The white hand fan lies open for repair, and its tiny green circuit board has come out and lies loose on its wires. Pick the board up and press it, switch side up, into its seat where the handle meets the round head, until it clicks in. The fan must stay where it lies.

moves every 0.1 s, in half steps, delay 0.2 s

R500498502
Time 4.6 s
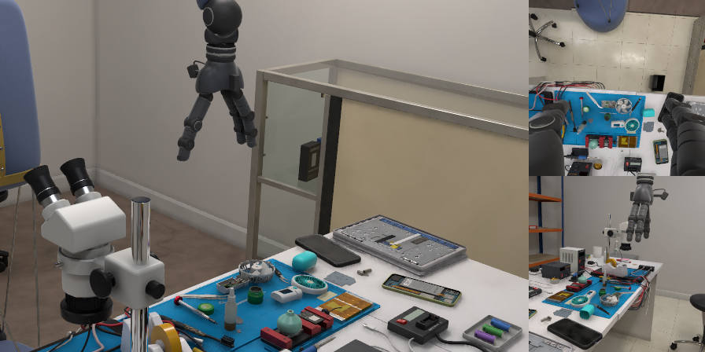C519 R484618638500600500568500574152t500408677i515590678m485590678e377515611

hold
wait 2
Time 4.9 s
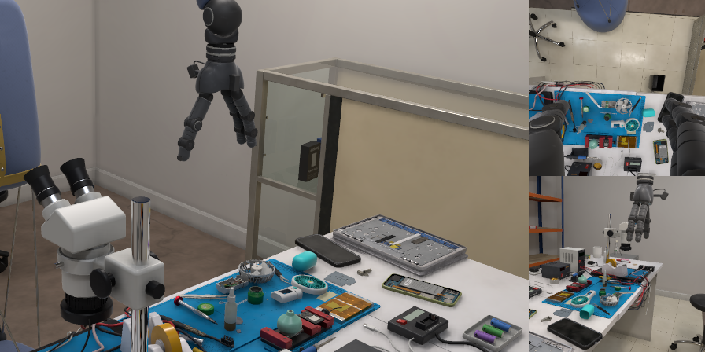C519 R485618638500600500568500574152t500408677i515590678m485590678e377515611

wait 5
Rt500501500i500499500m500499500
R502504498500502500500t500509500i500491500m500491500
R504514492500506500500t500512500i500488500m500488500
R509526482500510500500t500511500i500489500m500489500
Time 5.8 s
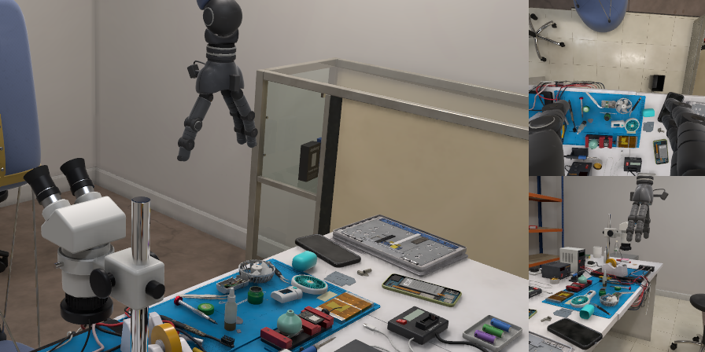C519 R485619638500600500568500573152t500411677i515588679m485588679e377515611

R513536474502514500500t500509499i500490499m500490499
R517544466504516500500t500507500i500489500m500489500
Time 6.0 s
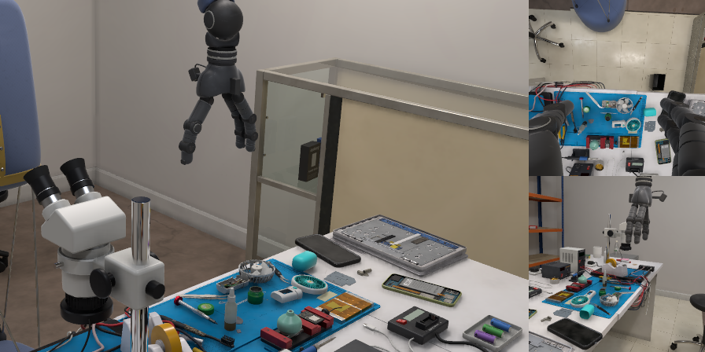C519 R486621636500600500570500571136t500420677i515579679m485579679e378517610

R521548459504520500500t500506500i500489500m500489500
R523548455502522500500t500506500i500489500m500489500
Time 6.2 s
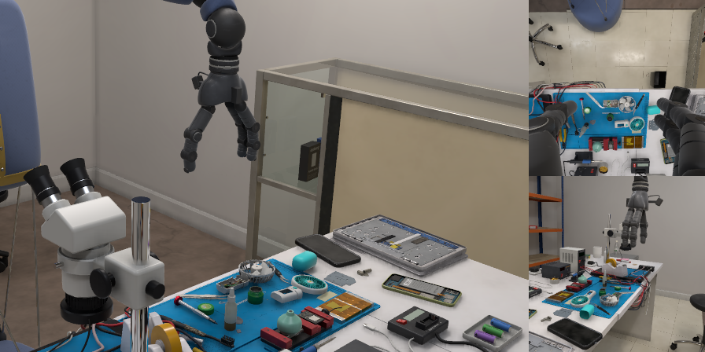C519 R487626632499600502574499567126t500424677i515572678m485572678e380521607

R525548453502524502500t500507500i500489500m500489500
R525548453502524502500t500507500i500489500m500489500e522550489
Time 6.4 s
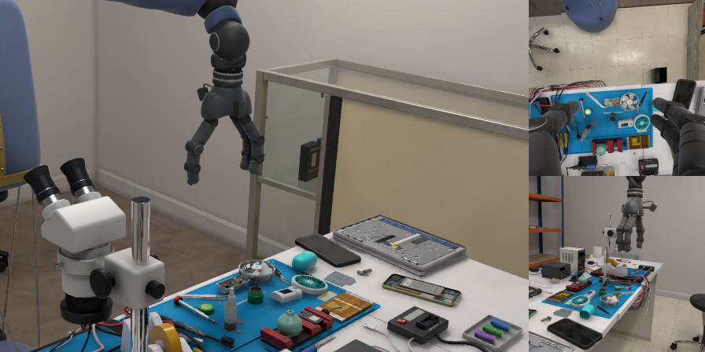C519 R490631627499600503580499560116t500428677i515566678m485566678e382526605

R525548453502524500500t500508500i500489500m500489500e522548489
R523548453502522500500t500508500i500488500m500488500
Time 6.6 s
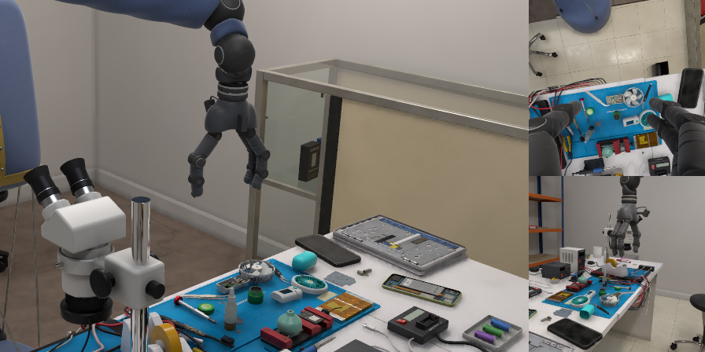C519 R493637622499600504585499553105t500432677i515559678m485559678e384531603

R521552457502522500500t500509500i500488497m500488497
R519552463502518500500t500509500i500488492m500488492
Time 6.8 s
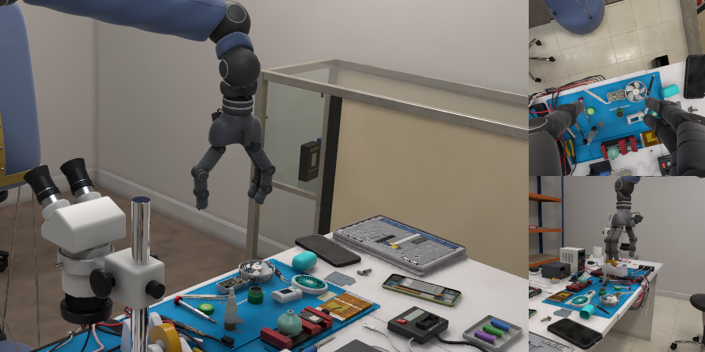C519 R495642617499600505589499546094t500437677i515553678m485553678e386536602

R515552468502516498500t500509500i500488486m500488486
R511548478500512498500t500509500i500488485m500488485
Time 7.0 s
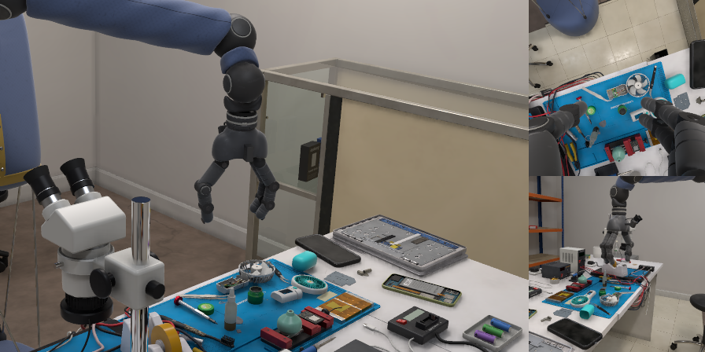C519 R498648612499600507592499540080t500442677i515544675m485544675e388542601

R506544486500506500500t500510495i500490489m500490489
R502538498500502500500t500512490i500490495m500490495
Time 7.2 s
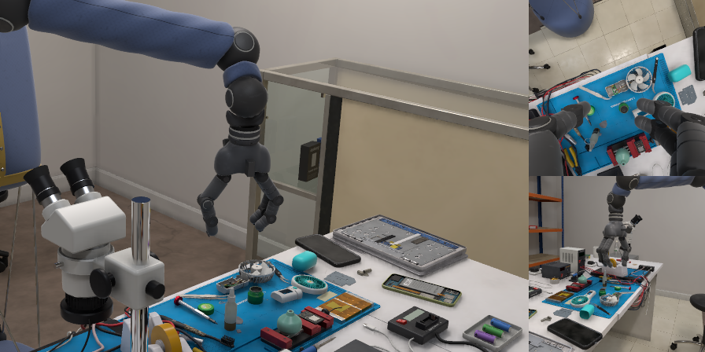C519 R499653609500600507594498535066t500447677i515536665m485536665e389546599

R500534502t500512485i500491498m500491498
R500528502t500512486i500487500m500487500e506520498
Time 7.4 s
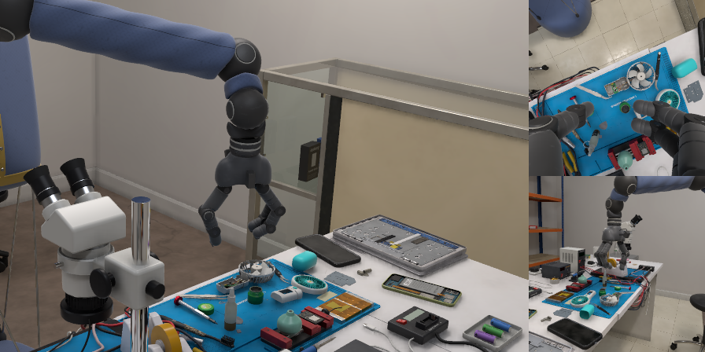C519 R499659609499600508594498534050t500457671i515529660m485529660e390549598

R500524502t500510491i500488500m500488500
R500520504t500508496i500495500m500495500
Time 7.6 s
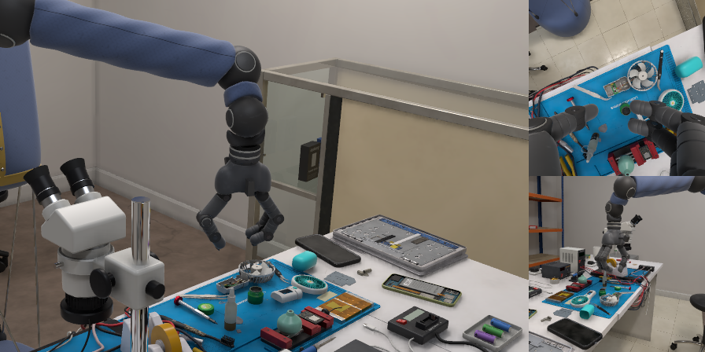C519 R499661609499600508594498534039t500463663i515525660m485525660e390551597

R500520504t500506499i500495500m500495500
R500520504t500505500
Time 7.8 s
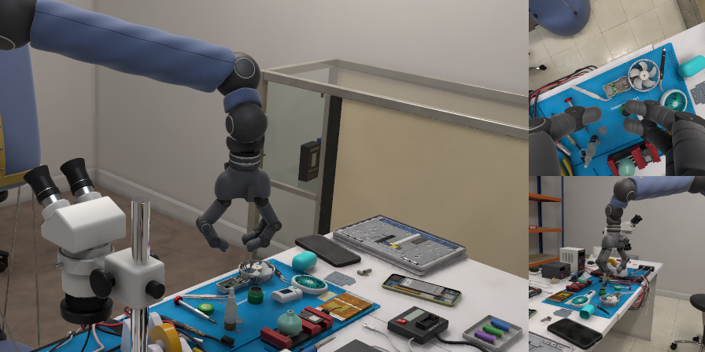C519 R499664609499600508594498534027t500468659i515518660m485518660e390552597

R498520502t500507500i500497500m500497500
R498520502t500507500
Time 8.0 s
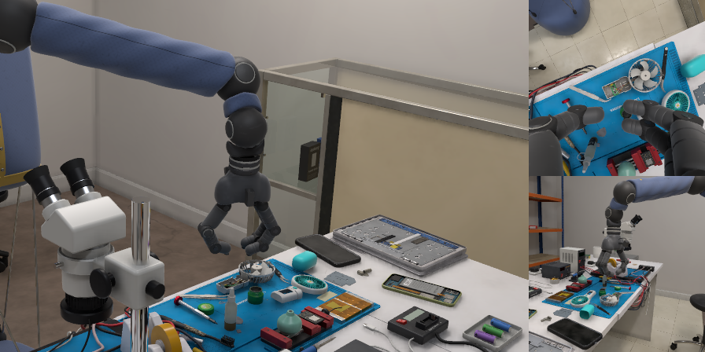C519 R499666609500600508594498534023t500472659i515517660m485517660e391554597

R500518502t500507500
R500516504t500506500
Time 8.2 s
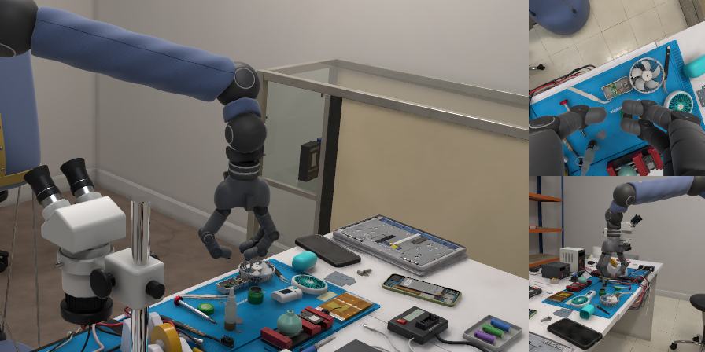C519 R499668609499600508594498534017t500476659i515516660m485516660e391555596

R500516504t500505500
R500516502t500502499i500498499m500498499
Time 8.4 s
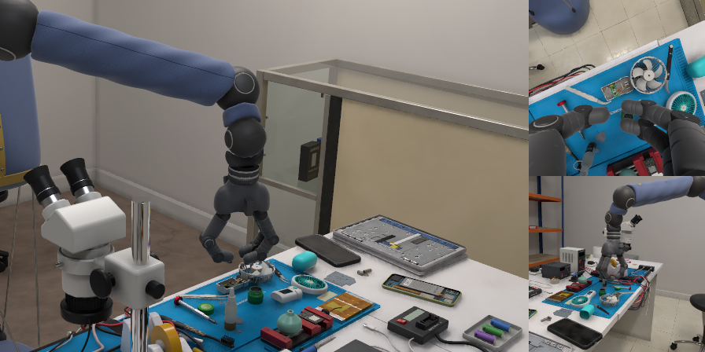C519 R499670609500600508594498534013t500479659i515515660m485515660e391556596

R500514502t500502500i500500499m500500499
R498512502t500501500
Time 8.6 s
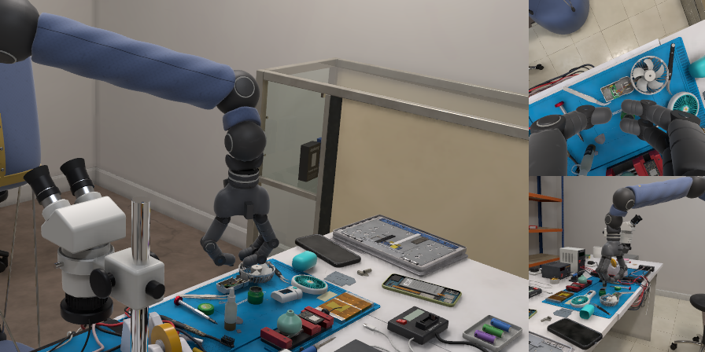C519 R499672609500600508594498534011t500482659i515515660m485515660e391558596

R498512504t500501500i500501500m500501500
R500512502
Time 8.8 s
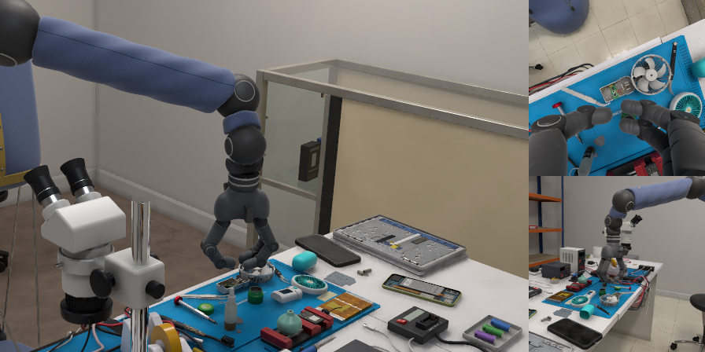C519 R499674609500600508594498534010t500482659i515515659m485515659e392559595

R500510502
R500508502
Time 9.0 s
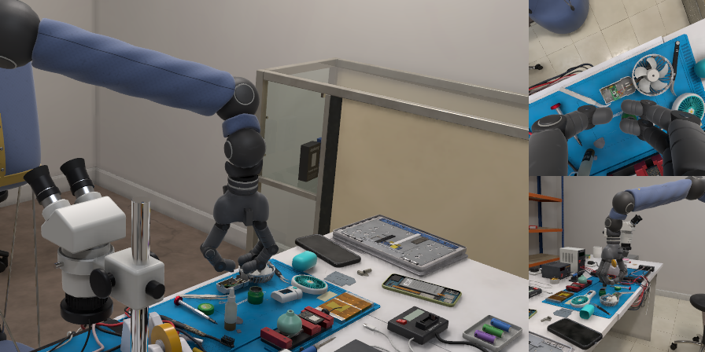C519 R499676609500600508594498534010t500483659i515515660m485515660e392560595

R498506502
R500504504
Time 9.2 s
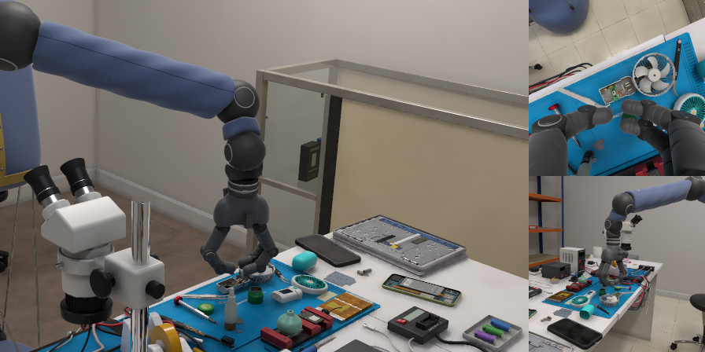C519 R499677609500600508594498534010t500483659i515515660m485515660e392561595

R500502504
R500502504
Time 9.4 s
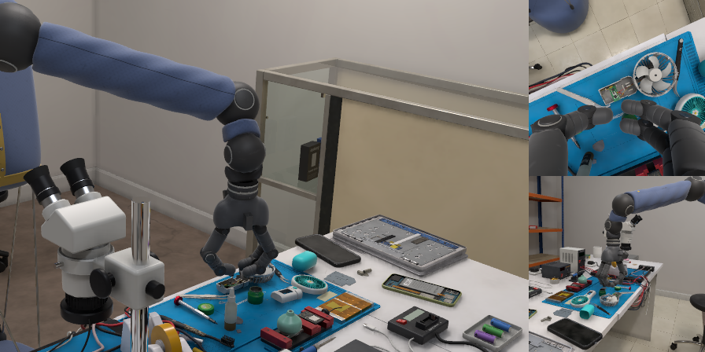C519 R499677609500600508594498534010t500483659i515515660m485515660e392561595

hold
hold
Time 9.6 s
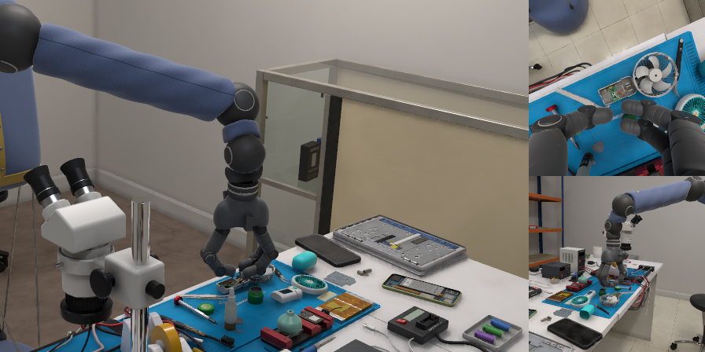C519 R499678609500600508594498534010t500483659i515515660m485515660e392561595

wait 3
R498496504
hold
hold
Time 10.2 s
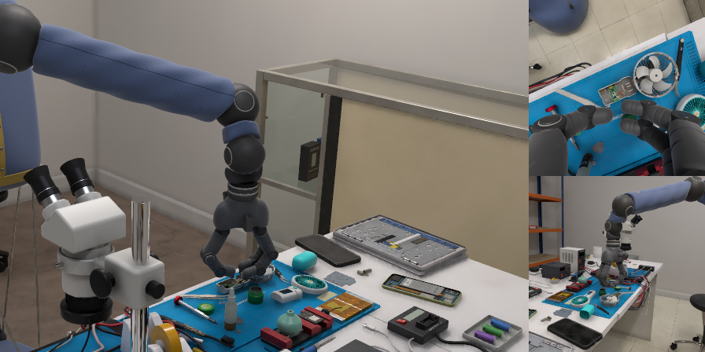C519 R499678609500600508594498534010t500483659i515515660m485515660e392561595

hold
R500500504494500494500e498496498
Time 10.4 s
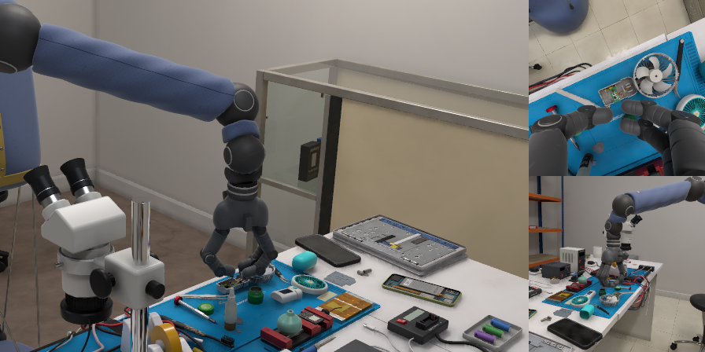C519 R499678609500600508594498534010t500483659i515515660m485515660e392561595

R500506506488498490500
R498510506486496488500
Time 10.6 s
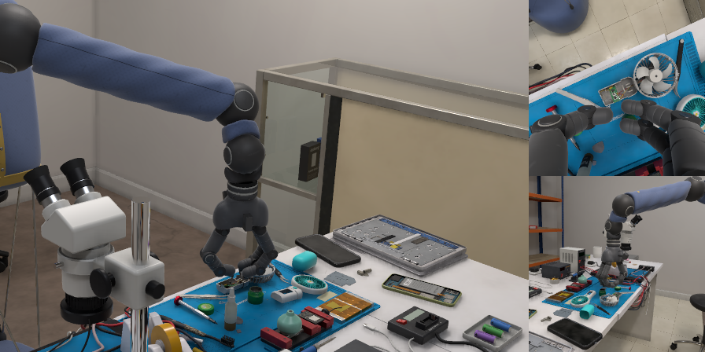C519 R499678609501600506594497534010t500483659i515515660m485515660e391560594

R498514504488496488500
R498516502492498490500
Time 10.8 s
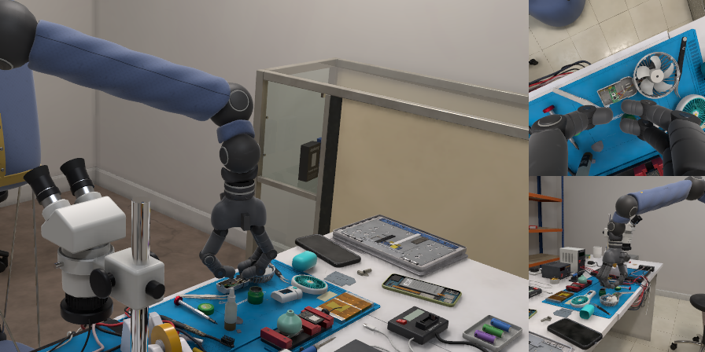C519 R499679610505600501593495536010t500483659i515515660m485515660e390559593

R500518504
R500516502498500498500
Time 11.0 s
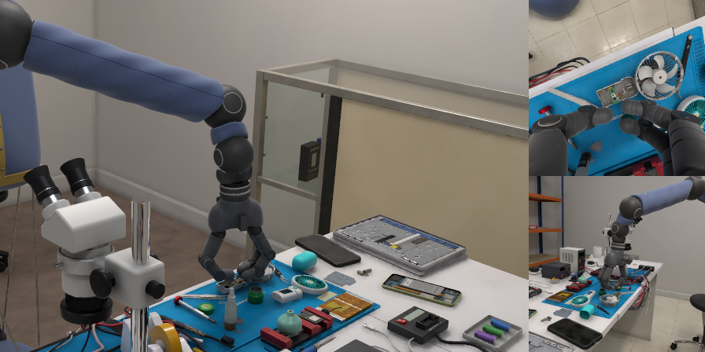C519 R499681609509600498593492537010t500483659i515515660m485515660e388559591

R500512502
R498508502
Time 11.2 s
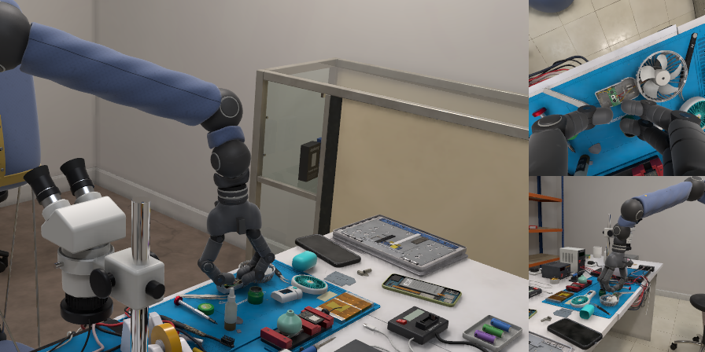C519 R499683610510599498593492537010t500483659i515515660m485515660e389561590

R498506502
hold
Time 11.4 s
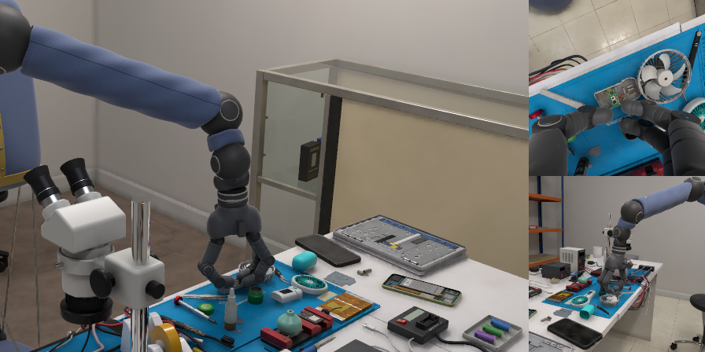C519 R499684609510599498593492537010t500483659i515515660m485515660e389561590

hold
Rt500504500i500496500m500496500
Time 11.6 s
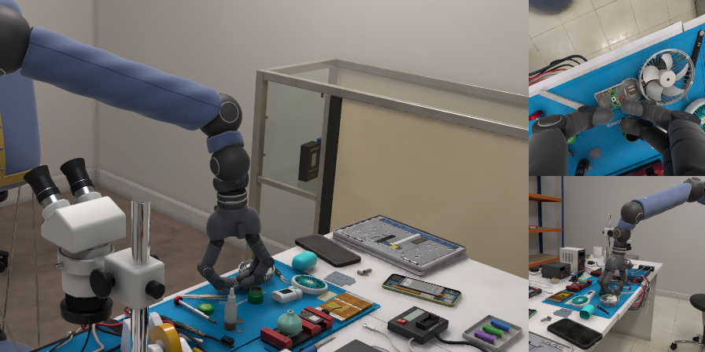C519 R499685609510599498593492537010t500483659i515515660m485515660e389562590

Rt500505500
Ri500496500m500496500
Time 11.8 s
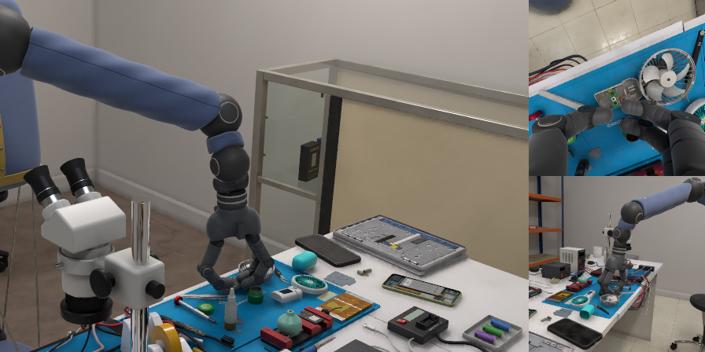C519 R499685609510599498593492537009t500484658i515515660m485515660e389562590

Rt500499500i500501500m500495501
Ri500500499
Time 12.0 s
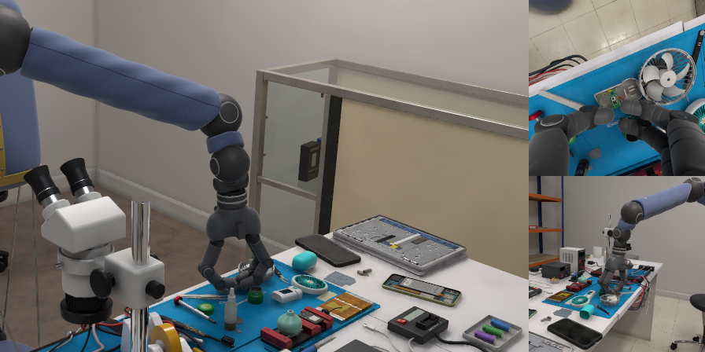C519 R499685609510599498593492537005t500485659i515514661m485512660e389562590

Rt500500499i500499499m500499500
Rt500503499i500497499m500500499
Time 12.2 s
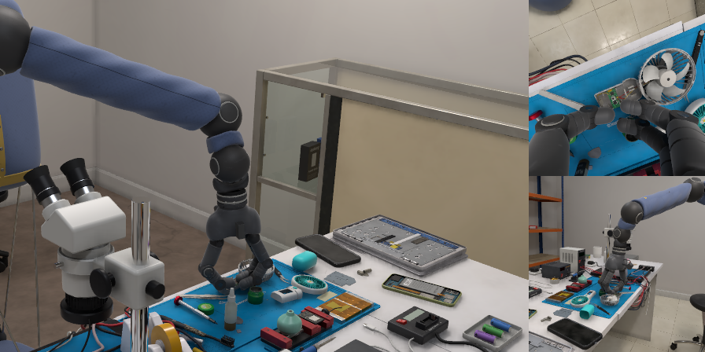C519 R499685609510599498593492537004t500485659i515514660m485509661e389562590

Rt500504498i500497499m500500498
Rm500500499
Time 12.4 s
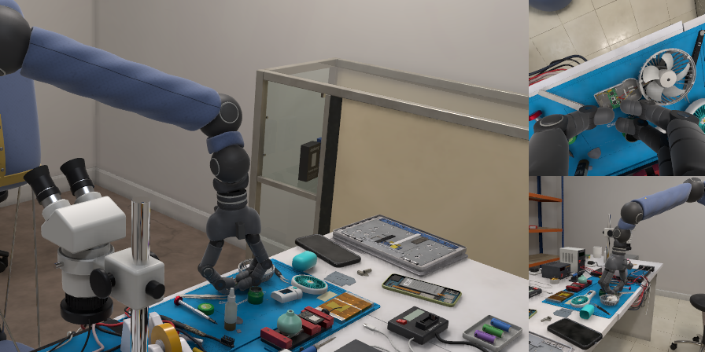C519 R499685609510599498593492537004t500485659i515514660m485509660e389562590

hold
hold
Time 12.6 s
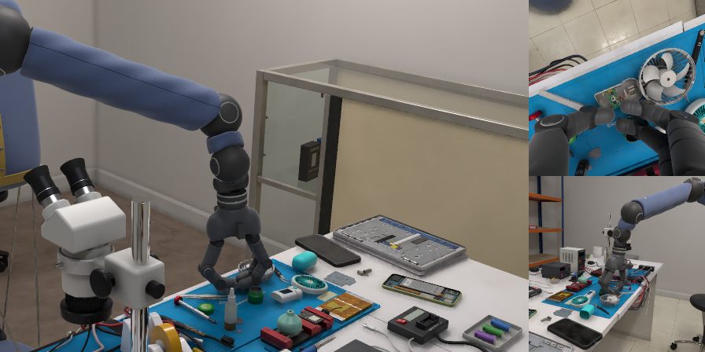C519 R499685609510599498593492537004t500485659i515514660m485509659e389562590

R500494502
R500488502
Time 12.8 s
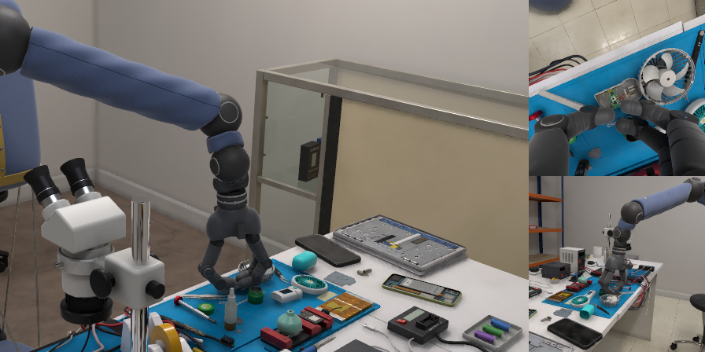C519 R499685609510599498593492537004t500486659i515514660m485509659e389562590

R500482504t500503499i500496498
R502480504
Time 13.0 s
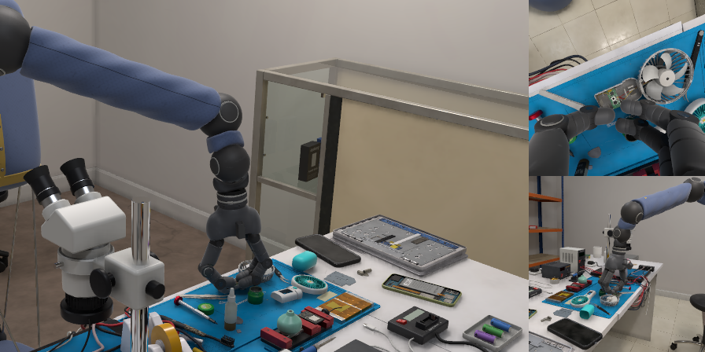C519 R499684609510599498593491537003t500486658i515514660m485509659e388561590

R502480504
R502482506
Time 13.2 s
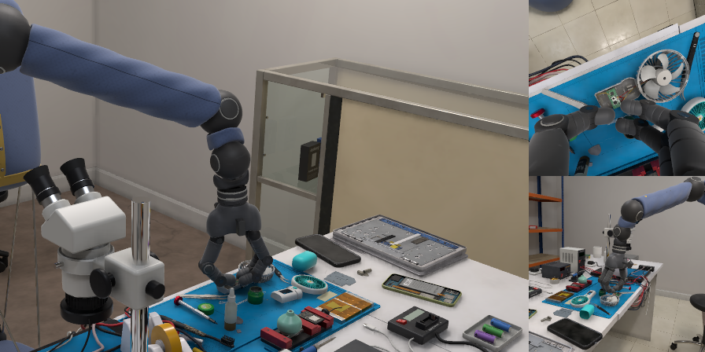C519 R499682610510599498593491537003t500486659i515514660m485509659e388560590

R502486506
hold
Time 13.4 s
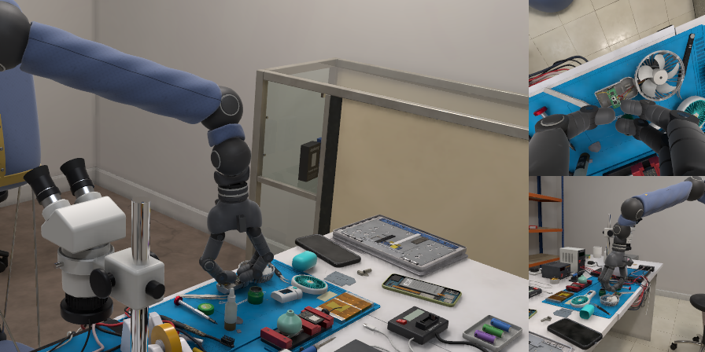C519 R500680610510599498593492537003t500486659i515514660m485509659e388559590

hold
R500498502
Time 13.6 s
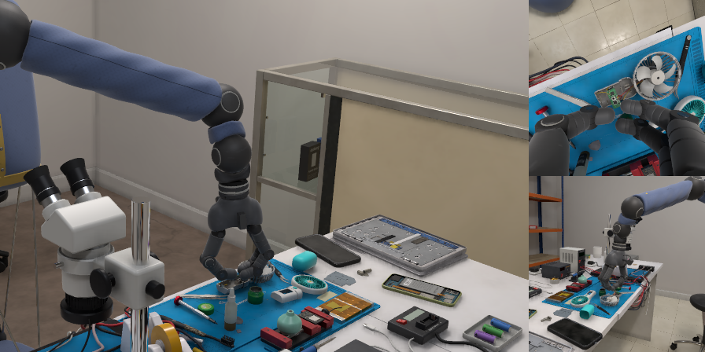C519 R500680610510599498593492537003t500486659i515514660m485509659e388559591

hold
R502498504506500498500
R502498508512500496500e491514482
R504500510516500494500e487518476
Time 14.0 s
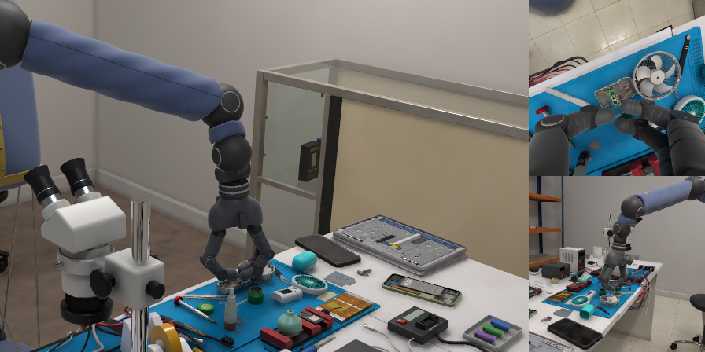C519 R500680610510599498593491537003t500486659i515514660m485509659e388560590

R506502512516502492500
R506506514516502494500
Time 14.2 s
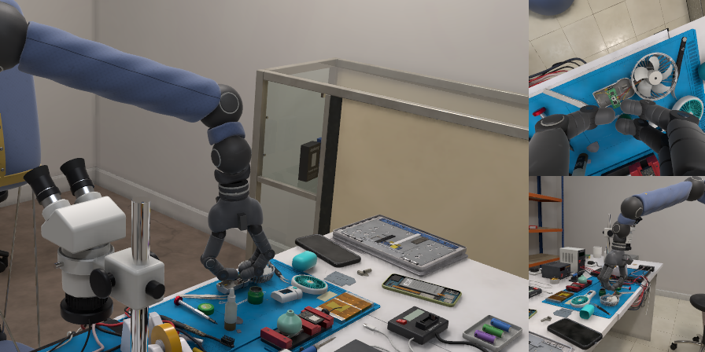C519 R500680611512599503592488536003t500486659i515514660m485509659e386560587

R506508512514500494500
R504506510510500496500
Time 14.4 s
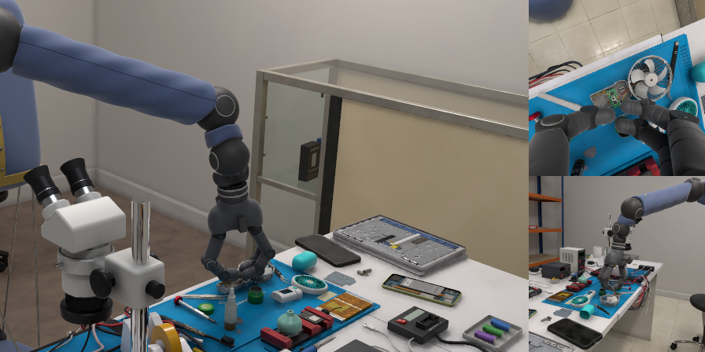C519 R501681612514599509592484535003t500486659i515514660m485509659e384563584

R502504506506500498500
hold
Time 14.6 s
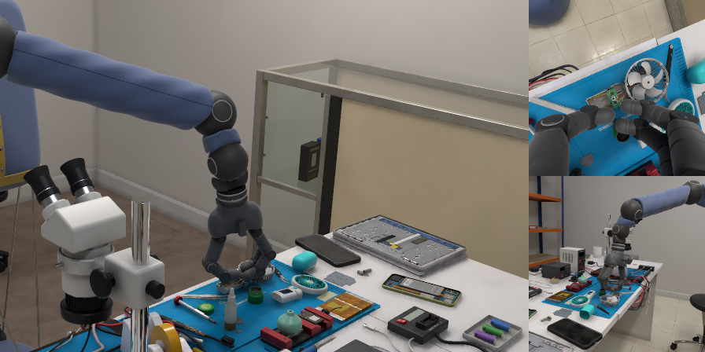C519 R502682613516598514592480534003t500486659i515514660m485509659e383565582

hold
R500498502500500498500
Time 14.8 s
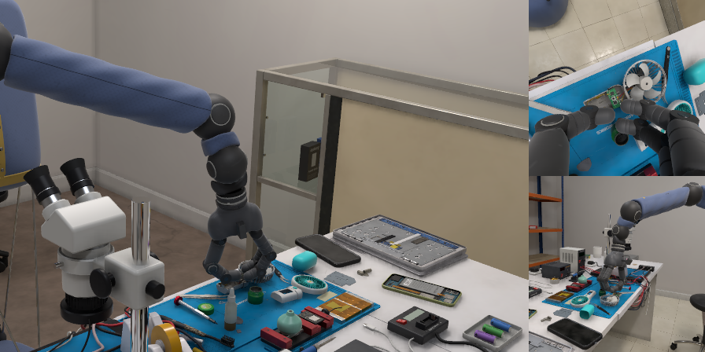C519 R502682614516598515592480534003t500486659i515514660m485509659e383566582

hold
hold
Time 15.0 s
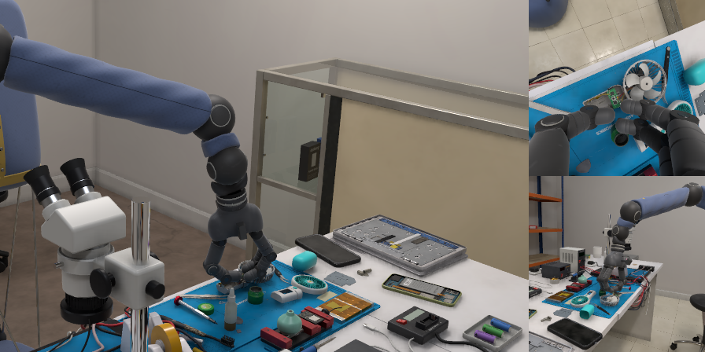C519 R502682614516597515592479534003t500486659i515514660m485509659e383566581

hold
R498498504
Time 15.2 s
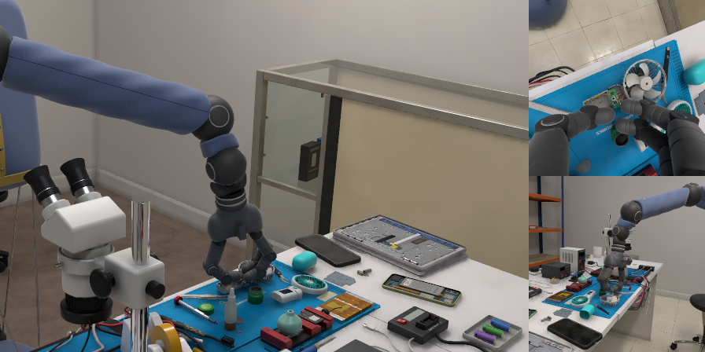C519 R502682614517597516592479534003t500486659i515514660m485509659e383566581

hold
R498500502t500502499
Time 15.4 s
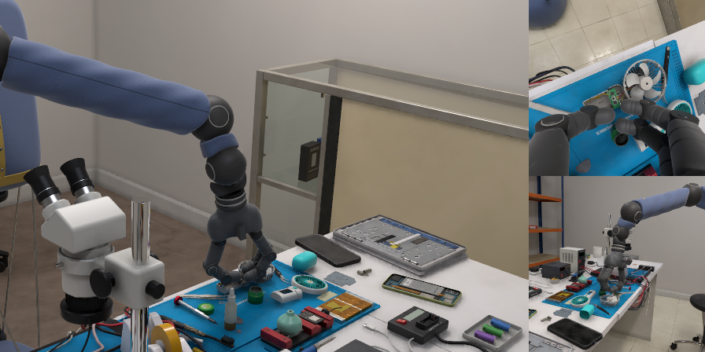C519 R502682614517597516592479534003t500486659i515514660m485509659e382566581

Rt500501500i500499500
R500498502t500499500i500501500m500501500
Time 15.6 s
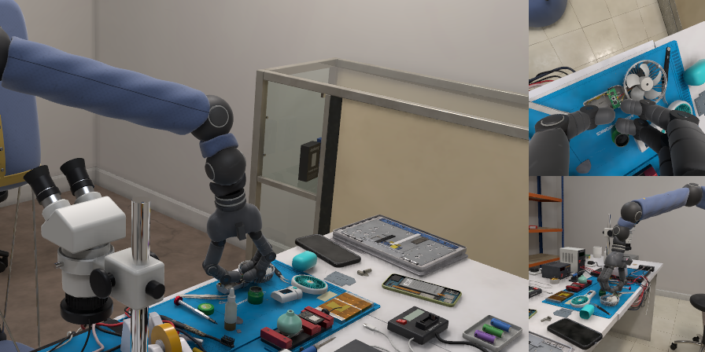C519 R502683614517597516592479534003t500486659i515514660m485509659e382566581

Rt500498500i500503500m500503500
Rt500496500i500504500m500504500
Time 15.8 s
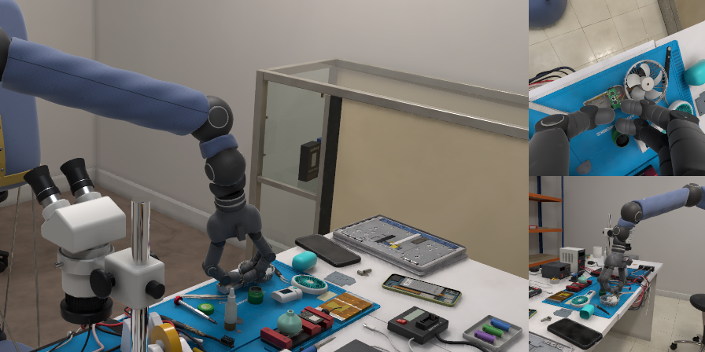C519 R502683614517597516592479534004t500486659i515515661m485509659e382566581

Ri500502500m500506501
hold
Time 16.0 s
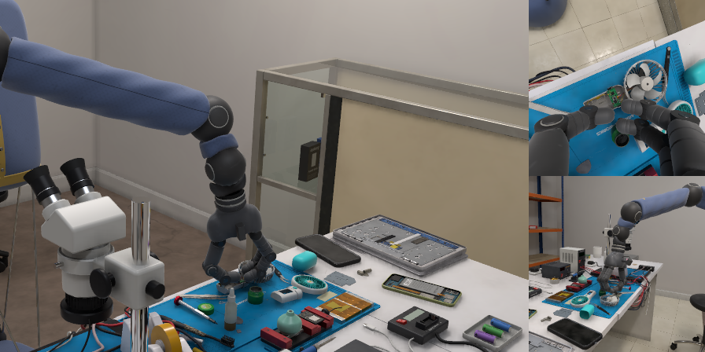C519 R502683614517597516592479534007t500484659i515516661m485511659e382566581

hold
Rm500502500
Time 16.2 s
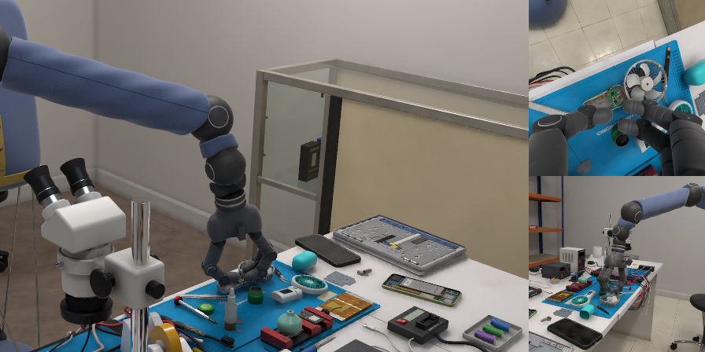C519 R502683614517597516592479534011t500482659i515517661m485514660e382566581

Rt500500499
Rm500501500
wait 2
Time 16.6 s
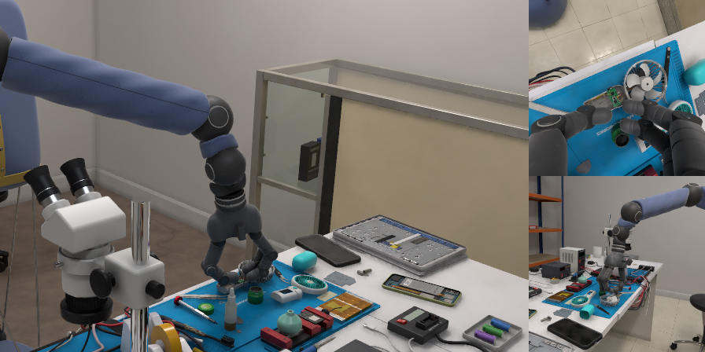C519 R502683614517597516592479534012t500482658i515517661m485516660e382566581

R500494500500498500500
R502488498498494500500t500496500i500504499m500505500
R502486502498488500500t500487501i500512499m500513500
R502486510496482500500t500484500i500515499m500516500
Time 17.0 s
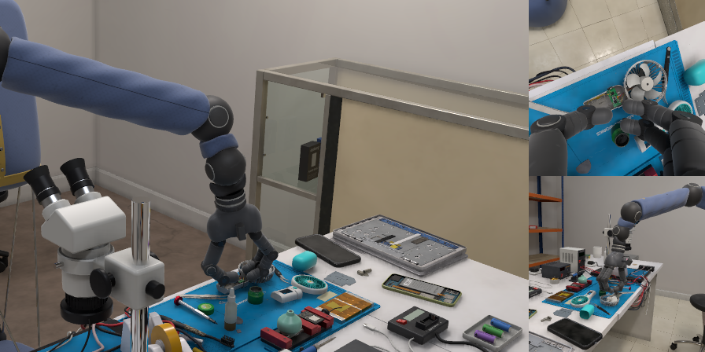C519 R502682614517597516591479535012t500482658i515517661m485516660e383565581

R502490516494476498500i500512500
R501490520494472498500
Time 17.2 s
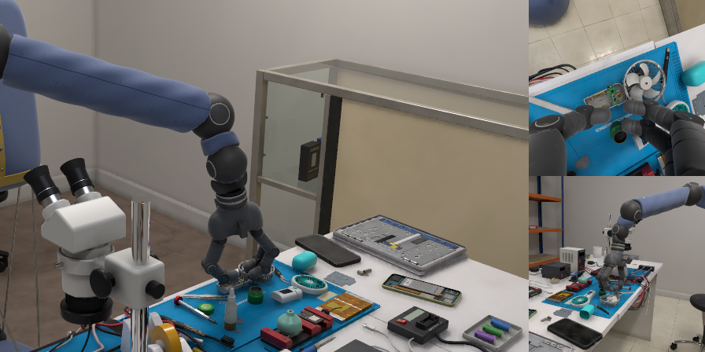C519 R502681614516597516590479539026t500475659i515523660m485523660e383564583

R499494524494470498500
R501496526494470498500
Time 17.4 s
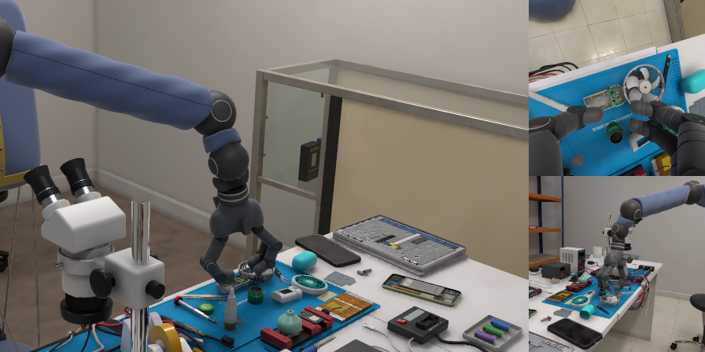C519 R502680615515598515585479548042t500467658i515531660m485531660e384562584

R499500524494472498500e519488527
R499500522496474498500e517488525
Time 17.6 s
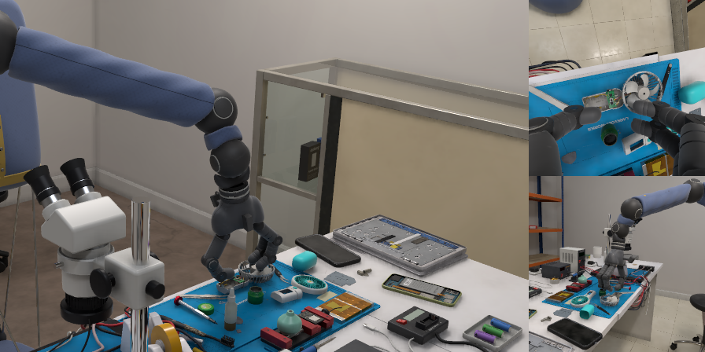C519 R502680618514598515579480558045t500465658i515532660m485533660e385561586

R499500518496478500500
R500500514498484500500
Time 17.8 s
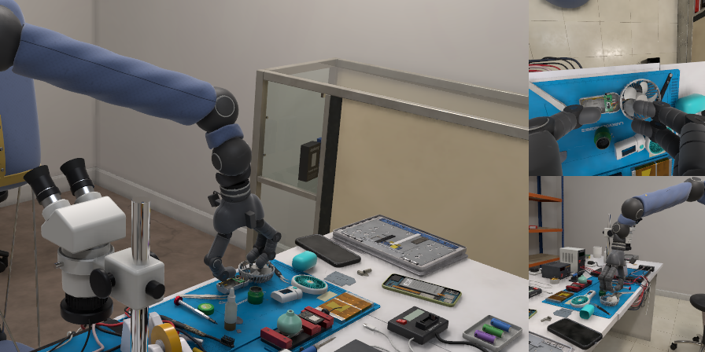C519 R502680620513598514573481566045t500465658i515532660m485533660e387558589

R500500508498492500500
hold
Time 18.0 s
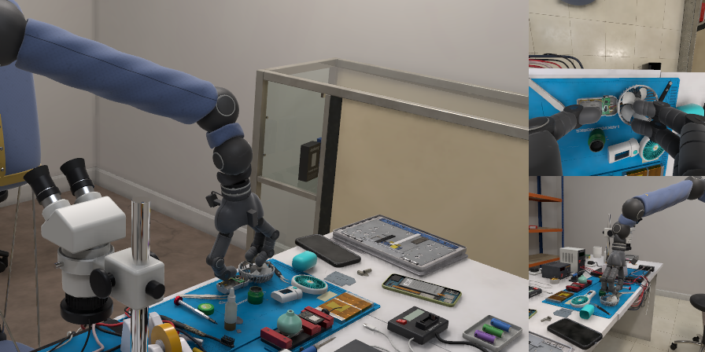C519 R502680621512598514568481571045t500465658i515532660m485533660e388558590

hold
hold
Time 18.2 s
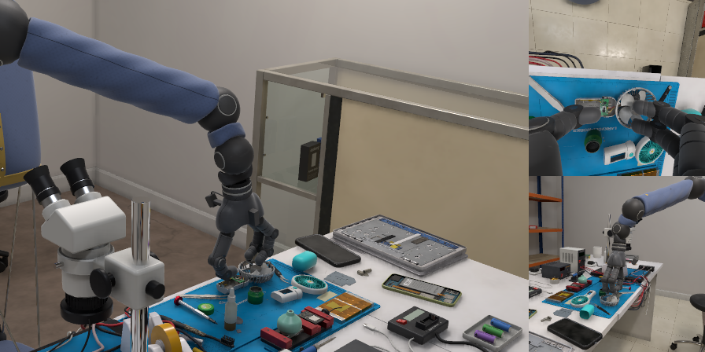C519 R502680622512598514566482573045t500465658i515532660m485533660e388557591

R500502504500500498500
R500506504
R500506504
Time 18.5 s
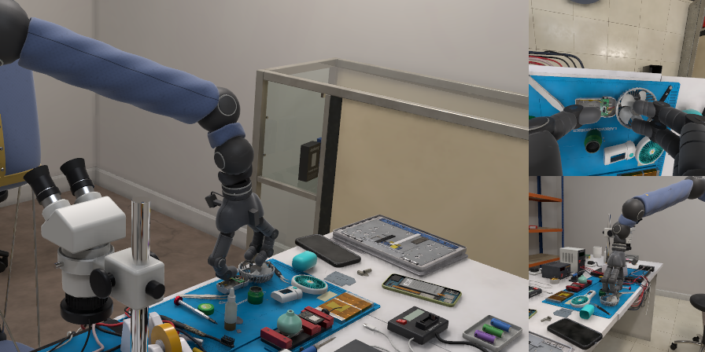C519 R502680622512598514566482573045t500465658i515532660m485533660e388558590

R500504504
R502502506
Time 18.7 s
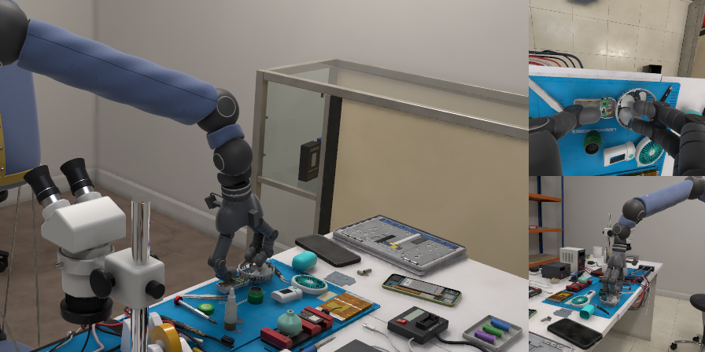C519 R502682622513598514566481573045t500465658i515532660m485533660e388558590

R504500506
R506498508
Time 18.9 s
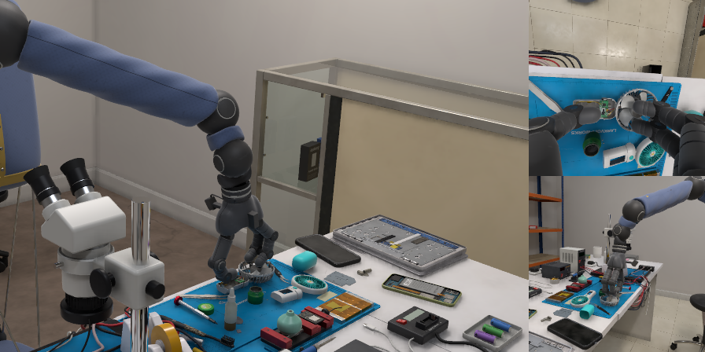C519 R502682622513598514566481573045t500465658i515532660m485533660e388559590

R506498508
R506498508
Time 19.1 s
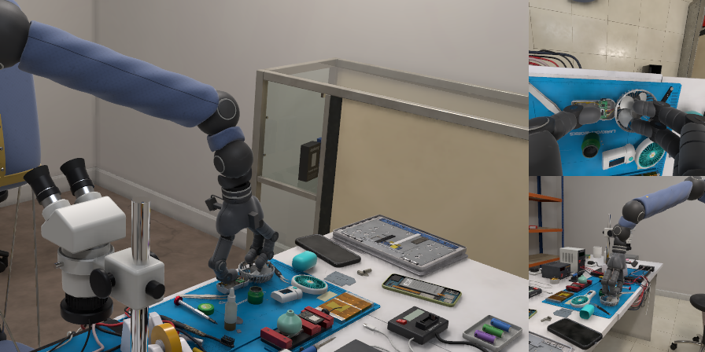C519 R503682623513598514566481573045t500465658i515532660m485533660e388559591

R504496508
R502494506
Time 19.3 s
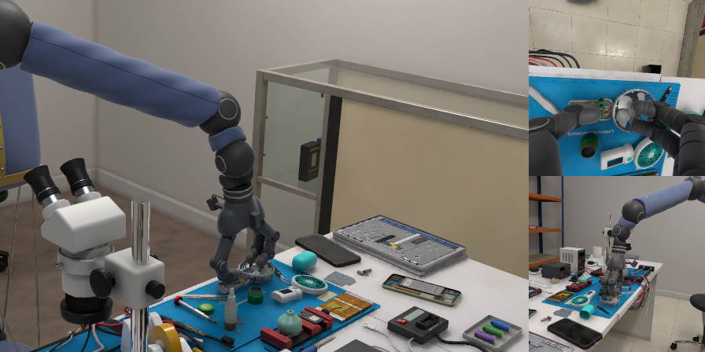C519 R504682623513598514566481573045t500465658i515532660m485533660e389559591

R502492502
R502488500
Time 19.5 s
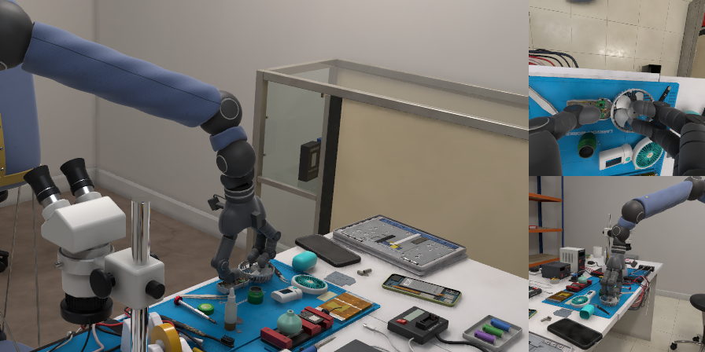C519 R504682624513598514566481573045t500465658i515532660m485533660e389559591

R502488500
R502490500
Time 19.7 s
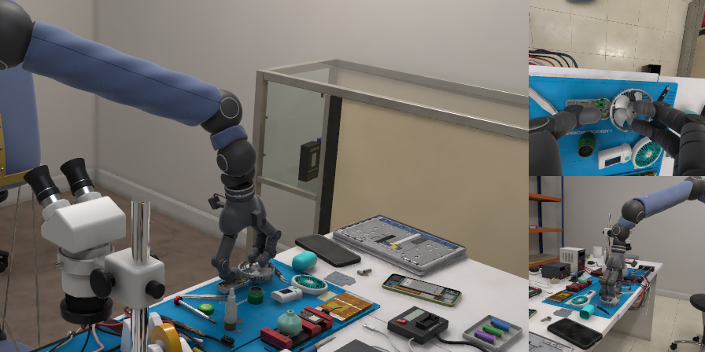C519 R504682624513598514566481573045t500465658i515532660m485533660e389559592

hold
hold
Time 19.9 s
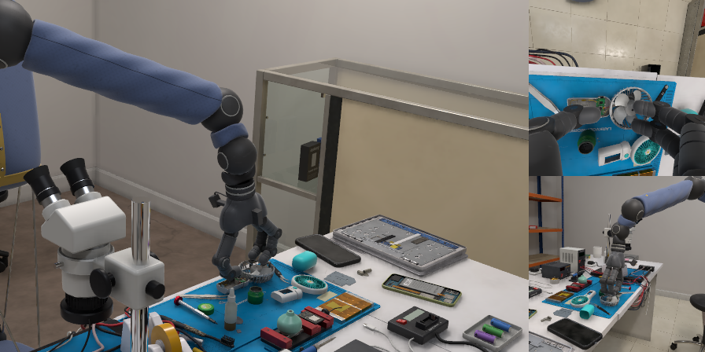C519 R504680623513598514566481573045t500465658i515532660m485533660e389558592

hold
R494504502500498500500
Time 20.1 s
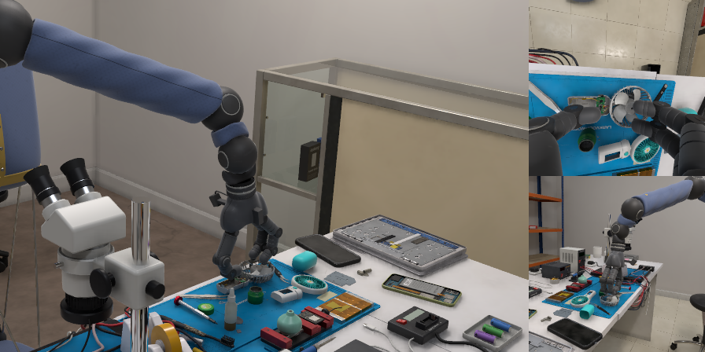C519 R505680623513598514566481573045t500465658i515532660m485533660e389558592

R492508502
R492508502
R496506502
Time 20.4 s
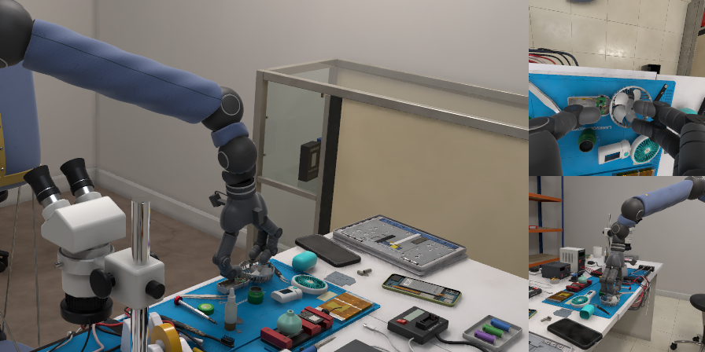C519 R504681623513598514565481573045t500465658i515532660m485533660e389559591

R498504502
R500502502
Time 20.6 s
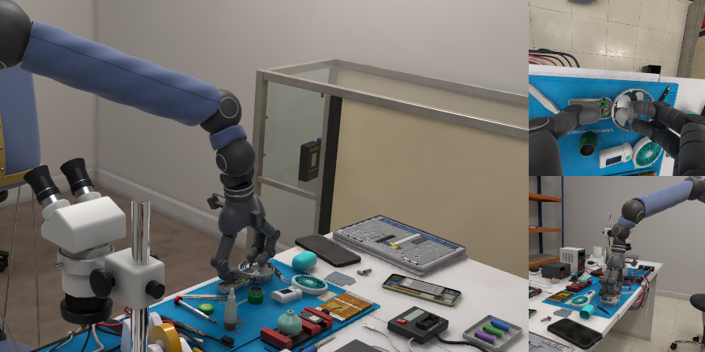C519 R503682623513598514565481573045t500465658i515532660m485533660e388559591

R502500504
R504498506
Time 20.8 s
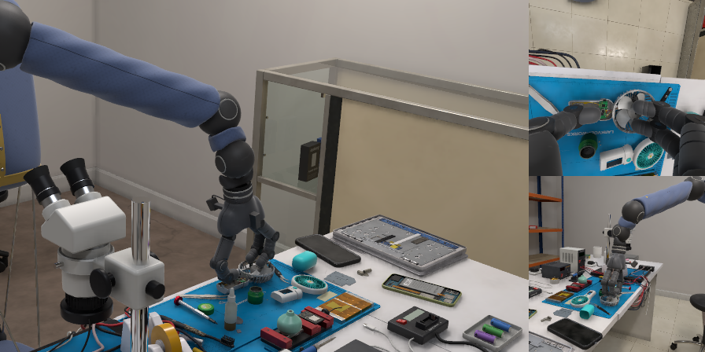C519 R503683623513598514565481573045t500465658i515532660m485533660e389560591

R504498506
R504496506
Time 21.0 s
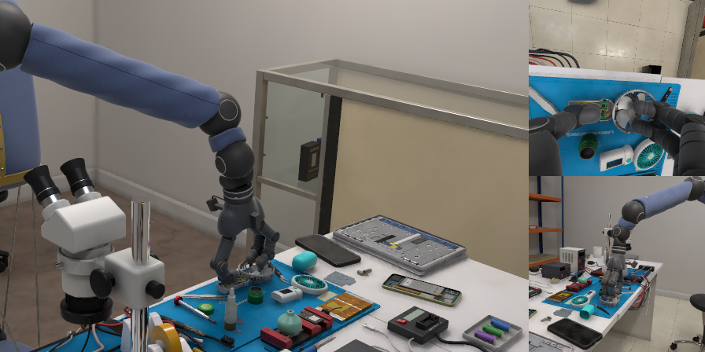C519 R504683623513598514565481573045t500465658i515532660m485533660e389560591

hold
R500492504
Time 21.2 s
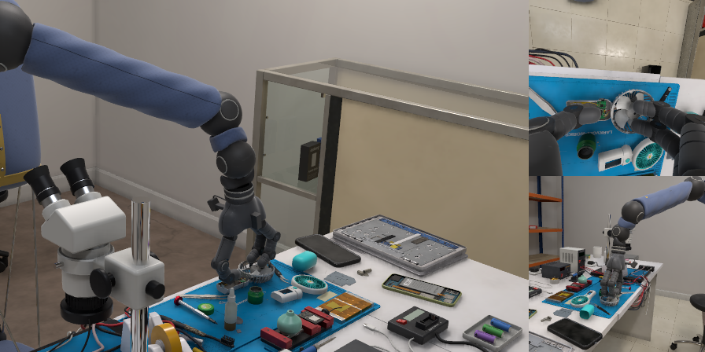C519 R504683624513598514565481573045t500465658i515532660m485533660e389560591

R500488500
R502486498
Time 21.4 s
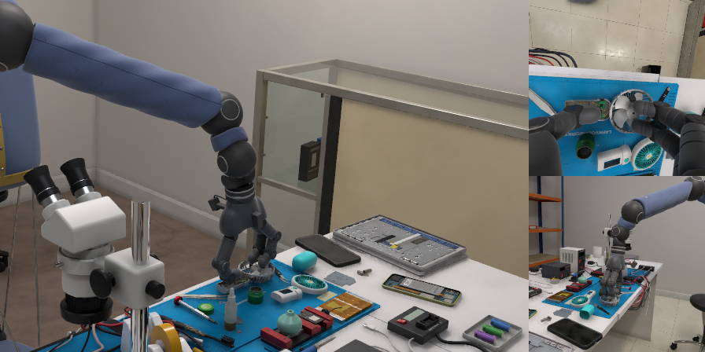C519 R504682624513598514565481573045t500465658i515532660m485533660e389560591

R502490500
hold
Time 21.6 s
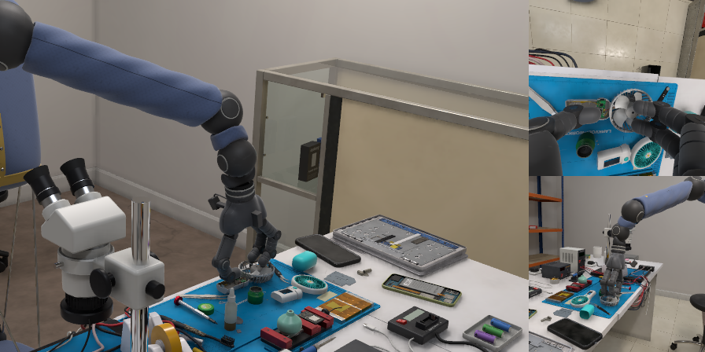C519 R504681624513598514565481573045t500465658i515532660m485533660e389559592

hold
R500498502
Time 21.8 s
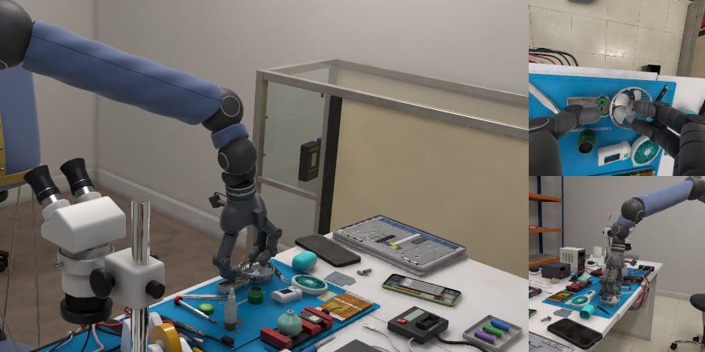C519 R505681624513598514565481573045t500465658i515532660m485533660e389559592

hold
R498502502
R496506504500502500500
R496508504
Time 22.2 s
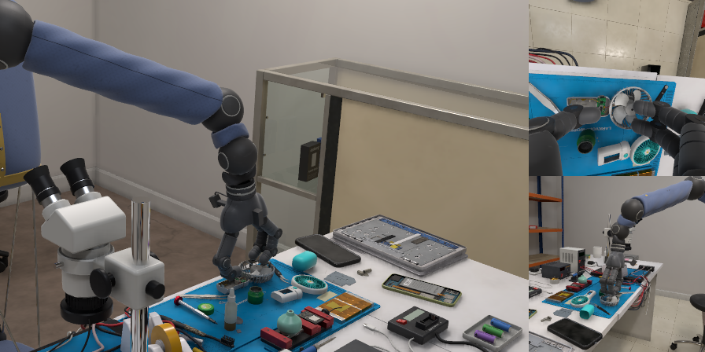C519 R505681624513598514565481573045t500465658i515532660m485533660e389559592

R498506504
R500502504
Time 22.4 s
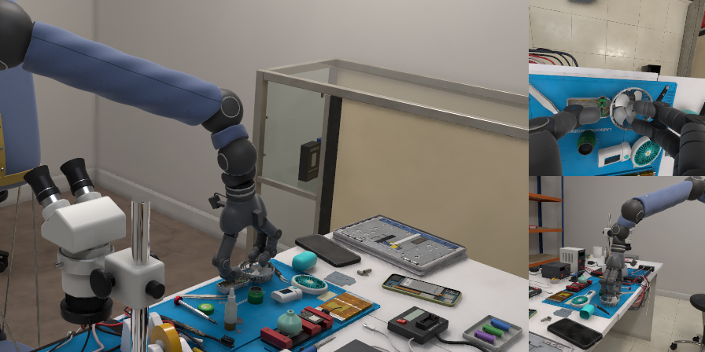C519 R504682624513598514566481573045t500465658i515532660m485533660e389560591

R502500504
R502498504
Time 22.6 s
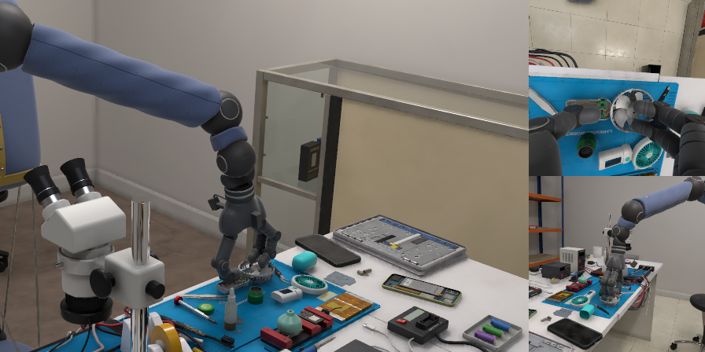C519 R504683624513598514566481573045t500465658i515532660m485533660e389560591

hold
R500498504
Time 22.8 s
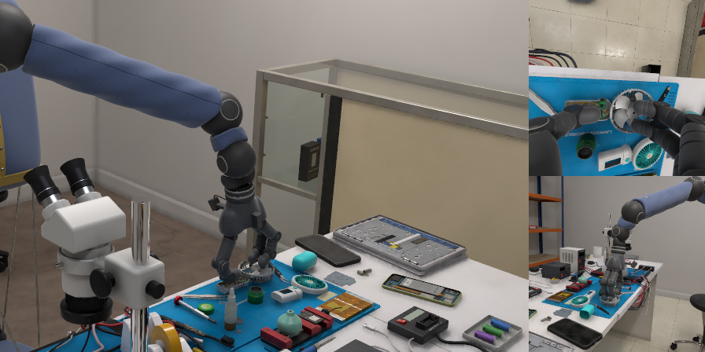C519 R504683624513598514566481573045t500465658i515532660m485533660e389560591

R500496504
R500494502
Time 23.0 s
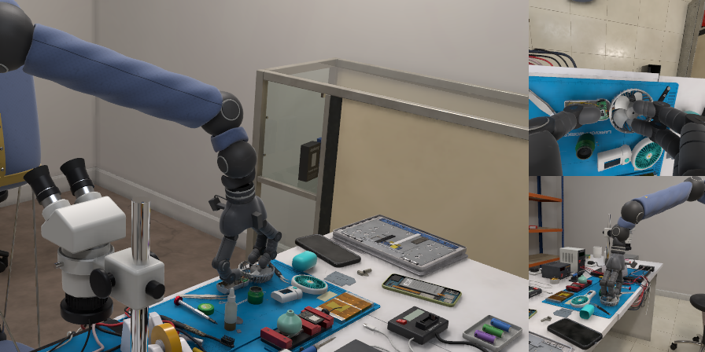C519 R504683624513598514566481573045t500465658i515532660m485533660e389560591

R500490500
R502488500
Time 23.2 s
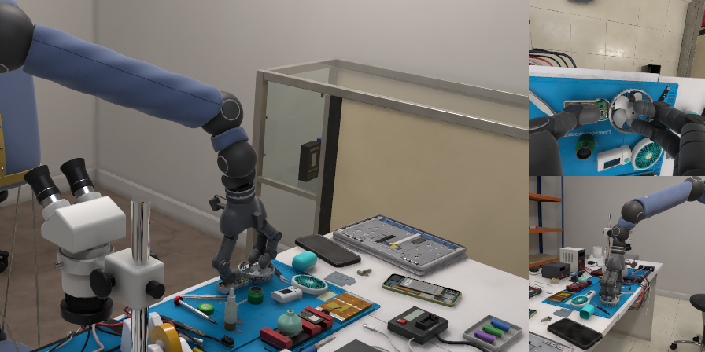C519 R504683624513598514566481573045t500465658i515532660m485533660e389560591

R502486500
R502490500
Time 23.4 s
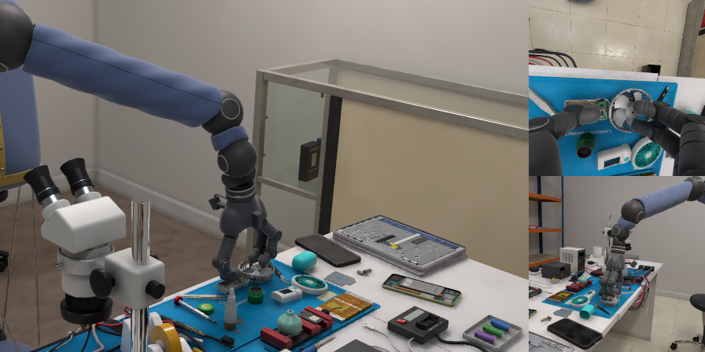C519 R504682624513598514566481573045t500465658i515532660m485533660e389560591

hold
hold
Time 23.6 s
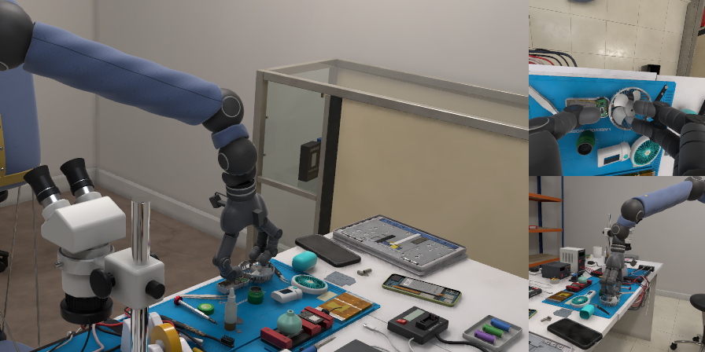C519 R505681624513598514566481573045t500465658i515532660m485533660e389559592

hold
R504496508502500498500e502504502
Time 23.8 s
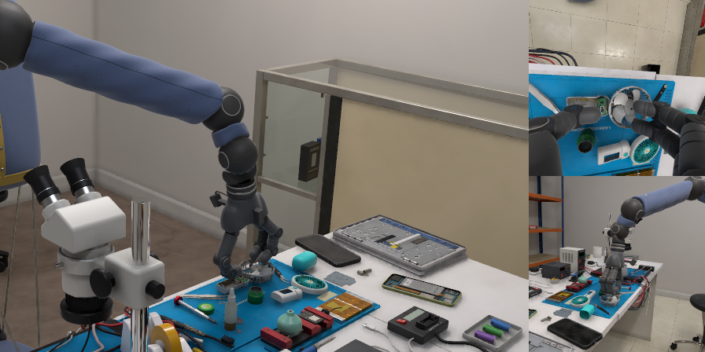C519 R505681624513598514566481573045t500465658i515532660m485533660e389559592

R506494512506500496500e500508496
R506496514
R506500512
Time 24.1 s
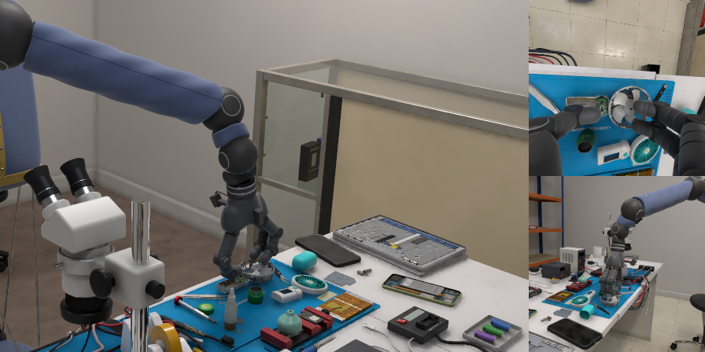C519 R506680625514598516566479572045t500465658i515532660m485533660e389559591

R504506510
R502506506
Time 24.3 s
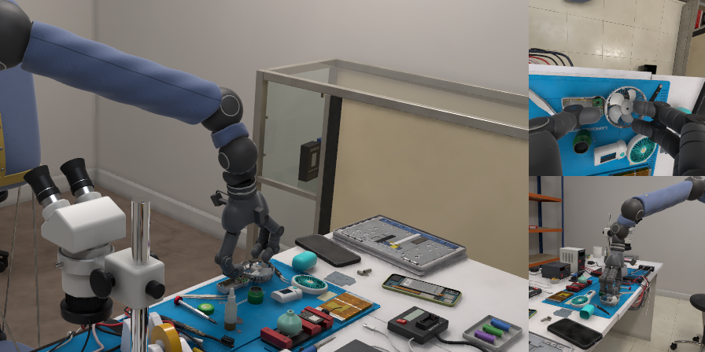C519 R506680626515597517565478572045t500465658i515532660m485533660e389560591

R500508502
R500510502
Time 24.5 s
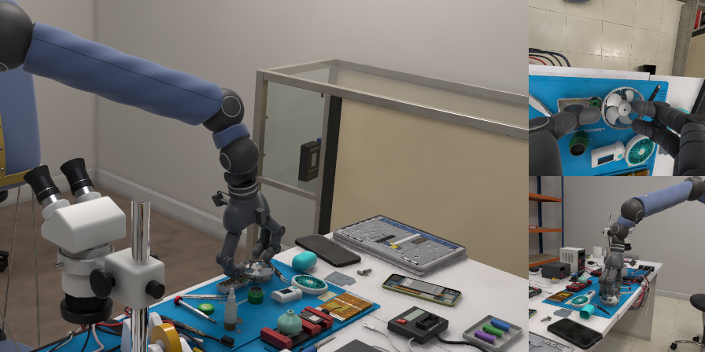C519 R506681626514597517565478572045t500465658i515532660m485533660e389560591

R498512502
R500512502t500500501
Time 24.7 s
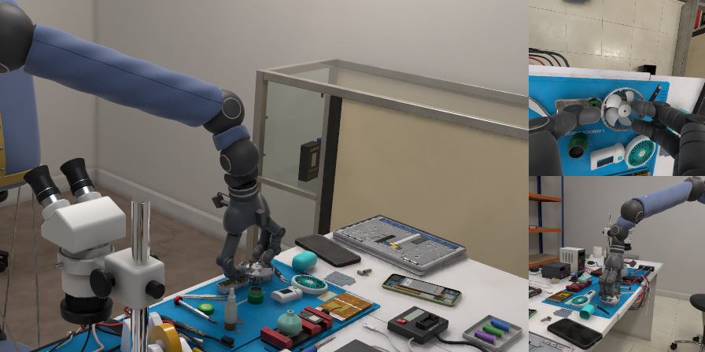C519 R507682626515597517565478572045t500465658i515532660m485533660e390561591

R500512504
hold
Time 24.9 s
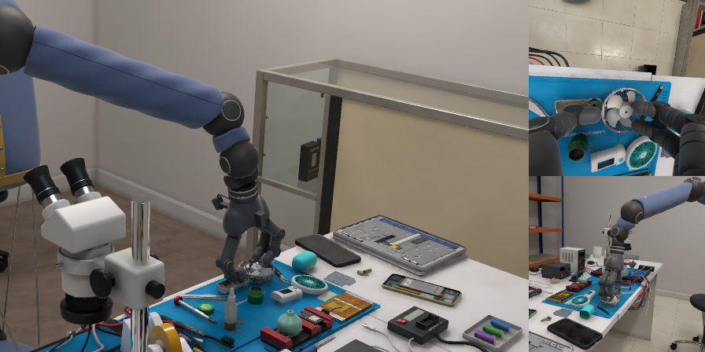C519 R506683626514598517566478572044t500467657i515532660m485533660e390562592

Rt500498503
Rt500498504
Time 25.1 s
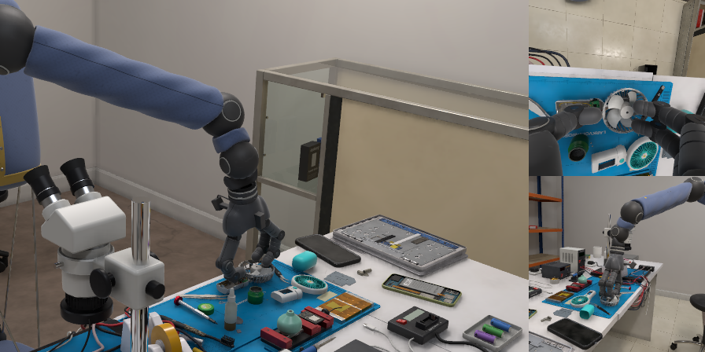C519 R506683626514598516566478572043t500467656i515532660m485533660e390562592

R502508504502502498500t500497504
R502508504502508498500t500497504
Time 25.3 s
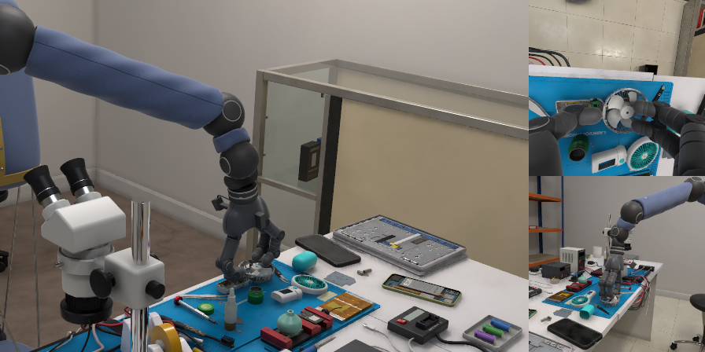C519 R506683626514598516566479572043t500467656i515532660m485533660e390561592

R502510502502514498500t500497504
R504510500502516498500t500497504
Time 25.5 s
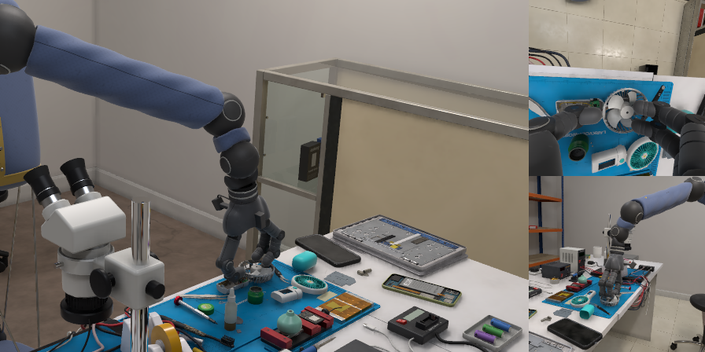C519 R506683626514598516567479572043t500467657i515532660m485533660e390562592

R504510500502516498500
R504510500502516498500t500496505
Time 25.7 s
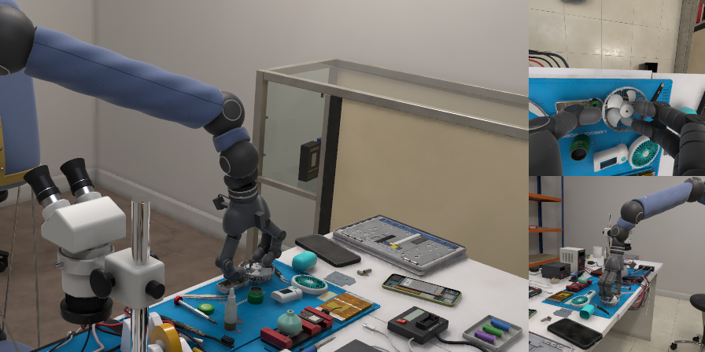C519 R507683625515598515571479567043t500467657i515532660m485533660e390562591

R504510502502514498500
R502510502502508498500
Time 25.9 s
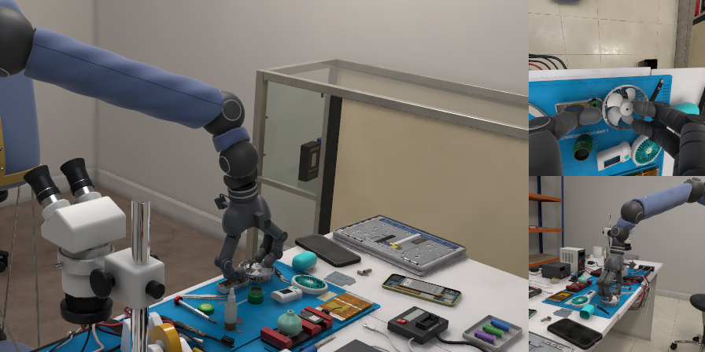C519 R507683625516598514574479564043t500467657i515532660m485533660e390563591

hold
R500512504t500495504
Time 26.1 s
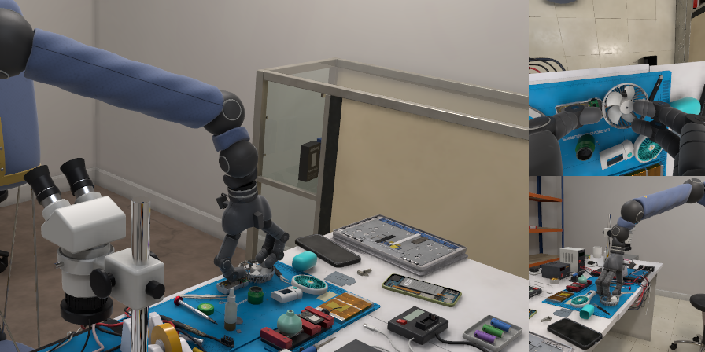C519 R507682625516598513577479560044t500467658i515532660m485533660e390563591

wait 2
R500506504
R500498502
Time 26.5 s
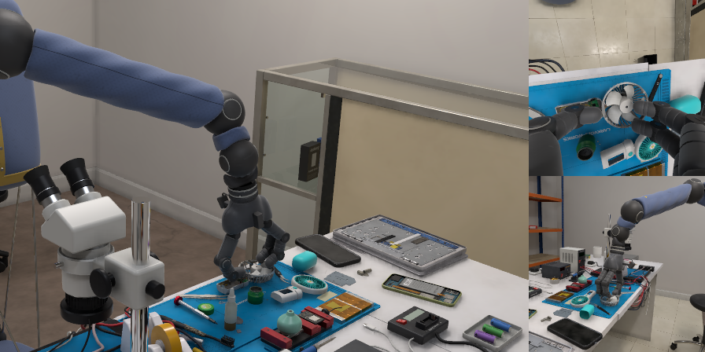C519 R507682625516598513577479560044t500466658i515532660m485533660e390563591

R500492502502498498500t500495504
R498488502502496498500e496494498
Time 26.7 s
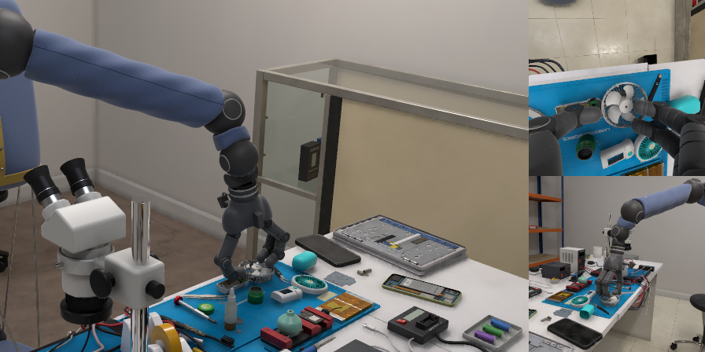C519 R508682625516598513577479560045t500465660i515532660m485533660e390563591

R500486498502488498500
R504486496500480498500t500499500
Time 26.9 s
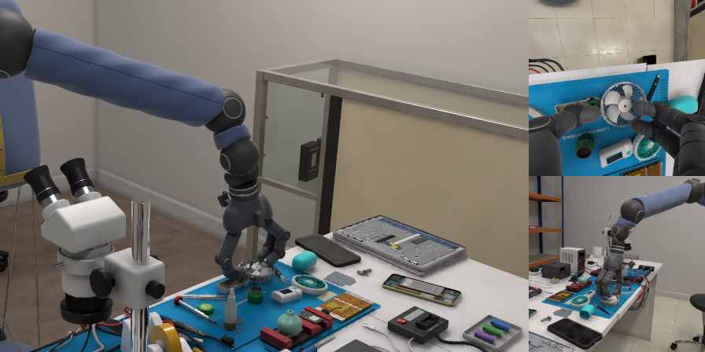C519 R508681625516598514576478561047t500463662i515532660m485533660e389562591

R506488496500478498500t500502497
R506492496500482500500t500504496
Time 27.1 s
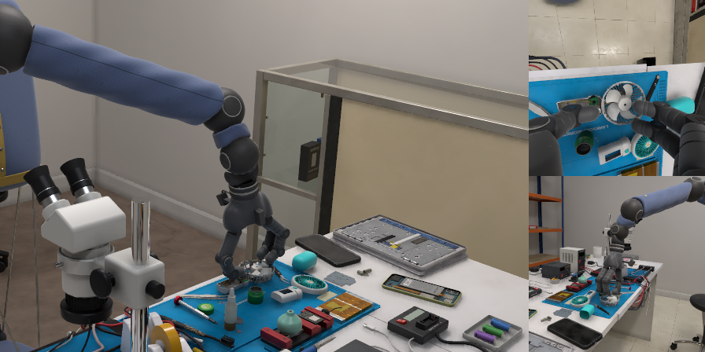C519 R508680624516597516570478567048t500462662i515532660m485533660e389561591

R504496496500490500500
R502498500500496500500
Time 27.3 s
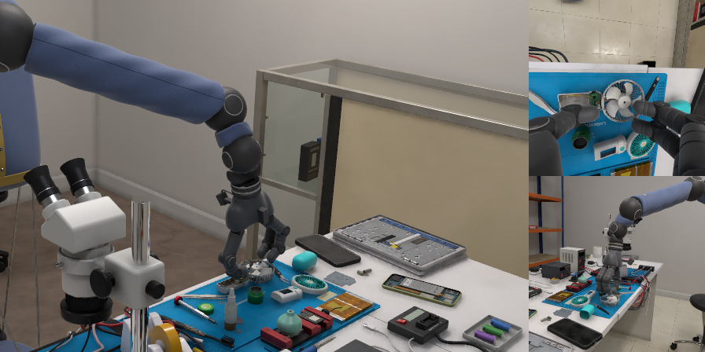C519 R509679624515597517567478571047t500464660i515532660m485533660e390560592

hold
hold
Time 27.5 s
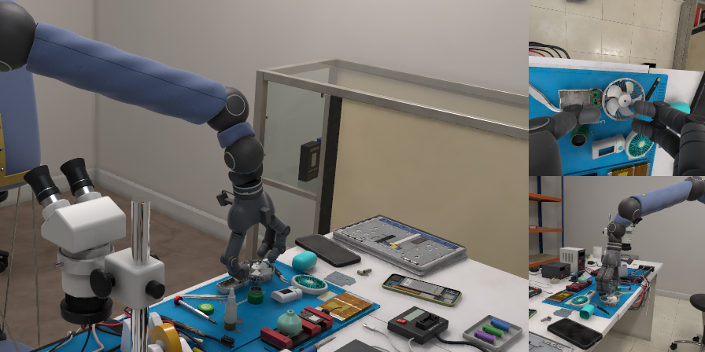C519 R509679623515597517566478572045t500465659i515532660m485533660e390560593

R496498506500482500500
R490498510498462500500
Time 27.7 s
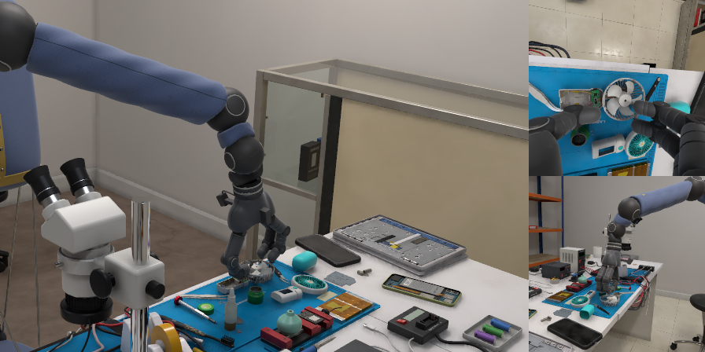C519 R509679623515597517566478572045t500465659i515532660m485533660e390560593

R488498512498448500500
R484498512498440500500e517480535
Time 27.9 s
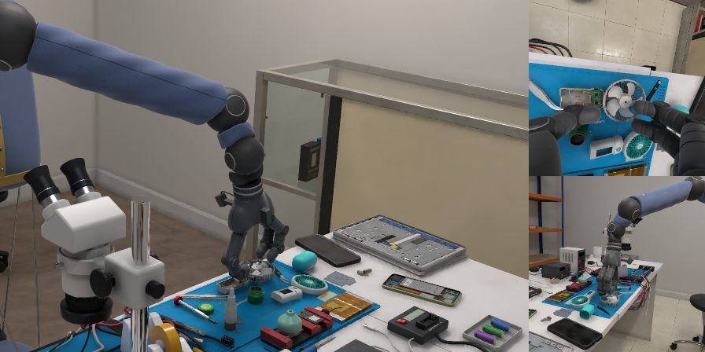C519 R508679624513597518556478580045t500465659i515532660m485533660e391559594

R482500511496434500500e521474545
R478498507494430502500e523484545
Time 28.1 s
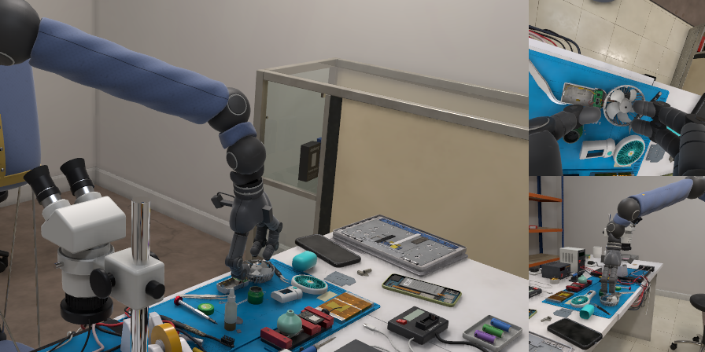C519 R506679625508598520537478590045t500465659i515532660m485533660e392556597

R478500505494428502500e525506537
R478502501494426500500e525512531
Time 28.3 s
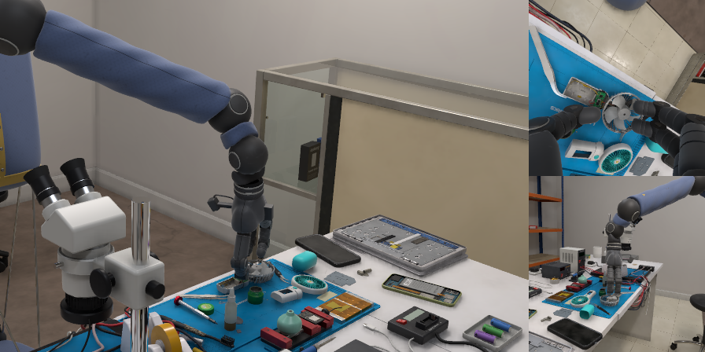C519 R504679626503598520514480597045t500465659i515532660m485533660e394553601

R478504497492426500500e521512529
R476504495490426498500e519514523
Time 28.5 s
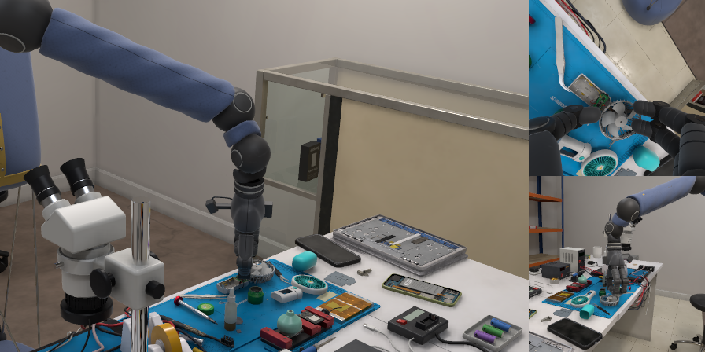C519 R501680625497598517480483596045t500465659i515532660m485533660e395554604

R480506495488432496500e514512516
R482504493490438496500e508508508
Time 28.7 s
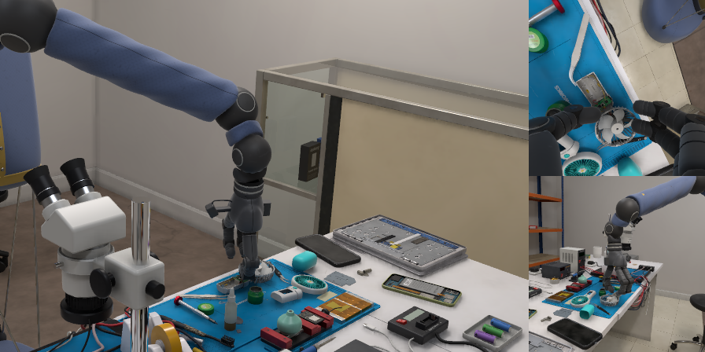C519 R499681625495599514461485591045t500465659i515532660m485533660e396554605

R484504494492446496500e504506502
R488502492492456496500e502512496
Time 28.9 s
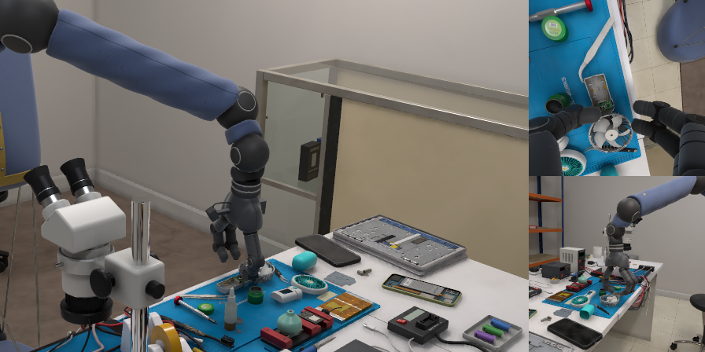C519 R497681624494599509441489580045t500465659i515532660m485533660e397554606

R494502496494474498500e502516496
hold
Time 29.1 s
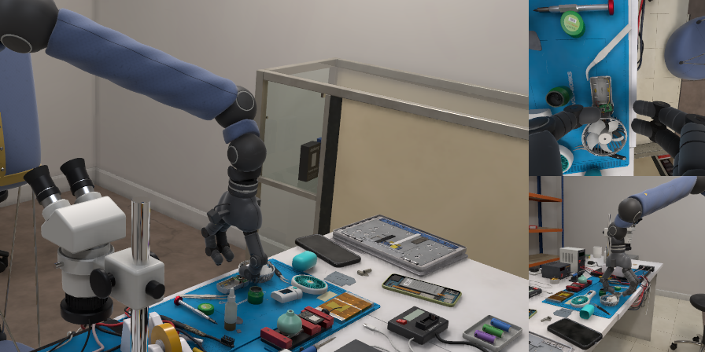C519 R496682623495600506428492569045t500465659i515532660m485533660e396554605

R500498502500500500500
hold
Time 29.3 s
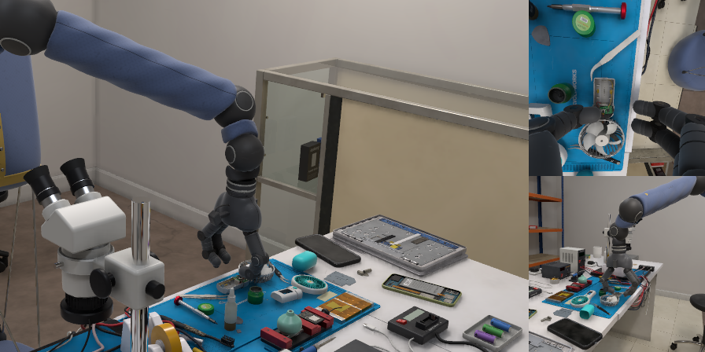C519 R496682622495600504425493566045t500465659i515532660m485533660e396555604

hold
R502502504
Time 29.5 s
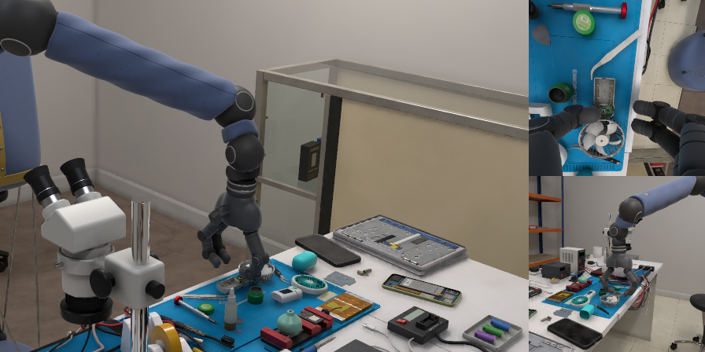C519 R496682622495600505425493566045t500465659i515532660m485533660e396555604

R504506504500502500500
R502508504
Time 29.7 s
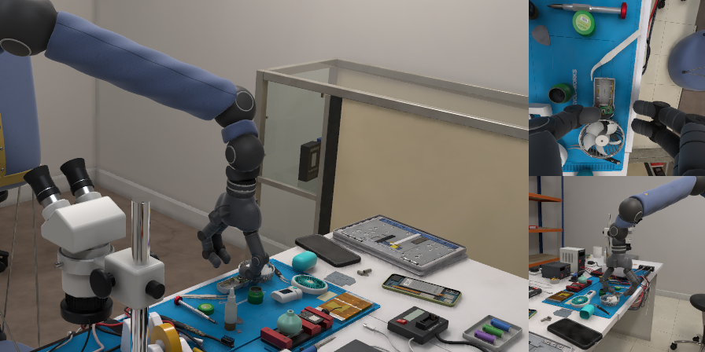C519 R496682622495600505426493566045t500465659i515532660m485533660e396555604

R500504502
R498502502
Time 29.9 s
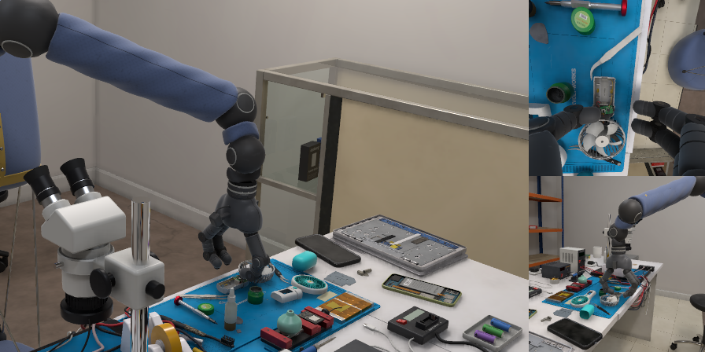C519 R497683623495600505426493567045t500465659i515532660m485533660e397556604

hold
R496498504
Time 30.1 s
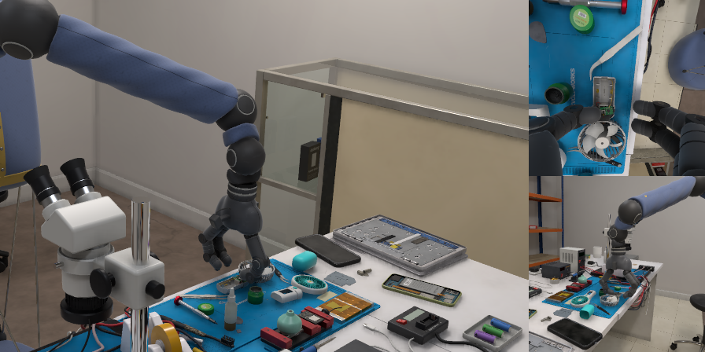C519 R497684623495600505426493567045t500465659i515532660m485533660e397557604

R496498504
R496498504
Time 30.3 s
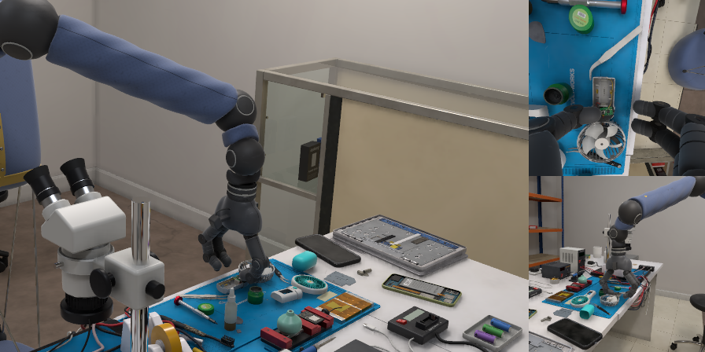C519 R496684623495600505426493567045t500465659i515532660m485533660e397557604

hold
hold
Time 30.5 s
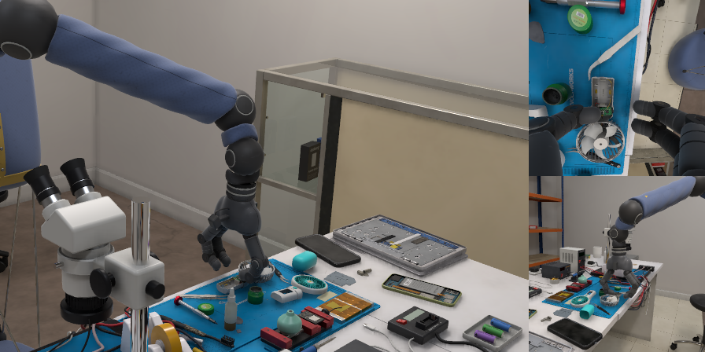C519 R496684623495600505426493567045t500465659i515532660m485533660e396557604

R498498502
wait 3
R498498504
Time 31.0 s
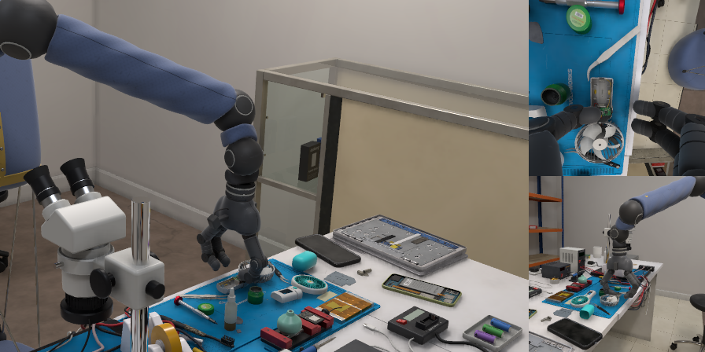C519 R496684623495600505426493567045t500465659i515532660m485533660e396557604

R496498504
R496496502
R496496500
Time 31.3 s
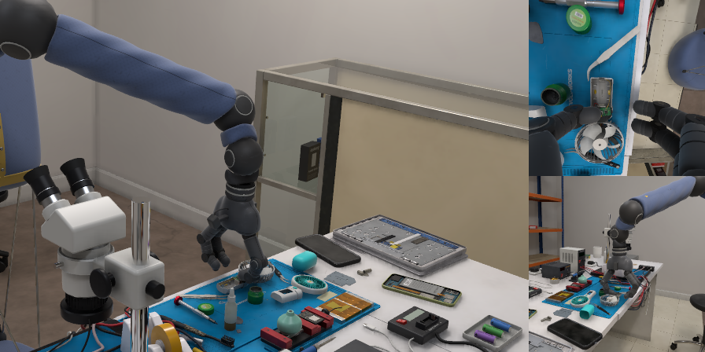C519 R495684623495600505426493567045t500465659i515532660m485533660e396556603

hold
hold
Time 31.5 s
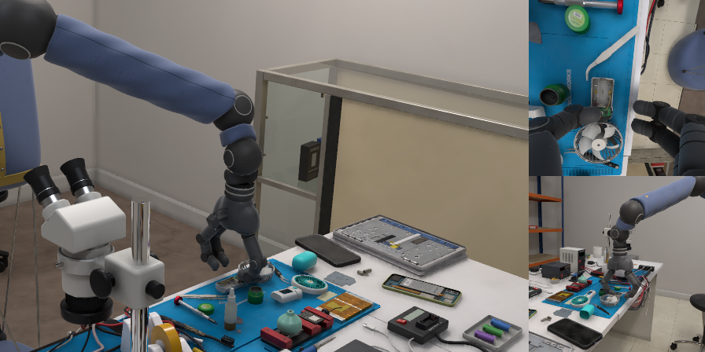C519 R495684623495600505426493567045t500465659i515532660m485533660e396556603

R498498502
hold
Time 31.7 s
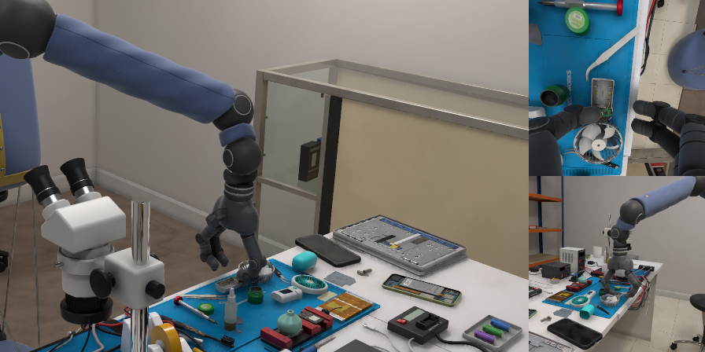C519 R495684623495600505426493567045t500465659i515532660m485533660e396556603

hold
R500494500
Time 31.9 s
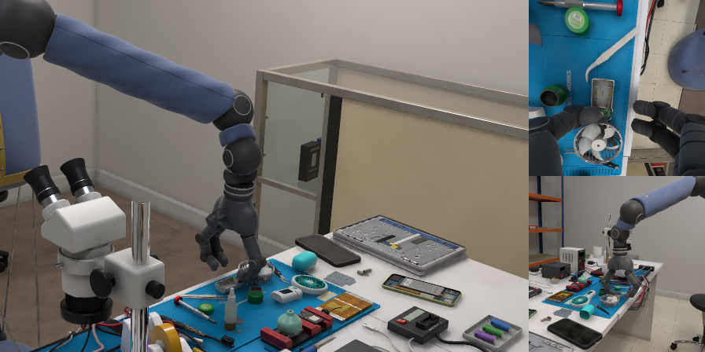C519 R495684623495600505426493567045t500465659i515532660m485533660e396556603

R502490500
R500476502
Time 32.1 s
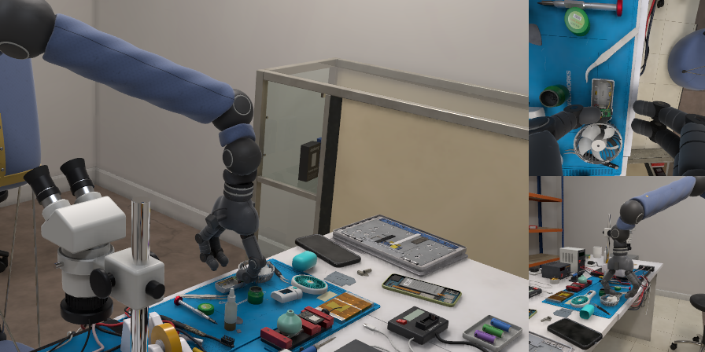C519 R495684623495600505426493567045t500465659i515532660m485533660e396556603

R498462504t500497503i500506506m500505506
R492442506t500493511i500510515m500509515
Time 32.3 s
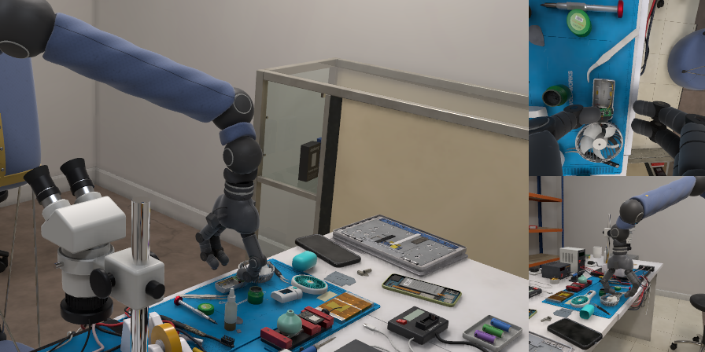C519 R495682623495600505426493567045t500465659i515532660m485533660e395555603

R486428508t500490516
R480418511i500504509e478446503
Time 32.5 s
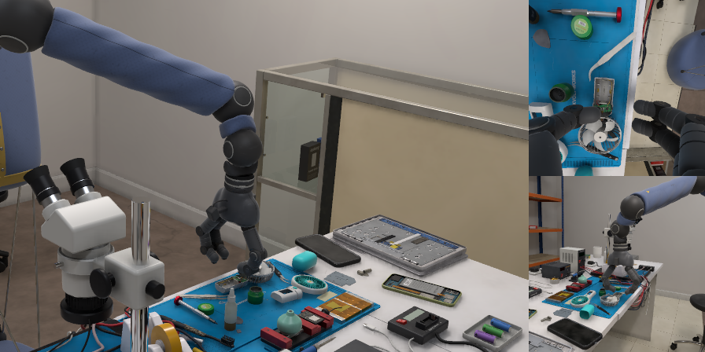C519 R495677623495600505426493567053t500462662i515538666m485538666e394552603

R476422515t500496506i500503504m500504504
R476436515t500498502
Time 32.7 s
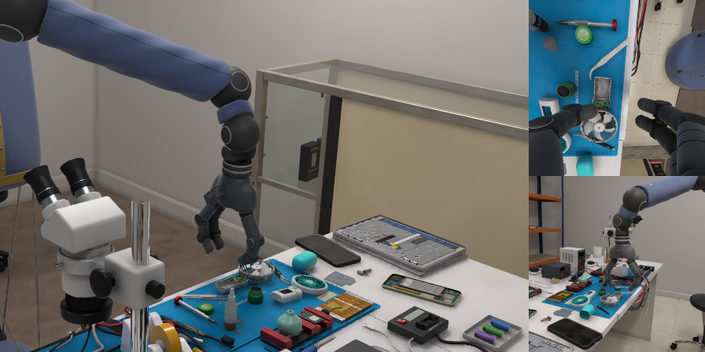C519 R493668624495600505426493567064t500456673i515543674m485542674e391545603

R480454513
R488476510t500500499i500501501
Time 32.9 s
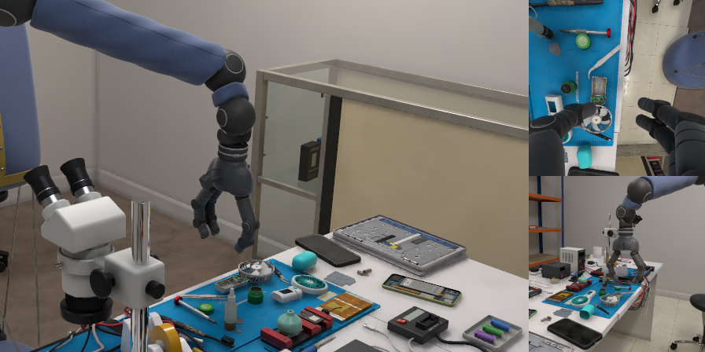C519 R490661626495600504426494567068t500454675i515545676m485545676e388540602

R496488504t500501499
Rt500499500
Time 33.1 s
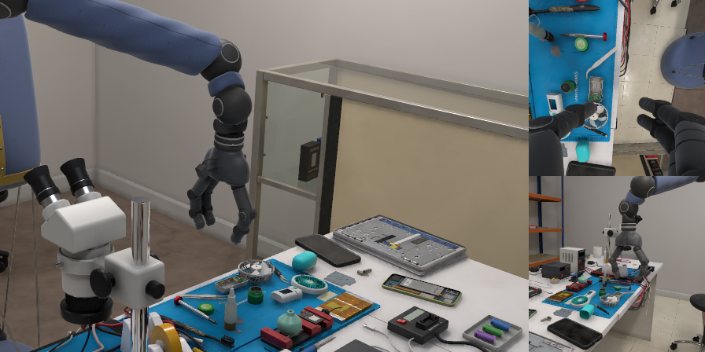C519 R489658626495600504426494567069t500454675i515545676m485546676e387538602

hold
hold
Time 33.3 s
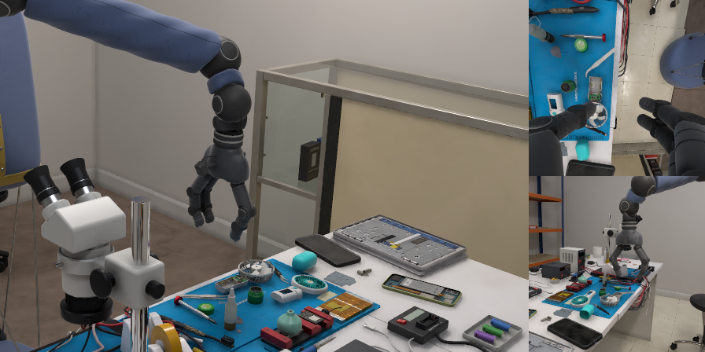C519 R489658626495600505426493567069t500454675i515546677m485546676e387538602

hold
hold
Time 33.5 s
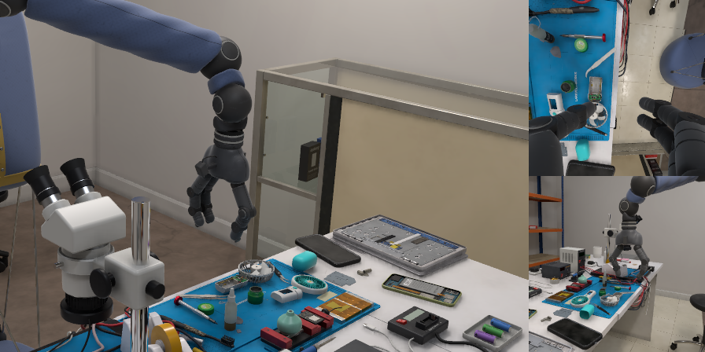C519 R488658626495600505426493567070t500453675i515546677m485546676e387538602

hold
hold
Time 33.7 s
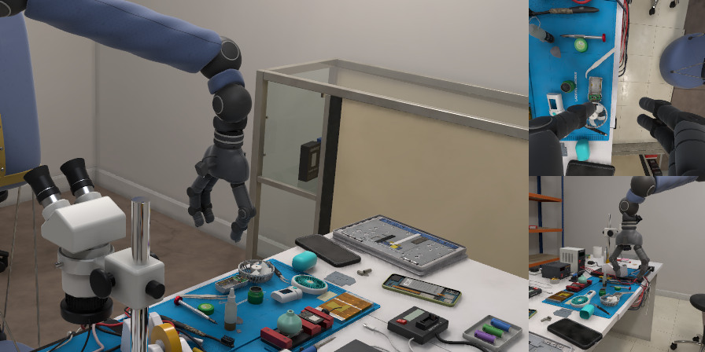C519 R488658626495600505426493567070t500453675i515546677m485546676e387538602

hold
hold
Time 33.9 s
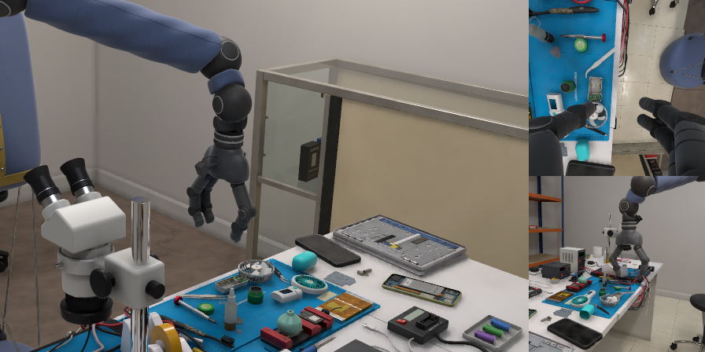C519 R488658626495600505426493567070t500453675i515546677m485546676e387538602

hold
hold
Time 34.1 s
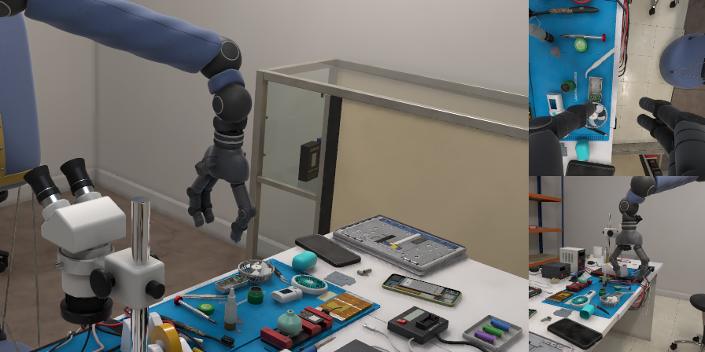C519 R488658626495600505426493567070t500453675i515546677m485546676e387538602

done
